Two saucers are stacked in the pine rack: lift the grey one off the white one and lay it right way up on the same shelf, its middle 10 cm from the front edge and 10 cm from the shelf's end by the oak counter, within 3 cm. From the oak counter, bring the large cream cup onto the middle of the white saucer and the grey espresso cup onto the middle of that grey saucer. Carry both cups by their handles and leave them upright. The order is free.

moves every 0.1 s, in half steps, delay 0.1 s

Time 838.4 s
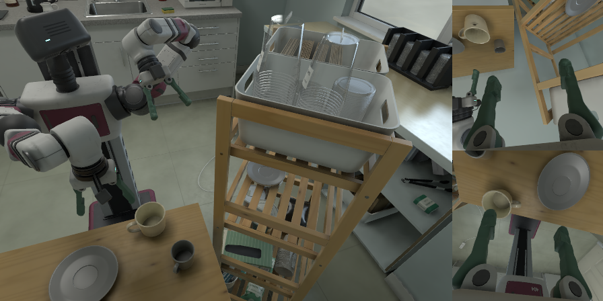C542 R434638346500600500406500467100e383603371 L467612412548569446577495564100e471584492

hold
R500496500 L500498500
R500490500e500490500 L500490500e500490500
R500480500e499486496 L498478501e500478500
R500470500e499474498 L498470501e502468499
R498462501e500462500 L498462501e502462499
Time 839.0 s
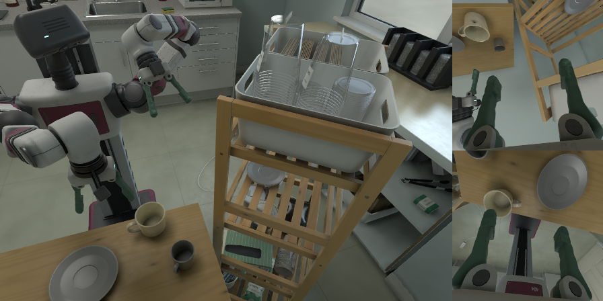C542 R434635346500600500406500467100e383600371 L467609412548569446577495564100e470582492

R500454500e500444506 L500454500e496456501
R500446500e500428515 L500446500e491454505
R500448500e499436511 L500448500e493454504
R500454500e501456502 L498456501e500458500
R500456500e500458500 L500458500e500458500
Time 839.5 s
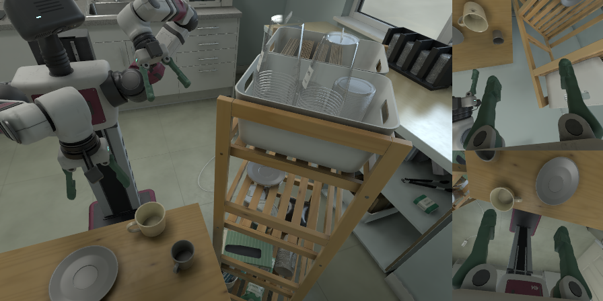C542 R434622346500600500406500467100e383585373 L467595412548569447577495564100e469570492

R501458498e501456502 L501456498e498458501
R502458499e500458500 L500456500e500458500
R500456500e500458500 L498458501e500458500
R498456501e500458500 L498458501e500458500
R500456500e500458500 L500458500e500458500
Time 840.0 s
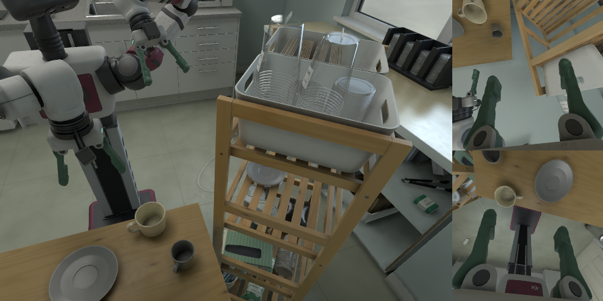C542 R434609346500600500406500467100e383573373 L467583412548569446577495564100e469558492

R500458500e500458500 L500458500e500458500
R500460500e500460500 L500458500e500460500
R500460500e500460500 L500458500e500460500
R500460500e499462498 L500460500e502460499
R500460500e499460498 L500460500e500460500
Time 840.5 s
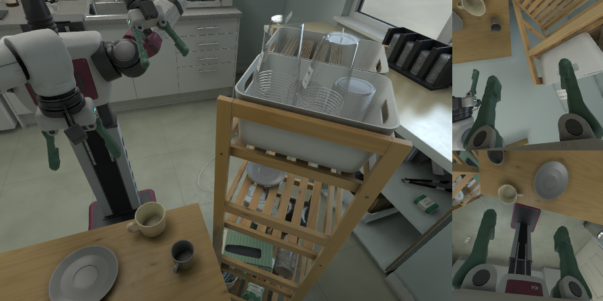C542 R434598346500600500406500467100e383561373 L467571412548569446577495564100e469546492

R500460500e500460500 L500460500e500460500
R500458500e500460500 L500458500e500460500
R500458500e500460500 L498460501e500458500
R500462500e499466496 L498462501e502460499
R500468500e499480490 L500466500e506462498
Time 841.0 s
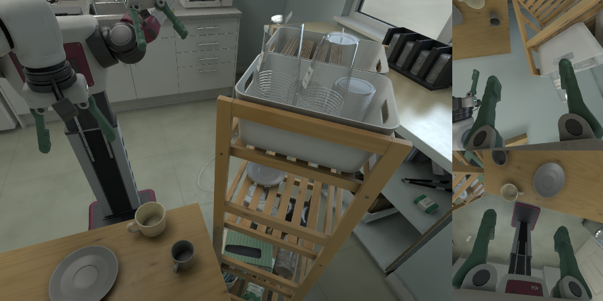C542 R434586346500600500406500467100e383550373 L467560412548569447577495564100e470534492

R500476500e499490488 L500476500e507470496
R499486498e500492494 L500486500e504484499
hold
hold
L500500500
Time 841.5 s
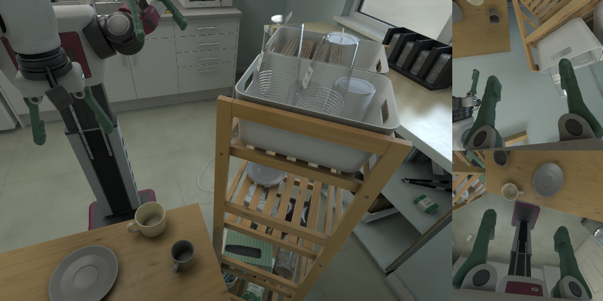C542 R434582346500600500406500467100e383546371 L467556412548569446577495564100e471528492

hold
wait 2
R500500500 L496502495501502502500
L492510486502508506500
L487518475503514510500
L482526466504520515500
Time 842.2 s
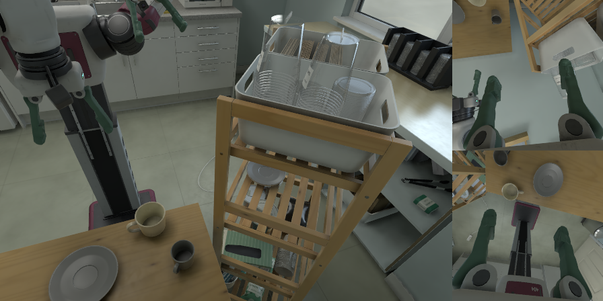C542 R434582346500600500406500467100e383546371 L466557411546570446579496561100e472528491

L475534457504526522500
L467540449503530526500
L461546444501532533500
L453548445497534540500
L449548446494532545500
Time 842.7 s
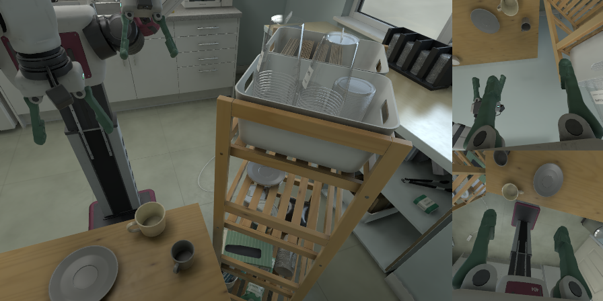C542 R434582346500600500406500467100e383546371 L459567398515579441590514540100e482532481

L449544446491528550500
L452540447487524558500
L461534449480516562500
L478530450477504565500
L497528453477492565500
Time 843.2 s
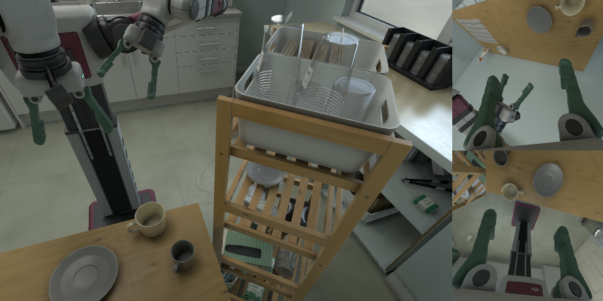C542 R434582346500600500406500467100e383546371 L446579384461566435578561514100e496555470

L522532459476480563500
L546538464476466561500
L570550476478454556500
L593568492484442548500
L610586515491434542500
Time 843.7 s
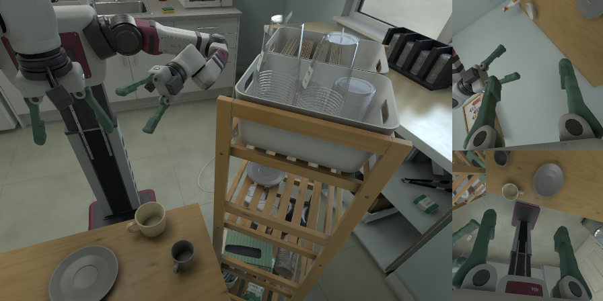C542 R434582346500600500406500467100e383546371 L455590373453520414527596507100e495591477

L617602540498428536500
L618618564507426531500
L611626591515426525500
L597630616522426519500
L579626634525430516500
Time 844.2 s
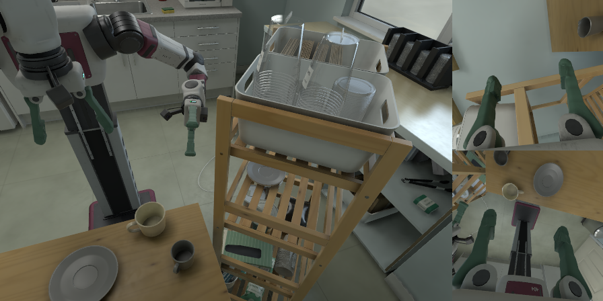C542 R434582346500600500406500467100e383546371 L486619386513514402487598512100e471613500

L560616645529436513500
L544604648530442510500
L526588642529448508500
L512572632527456507500
L504556611524466506500
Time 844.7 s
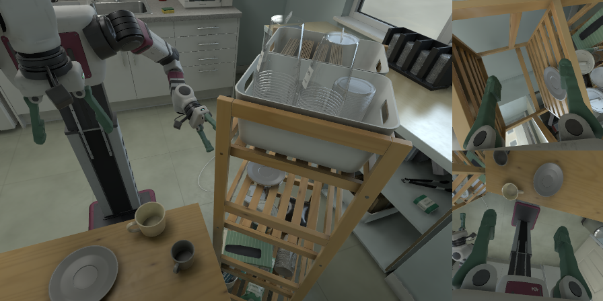C542 R434582346500600500406500467100e383546371 L500650424561540431466591523100e444614516

L500540587520474505500
L496526561514480504500
L497514534507488504500
L499506513
L501500502502500499500
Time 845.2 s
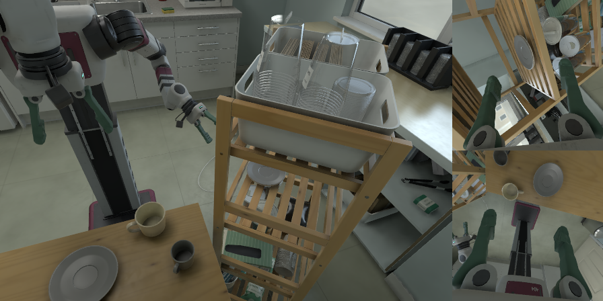C542 R434582346500600500406500467100e383546371 L500660446572552454456585527100e432611520

hold
hold
L523508487501498504460
L549516476505496509460
L570522468506492513460
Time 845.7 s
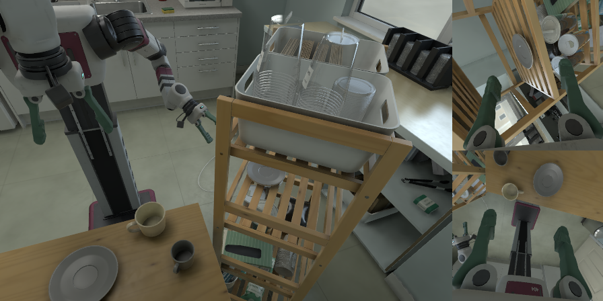C542 R434582346500600500406500467100e383546371 L502661445572553455455585528100e435612519

L581526465508490514500
L583526462508492514460
L581524463508492514460
L581522465508490514460
L581522463508490514460
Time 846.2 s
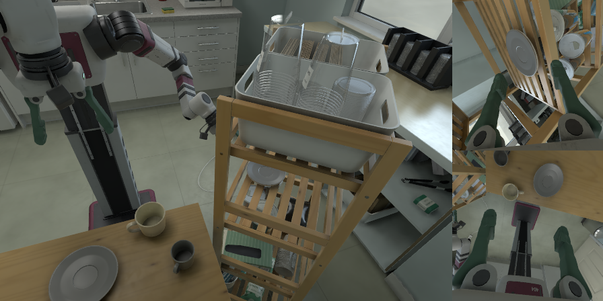C542 R434582346500600500406500467100e383546371 L524668435566565464442576530072e458617507

L583524462509490516460
L583524462509490516460
L583524462508490514460
L580524465508492514464
L567526471507494510500
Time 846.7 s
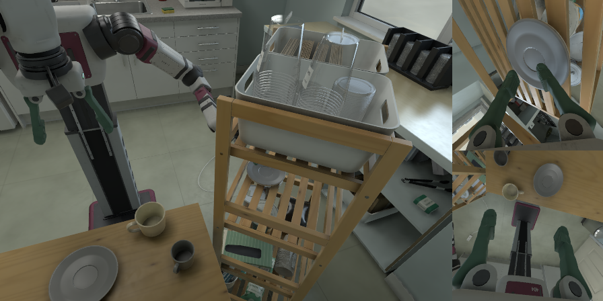C542 R434582346500600500406500467100e383546371 L547675425559577475429564529027e475621485

L550528478504496507500
L531528485502498506500
L517524493
L506522498502498499500
L498518501
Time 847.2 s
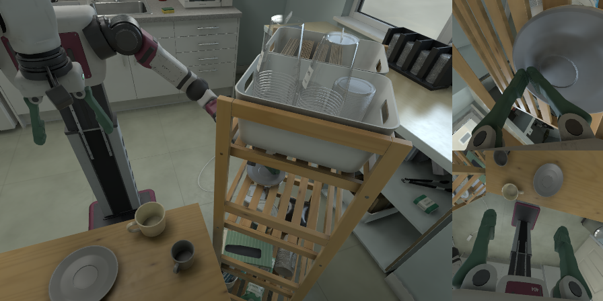C542 R434582346500600500406500467100e383546371 L559682419553582479423557529000e480623465

L491512505
L483512507
L480512510
L479514512
L477514513
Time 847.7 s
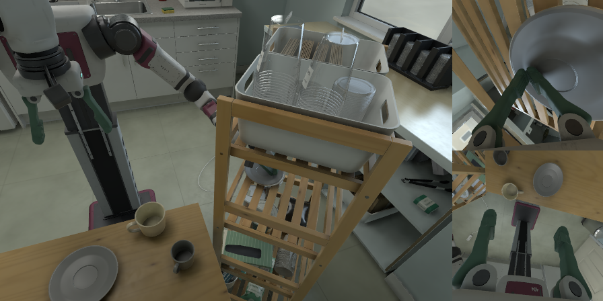C542 R434582346500600500406500467100e383546371 L556684420554581479424558529000e478624466

L475512513
L479506512
L482498509500500500510
L482484509496500495506
L472472512495500489510
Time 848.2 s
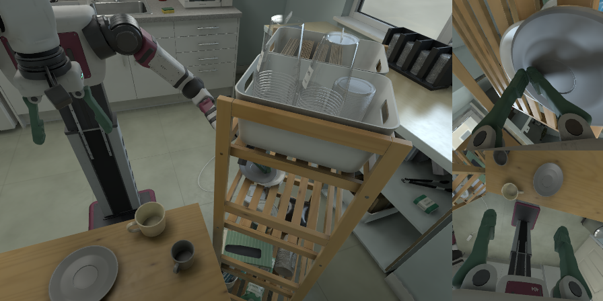C542 R434582346500600500406500467100e383546371 L551684422555581480424558529000e475625473

L450470520492500479500
L428474526489500470517
L421476529486500466500
L425482527486500466500
L440492523486500465500
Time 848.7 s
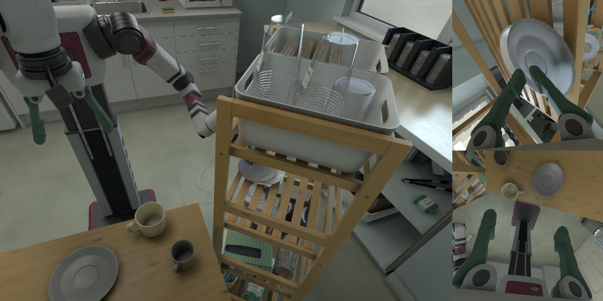C542 R434582346500600500406500467100e383546371 L536677428570566474438575523012e462628491

L452502520486500465500
L455510517486502466500
L458516514487502468500
L469522509490502472500
L481526505492502479500
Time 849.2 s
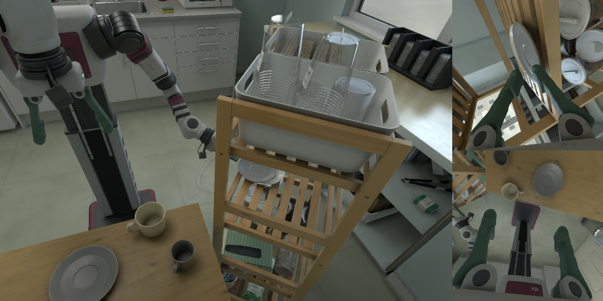C542 R434582346500600500406500467100e383546371 L522677434588536468466593513018e444632497

L492518502495502489500
hold
hold
hold
hold
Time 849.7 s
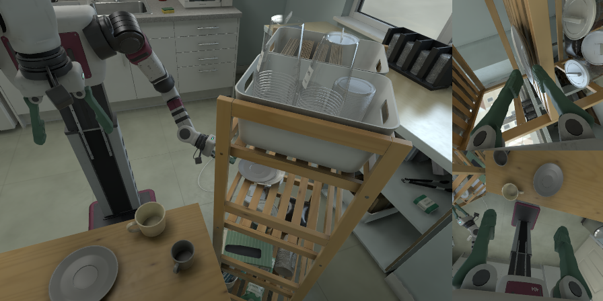C542 R434582346500600500406500467100e383546371 L520680435590526466476597509018e443633495

hold
L499500498
hold
hold
hold
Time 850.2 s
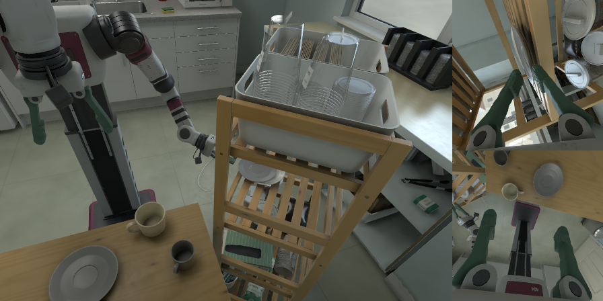C542 R434582346500600500406500467100e383546371 L520680434590526466476597509018e443633495

hold
hold
hold
L508508498
L517514495
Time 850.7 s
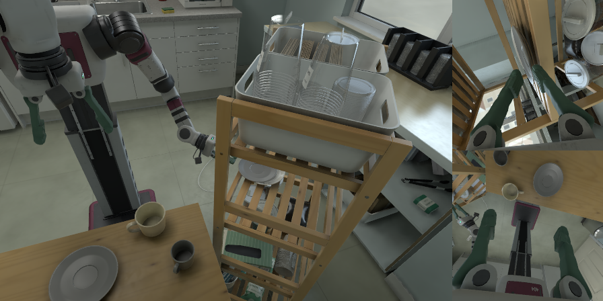C542 R434582346500600500406500467100e383546371 L520680434590526466476597509018e443633495

L523510493
L524504491
L524500491
L523496492
L517496493
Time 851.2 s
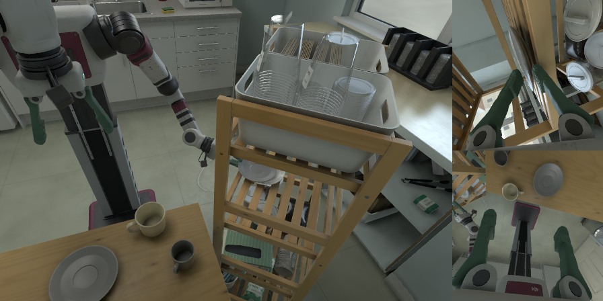C542 R434582346500600500406500467100e383546371 L526682432590526466476597509018e448634491

L513498494
L508498498
L502498499
L500498500500502500500
L500500500500502500482
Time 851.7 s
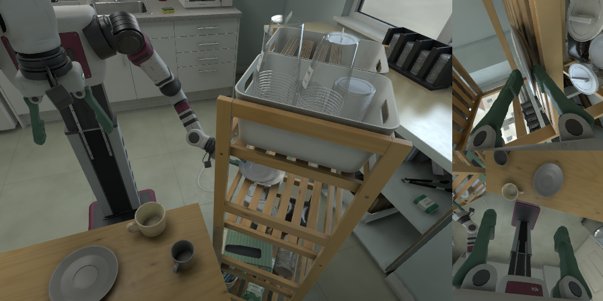C542 R434582346500600500406500467100e383546371 L529682431590526466476597509018e451634490

hold
hold
hold
hold
hold
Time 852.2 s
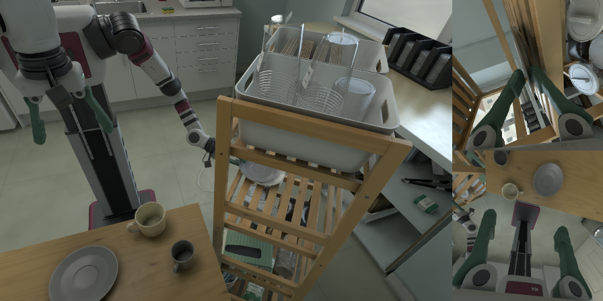C542 R434582346500600500406500467100e383546371 L529682431590526465476597509007e451633490

hold
L498498501
hold
L498492501
L499484498
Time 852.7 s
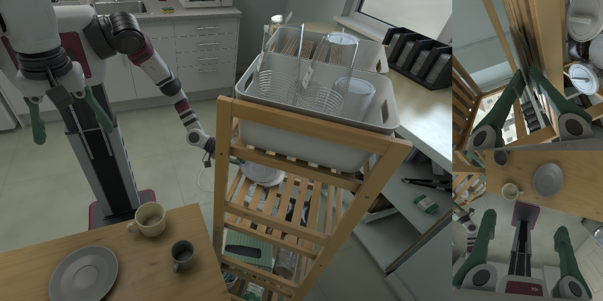C542 R434582346500600500406500467100e383546371 L529682431590526465476597510003e451633490

L499472496
L496464495
L495462491
L495466491
L496480495
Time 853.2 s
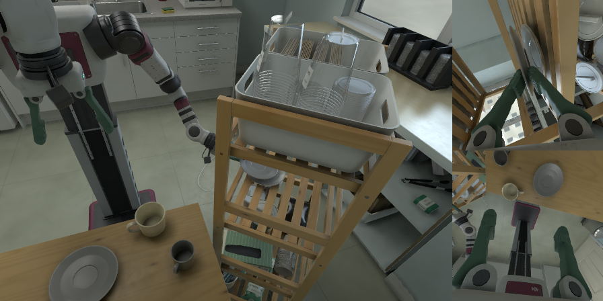C542 R434582346500600500406500467100e383546371 L528675430590527465475596510002e450632493

hold
hold
L495498476
L492494450
L489494430
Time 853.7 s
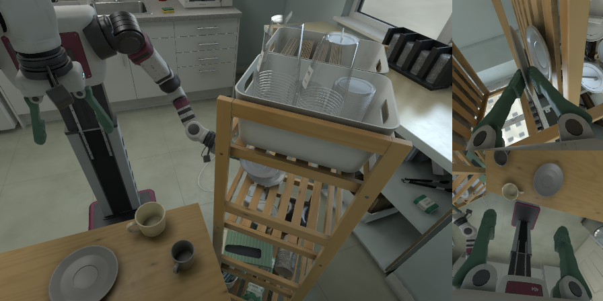C542 R434582346500600500406500467100e383546371 L528672427590526465476597510002e449633492

L485496419
L485500411
L485506411
L485510419
L488516427
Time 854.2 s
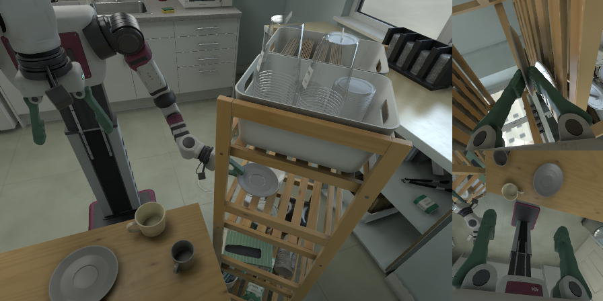C542 R434582346500600500406500467100e383546371 L524673405590526466476597510002e447641474

L489526439498500501500
L491532453
L494532473
L497528490
L498520499
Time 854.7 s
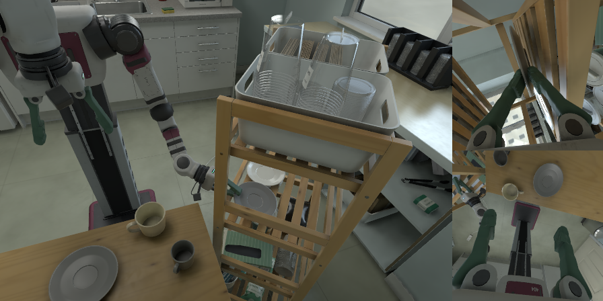C542 R434582346500600500406500467100e383546371 L522680390590526466476597509002e447643458

L498512501500500500510
L500504500500500500507
L500500500
hold
hold
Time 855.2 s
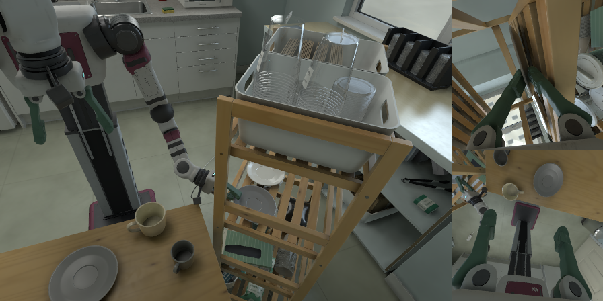C542 R434582346500600500406500467100e383546371 L522683389590526466475597509004e447643456

hold
hold
hold
L490500503
L483500507
L476500509
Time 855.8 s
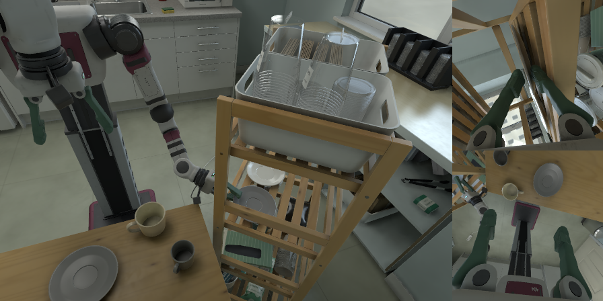C542 R434582346500600500406500467100e383546371 L521683390590526465476597509013e447643456

L468498511
L462494511499500502500
L455490509498500507500
L453484495494502516500
L453480480491502527487
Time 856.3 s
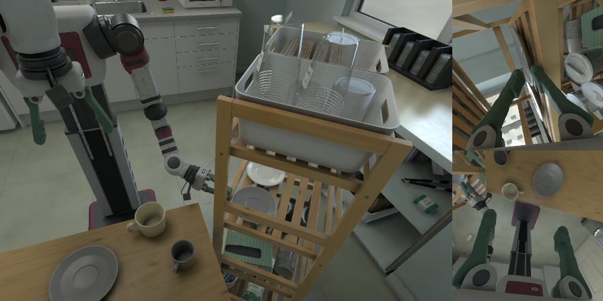C542 R434582346500600500406500467100e383546371 L512682392589528465473596508013e439645462

L453478467488500532500
L454476461488500532500
L456476454489500534500
L459474449489500536500
L460474445491500536500
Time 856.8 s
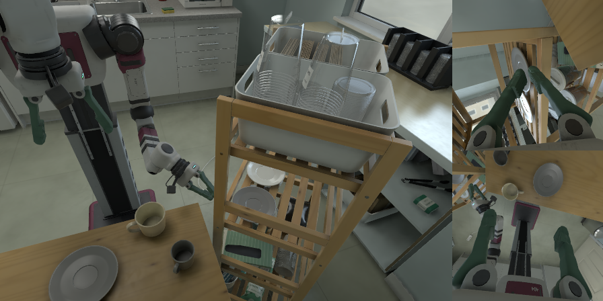C542 R434582346500600500406500467100e383546371 L499676383577550460446584499001e427646457

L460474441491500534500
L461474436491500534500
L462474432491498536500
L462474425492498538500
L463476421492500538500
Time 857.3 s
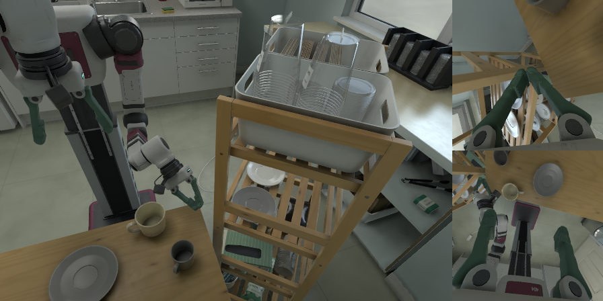C542 R434582346500600500406500467100e383546371 L488669366557568455421561492000e426644442

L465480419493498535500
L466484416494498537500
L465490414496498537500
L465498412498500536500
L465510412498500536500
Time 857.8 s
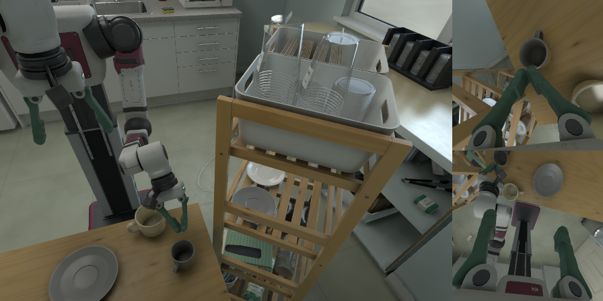C542 R434582346500600500406500467100e383546371 L478664343531581451405529488000e435637422

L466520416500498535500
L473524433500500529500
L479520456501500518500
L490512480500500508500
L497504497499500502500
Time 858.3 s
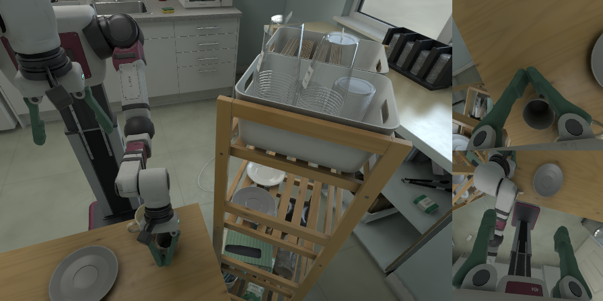C542 R434582346500600500406500467100e383546371 L469668323507587452401501487000e441625406

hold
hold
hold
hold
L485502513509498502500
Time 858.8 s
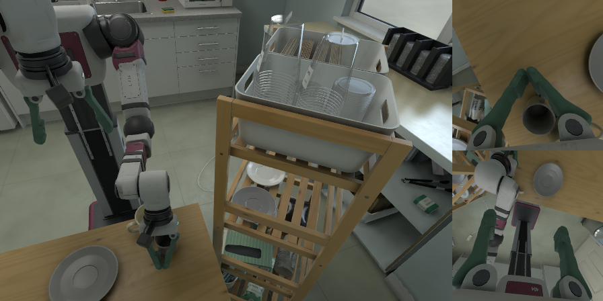C542 R434582346500600500406500467100e383546371 L469669322506587451401500487000e441625405

L466502528518494503500
L455500540522492504500
L452502543524492504500
L460512536521494502500
L470524525518496503500
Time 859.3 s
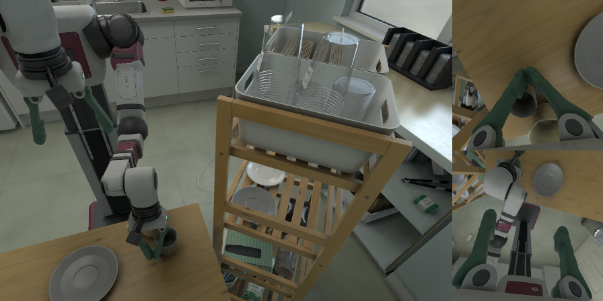C542 R434582346500600500406500467100e383546371 L460669330506594465402500482000e435626406

L485538515
L499544502502498501500
L513534494500496500500
L526518489496494499500
L533506484491488498500
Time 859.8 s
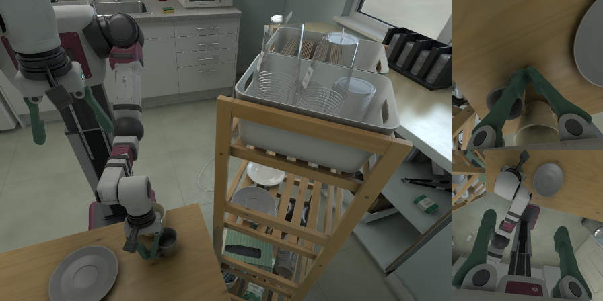C542 R434582346500600500406500467100e383546371 L457679333506596473402500479000e434626405

L541500482489484497500
L546498487488486495500
L548498493486488496500
L546500500486490496500
L547500505488494495500
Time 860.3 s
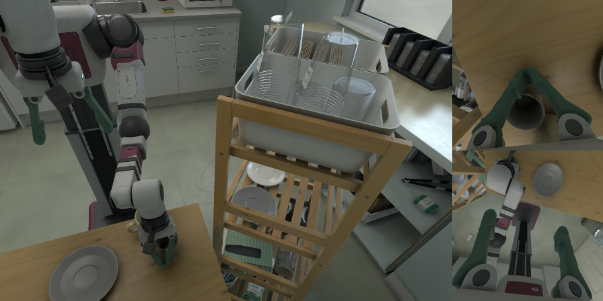C542 R434582346500600500406500467100e383546371 L469679329512593465406500467000e439625405

L544500510491498496500
L544500515491500496500
L539498520491502496500
L536500525493504498500
L533500530493508498500
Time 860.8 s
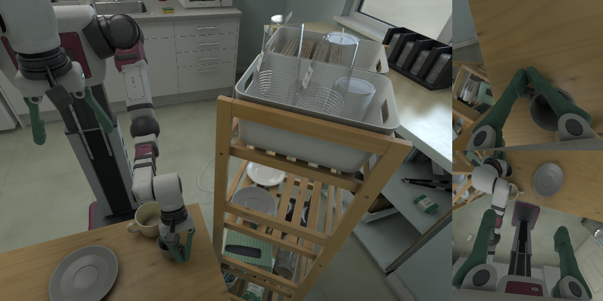C542 R434582346500600500406500467100e383546371 L481679332516588456406500465000e445629411

L528498534493510498500
L519500538491514498500
L511500540491518496500
L500500544491524496500
L492498544491530498500
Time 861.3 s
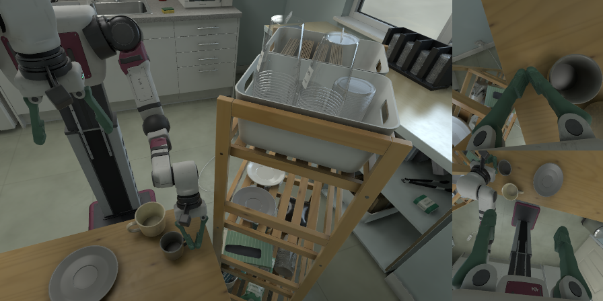C542 R434582346500600500406500467100e383546371 L488679342513585448403500476000e450635424

L485500544492532500500
L481500543492534500500
L478500539494534500500
L475498536494532502500
L483488534496522501500
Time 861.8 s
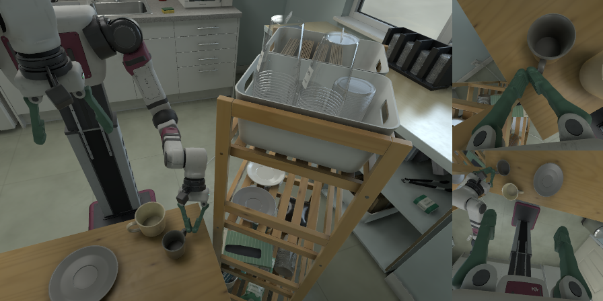C542 R434582346500600500406500467100e383546371 L483679354496580440400501507000e454639440

L494478531498512501512
L497470532501512502500
L493468535501518502530
L486472533500522500500
L484478525500524500500
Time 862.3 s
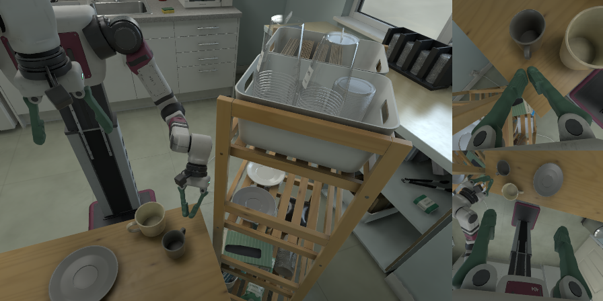C542 R434582346500600500406500467100e383546371 L480673364485579440403500524005e460638451

L489488513501516502500
hold
hold
hold
L502496477500502500500
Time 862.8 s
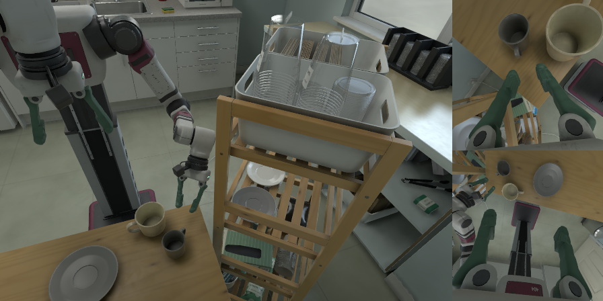C542 R434582346500600500406500467100e383546371 L478670367478579443406500535030e463636454

L502494456500504500500
L499508452
L495524460499502498500
L491534469
L489534476
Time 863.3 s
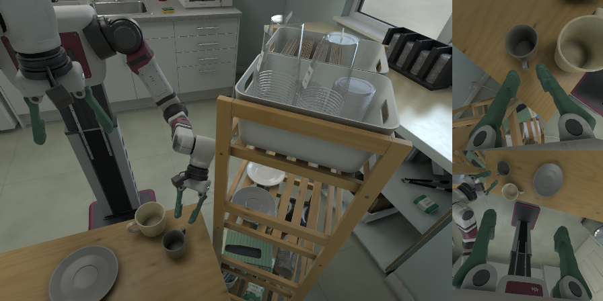C542 R434582346500600500406500467100e383546371 L478672358477579443407500537030e462636444

L491526484
L495516489
hold
hold
hold
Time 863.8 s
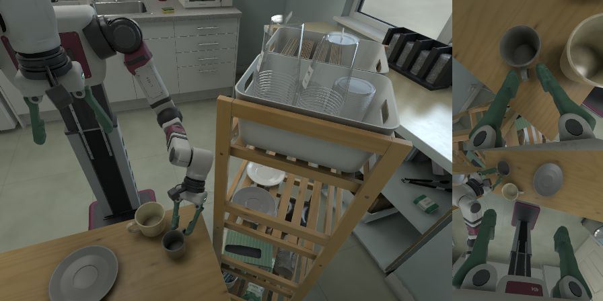C542 R434582346500600500406500467100e383546371 L476678353477579443407500537030e458637439

L501500502500500500470
hold
L500500500
hold
hold
hold
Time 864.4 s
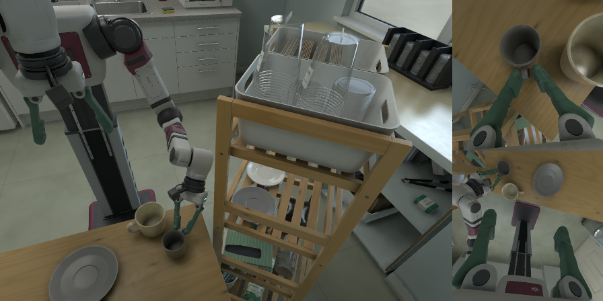C542 R434582346500600500406500467100e383546371 L476678353477579443407500537014e458637439

hold
hold
hold
hold
hold
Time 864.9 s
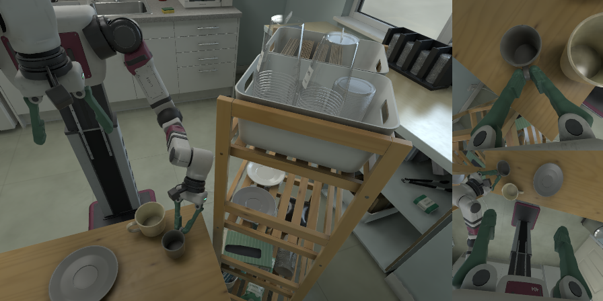C542 R434582346500600500406500467100e383546371 L476678353477579443407500537009e458637439

L500494500
L500486500
L500474500
L500466500
L498464501
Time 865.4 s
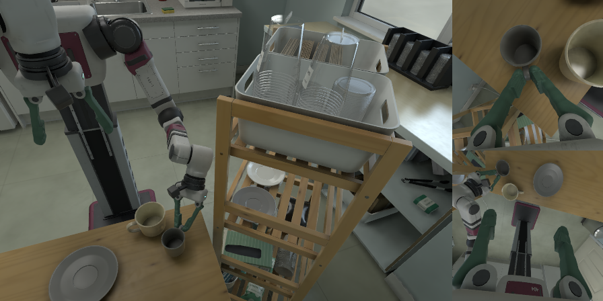C542 R434582346500600500406500467100e383546371 L476674353477579443407500537009e459637439

L498468501
L500482500
hold
hold
L505500517500496500500
L513500538500490500500
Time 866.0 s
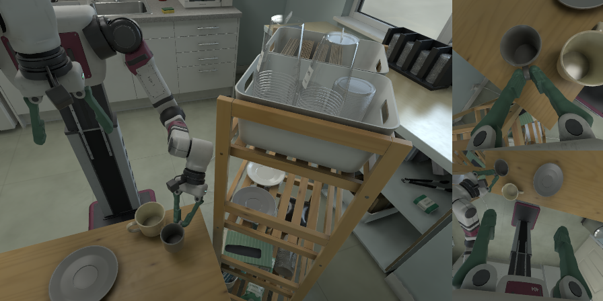C542 R434582346500600500406500467100e383546371 L476669353477579443407500537009e461636439

L519502561498484501500
L525500580498478501500
L524498591498474501500
L522494593500472500500
L522488593500470500500
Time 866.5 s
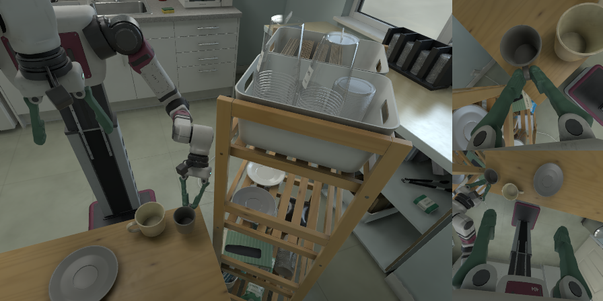C542 R434582346500600500406500467100e383546371 L482669371488579439402500520009e462637460

L524484591501468502500
L528484584500466500500
L533482574500466500500
L546484560500466500500
L558490544500466500500
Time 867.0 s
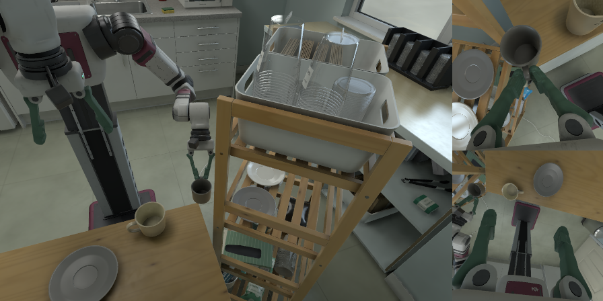C542 R434582346500600500406500467100e383546371 L490665395507579439401500489009e464628487

L574500525500468500500
L588508509500470500500
L592514495500474500500
L587516486499478498500
L576518481499484498500
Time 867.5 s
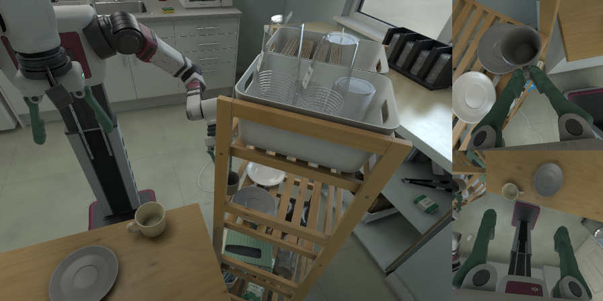C542 R434582346500600500406500467100e383546371 L511666401523579443408499461009e473619489

L561516481499488498500
L546512485499490498500
L532510489
L515506494500498500500
hold
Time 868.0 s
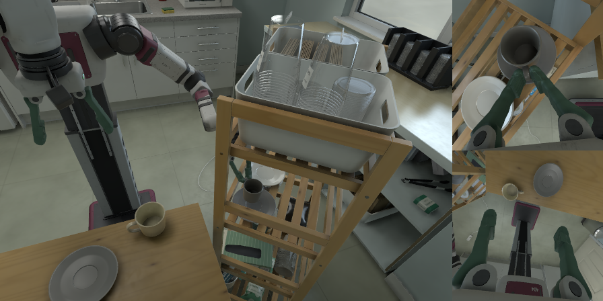C542 R434582346500600500406500467100e383546371 L527670397530579446413500451009e476622479

L498498501
hold
hold
hold
L504510493
L507522488499500498500
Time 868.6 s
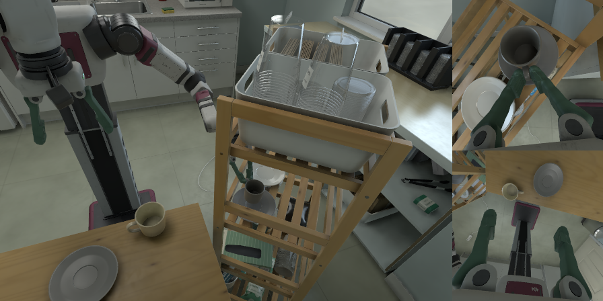C542 R434582346500600500406500467100e383546371 L527670397530579446413500451009e477622478

L506526490
L503522495
L499516498
L498510501500500500521
hold
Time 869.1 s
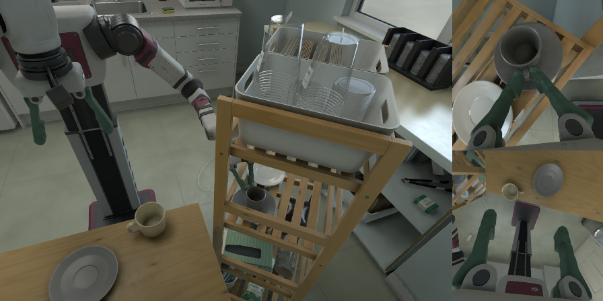C542 R434582346500600500406500467100e383546371 L529677395531579446413500451009e474626473

L500500500
hold
hold
hold
hold
hold
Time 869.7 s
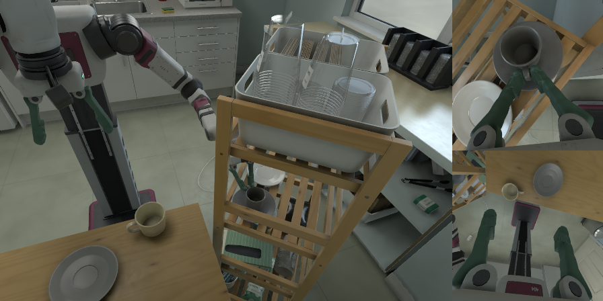C542 R434582346500600500406500467100e383546371 L529677395530579446413500451015e474626473

hold
hold
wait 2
L496490507
L490478515
L480466526
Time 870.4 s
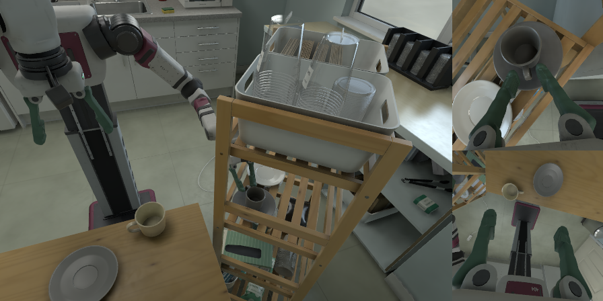C542 R434582346500600500406500467100e383546371 L528676395530579446413500451030e474626474

L470456533
L447464527500504500500
L427476512501512502488
L421486485501524504500
L424492459503534503470
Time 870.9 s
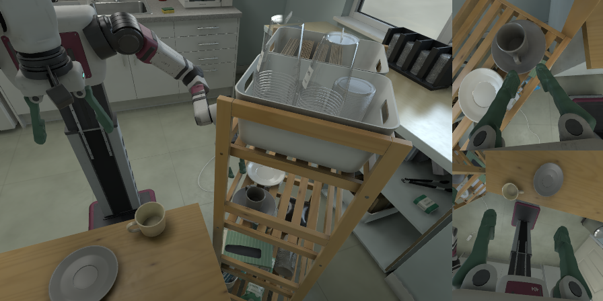C542 R434582346500600500406500467100e383546371 L517667402528579445411500454030e474620487

L425492446502538501500
L424490445502538501500
L425486446502538501500
L423482449500538500500
L424482451500538500500
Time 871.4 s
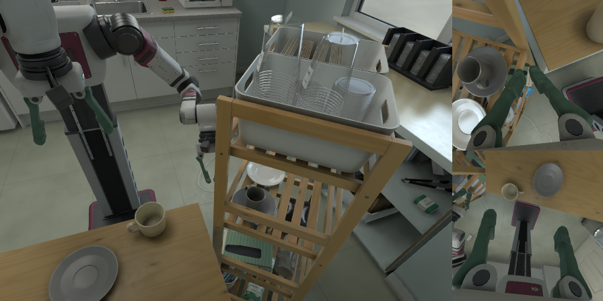C542 R434582346500600500406500467100e383546371 L496664389508580441401500487003e469628479

L424484451502538499500
L424484451502538499500
L422484453501538498500
L421488456503538497500
L422490458503538497500
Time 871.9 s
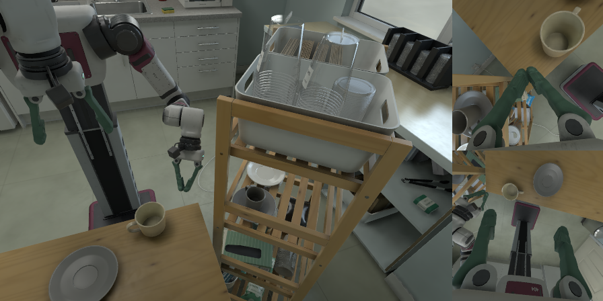C542 R434582346500600500406500467100e383546371 L474659375488581442403502523000e461638461

L420494460503538497500
L419500463504538499500
L419506465504536499500
L419512469504536499500
L417520471506536498500
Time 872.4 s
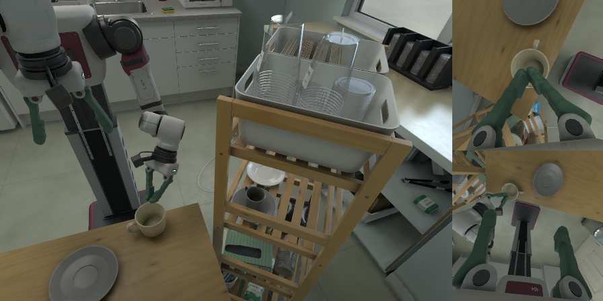C542 R434582346500600500406500467100e383546371 L452659364471583453417503556000e444642440

L421526477506536500500
L435526483504528501500
L453520488502520499500
L478510496502510499500
L496504501
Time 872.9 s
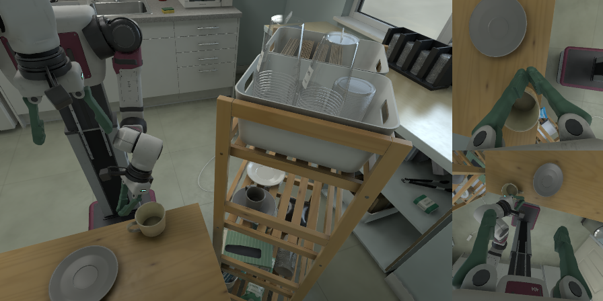C542 R434582346500600500406500467100e383546371 L432665358459585467437501578000e428640428

hold
L500500500
L500502500
L499518498
L501536498
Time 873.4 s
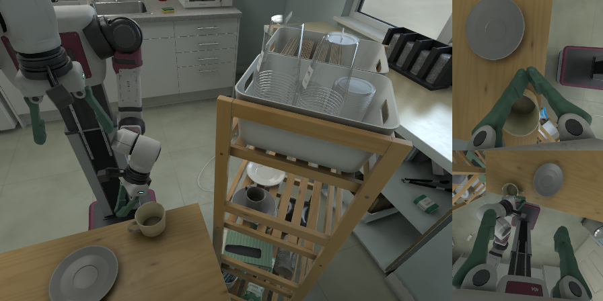C542 R434582346500600500406500467100e383546371 L432666358459585467438500578000e427640427

L503544495
L504540493500498500500
L512524482499490498500
L517508470501482498500
L521502463503474497500
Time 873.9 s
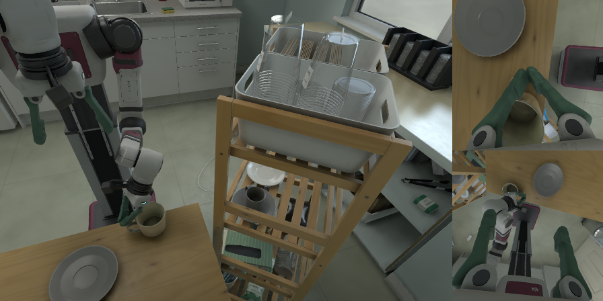C542 R434582346500600500406500467100e383546371 L433675356460585466436500576000e428640428

L524500460503468497500
L529500463501468498500
L534500466501470498500
L537500471503472497500
L540500474501474498500
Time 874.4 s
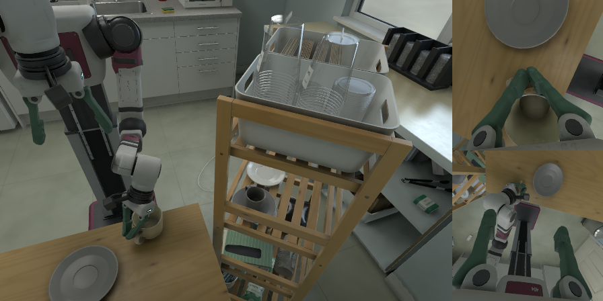C542 R434582346500600500406500467100e383546371 L440676345472587459417500556000e430638423

L542500478501476498500
L545500481501478498500
L544500486500482500500
L545500489500484500500
L546500495500486500500
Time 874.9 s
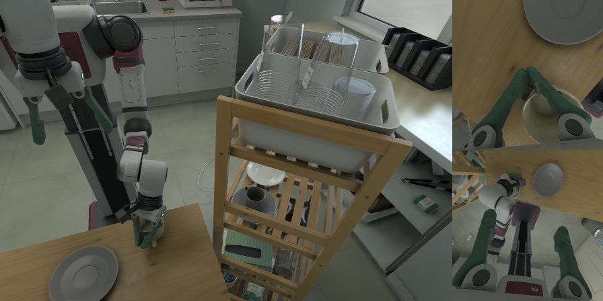C542 R434582346500600500406500467100e383546371 L452676339482588456407500537000e436636419

L546500500500488500500
L545500504499488498500
L544500508499490498500
L542500515500492500500
L541500520498492501500
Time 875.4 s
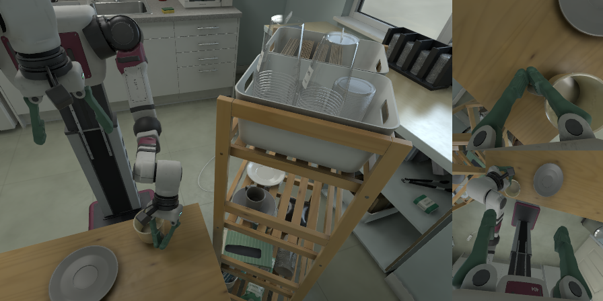C542 R434582346500600500406500467100e383546371 L465676339488588455403500525000e444634419

L536500525498494501500
L533500530498496501500
L530500533
L525500537498498501500
L520498540498500501500
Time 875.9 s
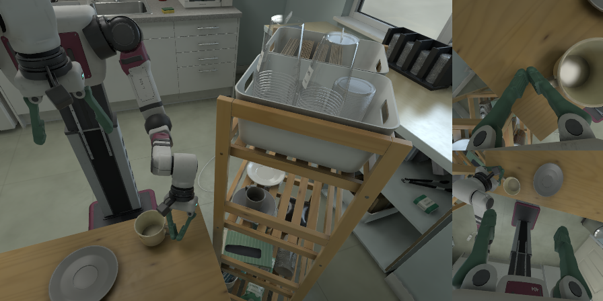C542 R434582346500600500406500467100e383546371 L475676347490588453402500520000e451636427

L514500542496504501500
L508500543496506501500
L502500545496508501500
L496500545496510501500
L494500545494510502500
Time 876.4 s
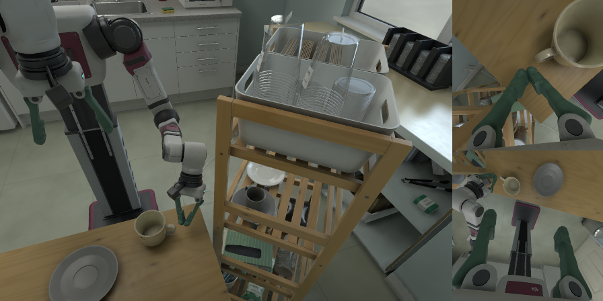C542 R434582346500600500406500467100e383546371 L478676359488586450403500524000e456638440

L490500544494512502500
L487498541496514501500
L482498540496516501500
L477498538495516504500
L482494532495512504500
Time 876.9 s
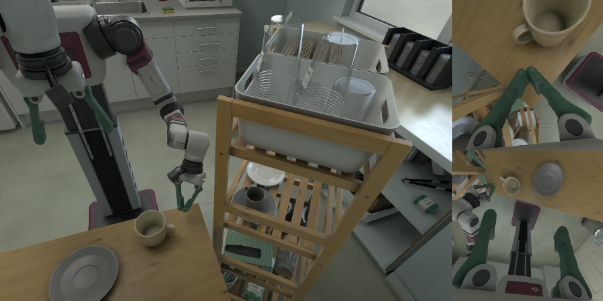C542 R434582346500600500406500467100e383546371 L475675371481583448407501536000e458639454

L492486529496510501510
L499476532498506501508
L501468533501502502530
L491472534
L480482531
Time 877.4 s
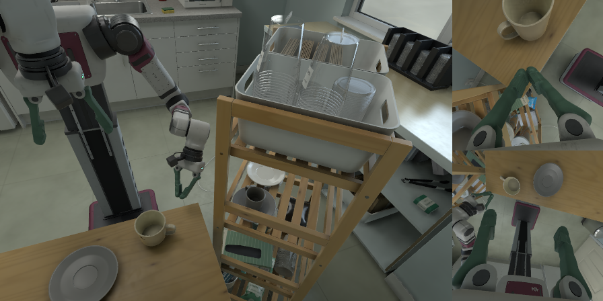C542 R434582346500600500406500467100e383546371 L473670380476582448409500542000e462636465

L484492517
hold
hold
L499500498
hold
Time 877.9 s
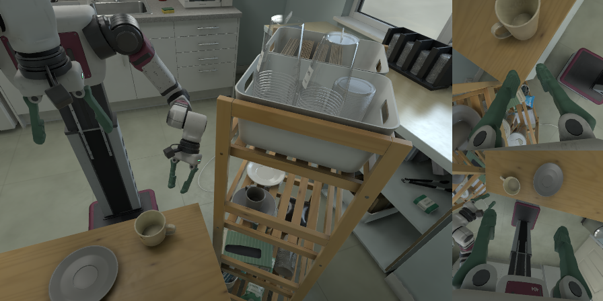C542 R434582346500600500406500467100e383546371 L470668384475582448409500543030e462636470

hold
hold
L500496469500498500494
L500496435500494500486
L499496415502490499500
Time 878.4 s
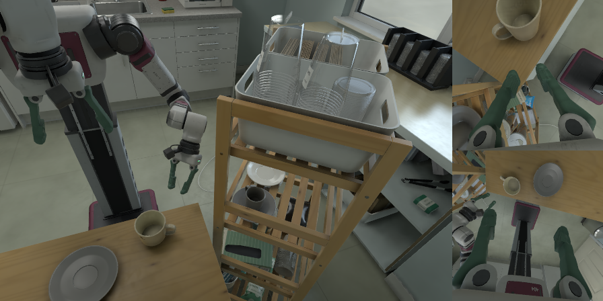C542 R434582347500600500406500467100e383546371 L470667381476581447409500542030e461637466

L498494403502490499479
L497492401499490498500
L498492403499488498479
L497494409499488498500
L498500418499490498500
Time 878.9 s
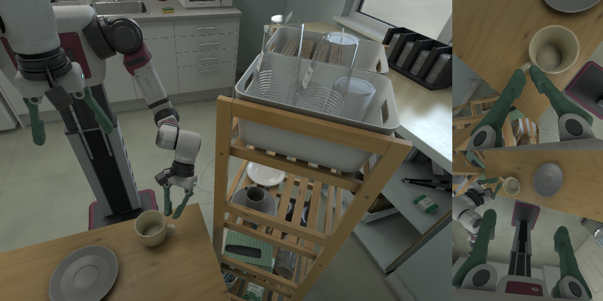C542 R434582346500600500406500467100e383546371 L469666355481582446406500533004e454639439

L500520448
L501540481
L503544503498498499500
L502536514
L501520527500504500500
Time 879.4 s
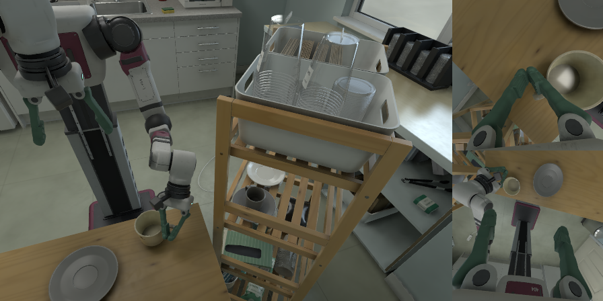C542 R434582346500600500406500467100e383546371 L469673343483582445404500529000e450637428

L502508535500510500500
L501502541500514500500
L500500544502516499500
L496502545502518499500
L494500543500518500500
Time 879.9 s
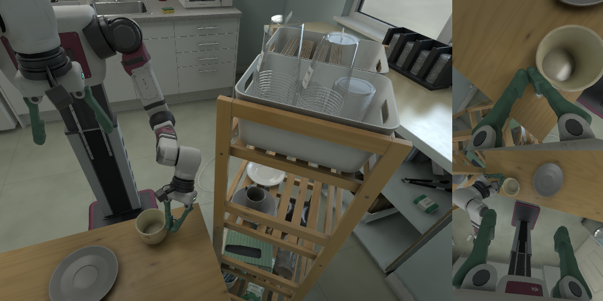C542 R434582346500600500406500467100e383546371 L470675353479582447407500538000e452639436

L489500541499516502500
L484498540499516502500
L486494533500512500500
L492488529500508500510
L500476531500506500508
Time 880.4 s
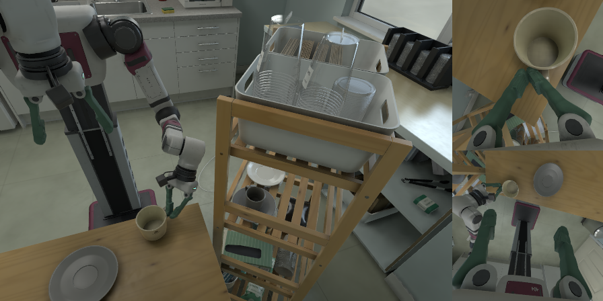C542 R434582346500600500406500467100e383546371 L467675364471582451414500551000e455640446

L505466534500502500530
L495470535
L484480532501502502500
L485490519
hold
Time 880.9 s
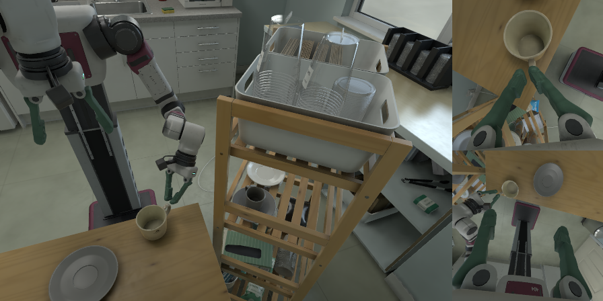C542 R434582346500600500406500467100e383546371 L465668373470582451415500553008e458639455

hold
hold
hold
hold
hold
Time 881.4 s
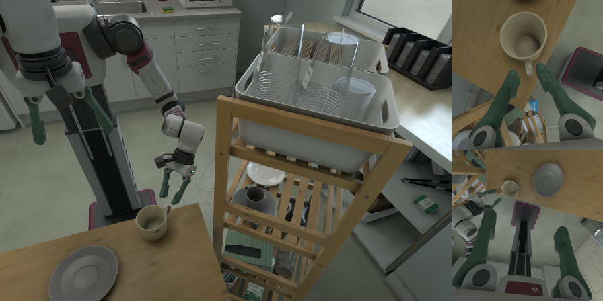C542 R434582346500600500406500467100e383546371 L465668374469582452416500554030e458639456

L500500500
hold
L500502500
L497516497500506500500
L494532493500510500496
L490538486
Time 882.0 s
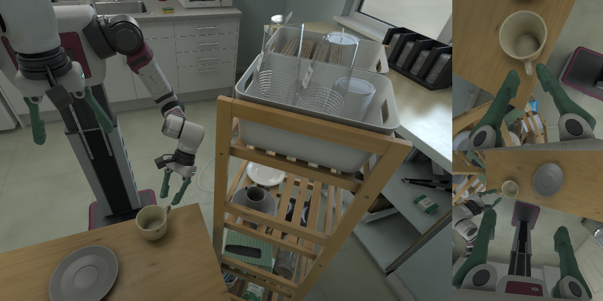C542 R434582346500600500406500467100e383546371 L464669374468582452417500555030e458639455

L487536483499502498494
L487528485
L491518490
L496508495500500500500
hold
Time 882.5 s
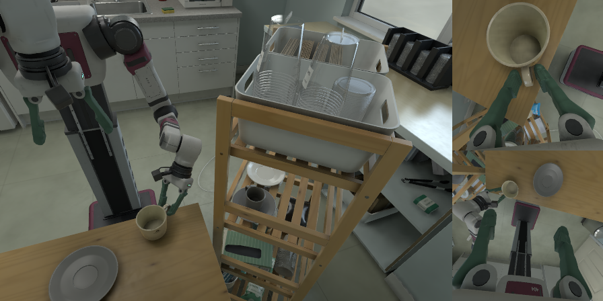C542 R434582346500600500406500467100e383546371 L462678370467582453418500558024e452641451

hold
L499500502500500500476
hold
hold
hold
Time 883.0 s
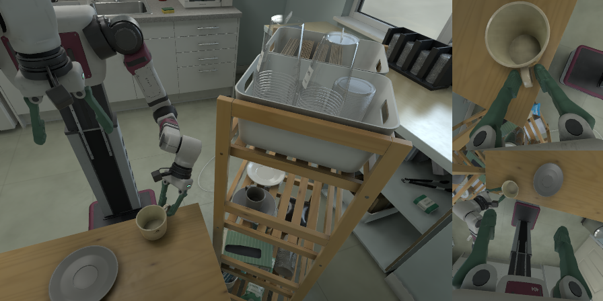C542 R434582346500600500406500467100e383546371 L461678370467582453419500558023e452642450

hold
hold
hold
hold
hold
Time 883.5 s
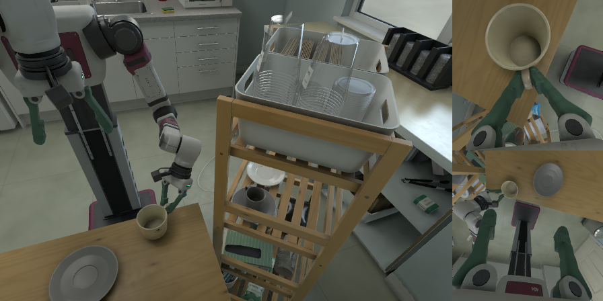C542 R434582346500600500406500467100e383546371 L461678370467582453419500558003e451642450

hold
L500498500
L502494499
L502486499
L500474500
L498464501
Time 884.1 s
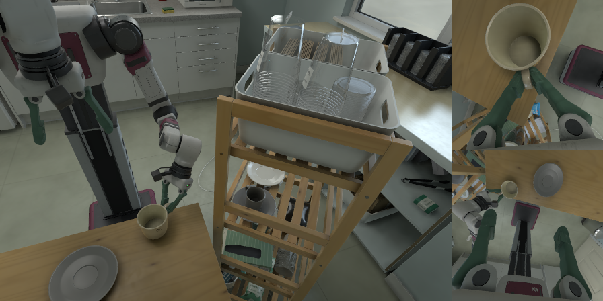C542 R434582346500600500406500467100e383546371 L462677370467582454419500558002e452641450

L498462501
L500468500
L500482500
hold
hold
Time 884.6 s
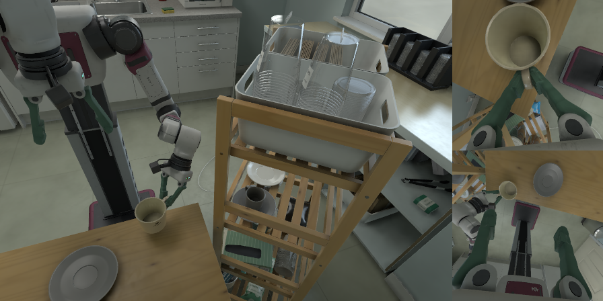C542 R434582346500600500406500467100e383546371 L462669370467582453419500558002e455640450

L512498513500492500500
L527496528498484501500
L544494546498476501500
L558494558500470500500
L562492564500466500500
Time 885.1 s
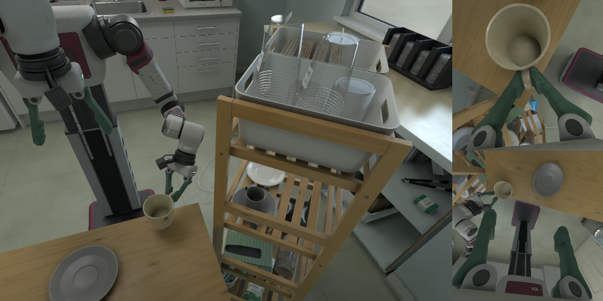C542 R434582346500600500406500467100e383546371 L467669375473582450412500548002e459639459

L565490567498466501500
L567488566498466501500
L567488566500466500500
L567488568500466500500
L569488568500466500500
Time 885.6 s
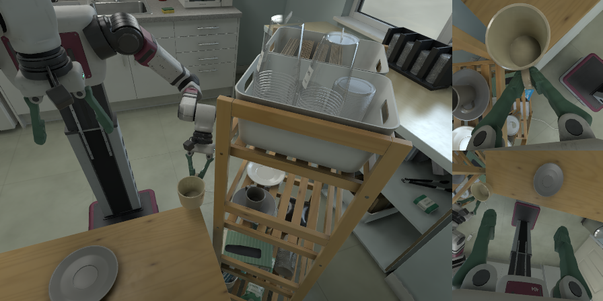C542 R434582346500600500406500467100e383546371 L486666394490582443401500517002e471624484

L571490567500464500500
L572492565499464498500
L572494565499466498500
L574496562500466500500
L575498560500466500500
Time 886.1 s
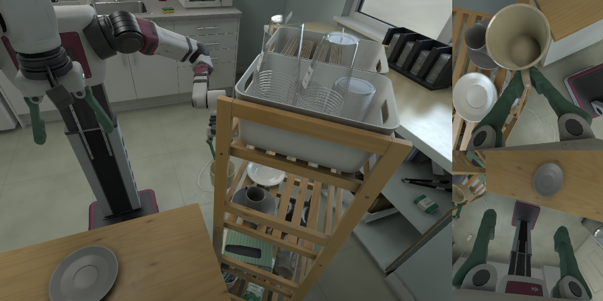C542 R434582346500600500406500467100e383546371 L506664412509582444401500483002e480601499

L576504557499464498500
L575510554499464498500
L577514551499466498500
L573518546499468498500
L565520538499470498500
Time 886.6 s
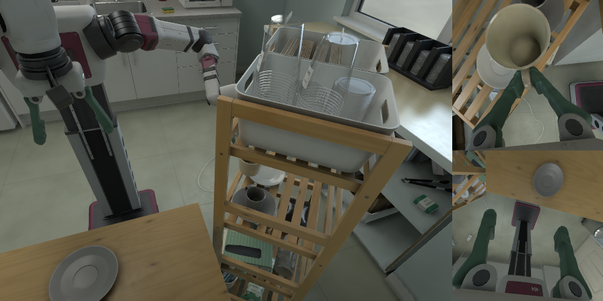C542 R434582346500600500406500467100e383546371 L527666428527582450412500452002e481592502

L551518525499476498500
L533514515500484500500
L514508506
L502502501
hold
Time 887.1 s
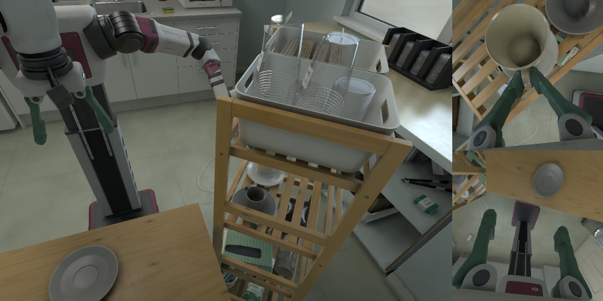C542 R434582346500600500406500467100e383546371 L540670434536582456423500437002e481598499

hold
hold
hold
L503510495499500498500
L507522490
L506524492
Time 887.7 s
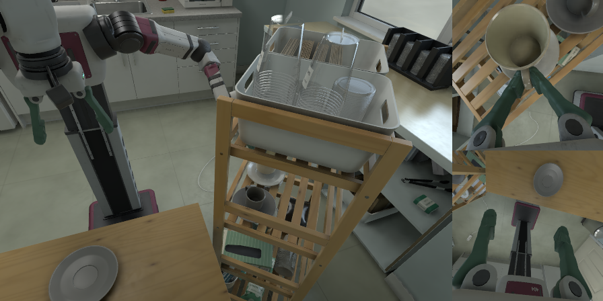C542 R434582346500600500406500467100e383546371 L540672434536582456423500437002e480600499

L501520498
L500514500
L498510501499500498524
L498504501
hold
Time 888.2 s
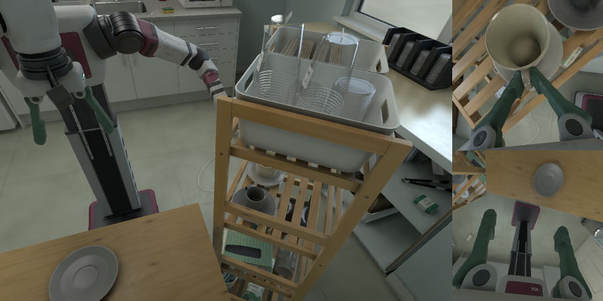C542 R434582346500600500406500467100e383546371 L541677433537582456423501437002e479607496

L500500500
hold
hold
hold
hold
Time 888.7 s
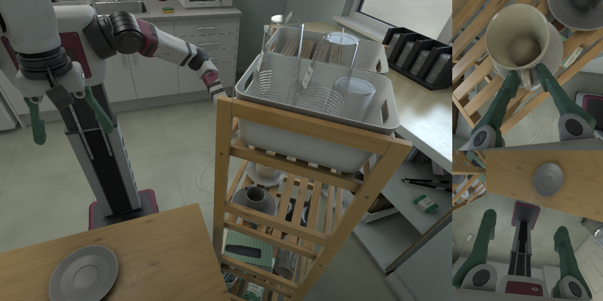C542 R434582346500600500406500467100e383546371 L541677433537582456423501437030e478607496

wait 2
L495490505
L489478511
L481462522
L471454529
L449462525
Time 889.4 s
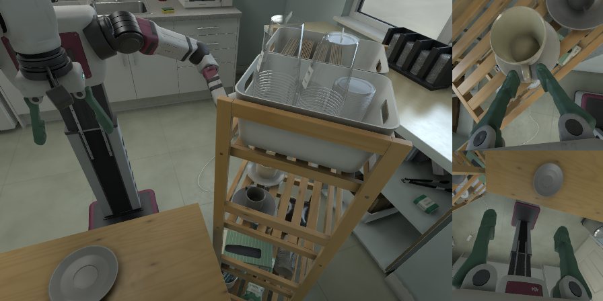C542 R434582346500600500406500467100e383546371 L539672436537582456423501436030e479600500

L429478514
L425494492
L429506476
L442508471
L456506475499500502500
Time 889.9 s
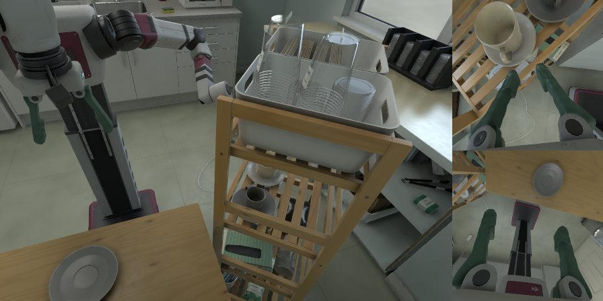C542 R434582346500600500406500467100e383546371 L521668437537582456423501436030e474594509

L475504486
hold
hold
hold
hold
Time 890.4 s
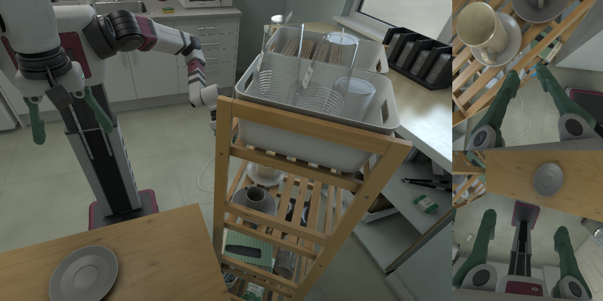C542 R434582346500600500406500467100e383546371 L515669433537582455423500436030e470600509

hold
hold
hold
hold
hold
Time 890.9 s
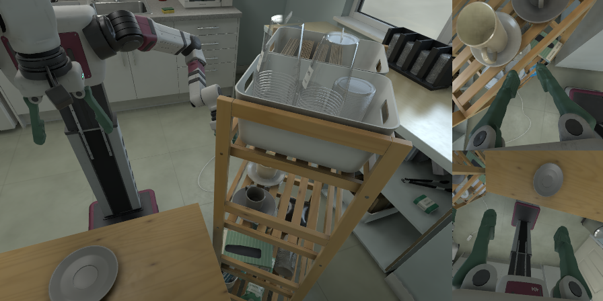C542 R434582346500600500406500467100e383546371 L515669433536582455423500436030e470600509

hold
hold
hold
hold
hold
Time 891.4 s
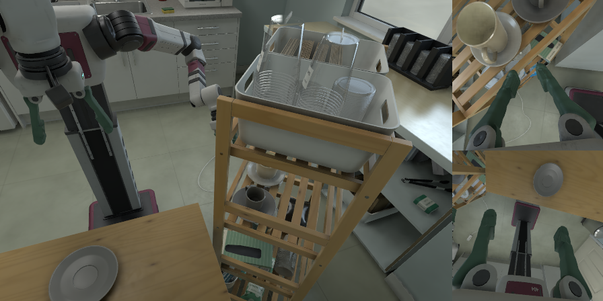C542 R434582346500600500406500467100e383546371 L515669434536582455423500436030e470600509

done
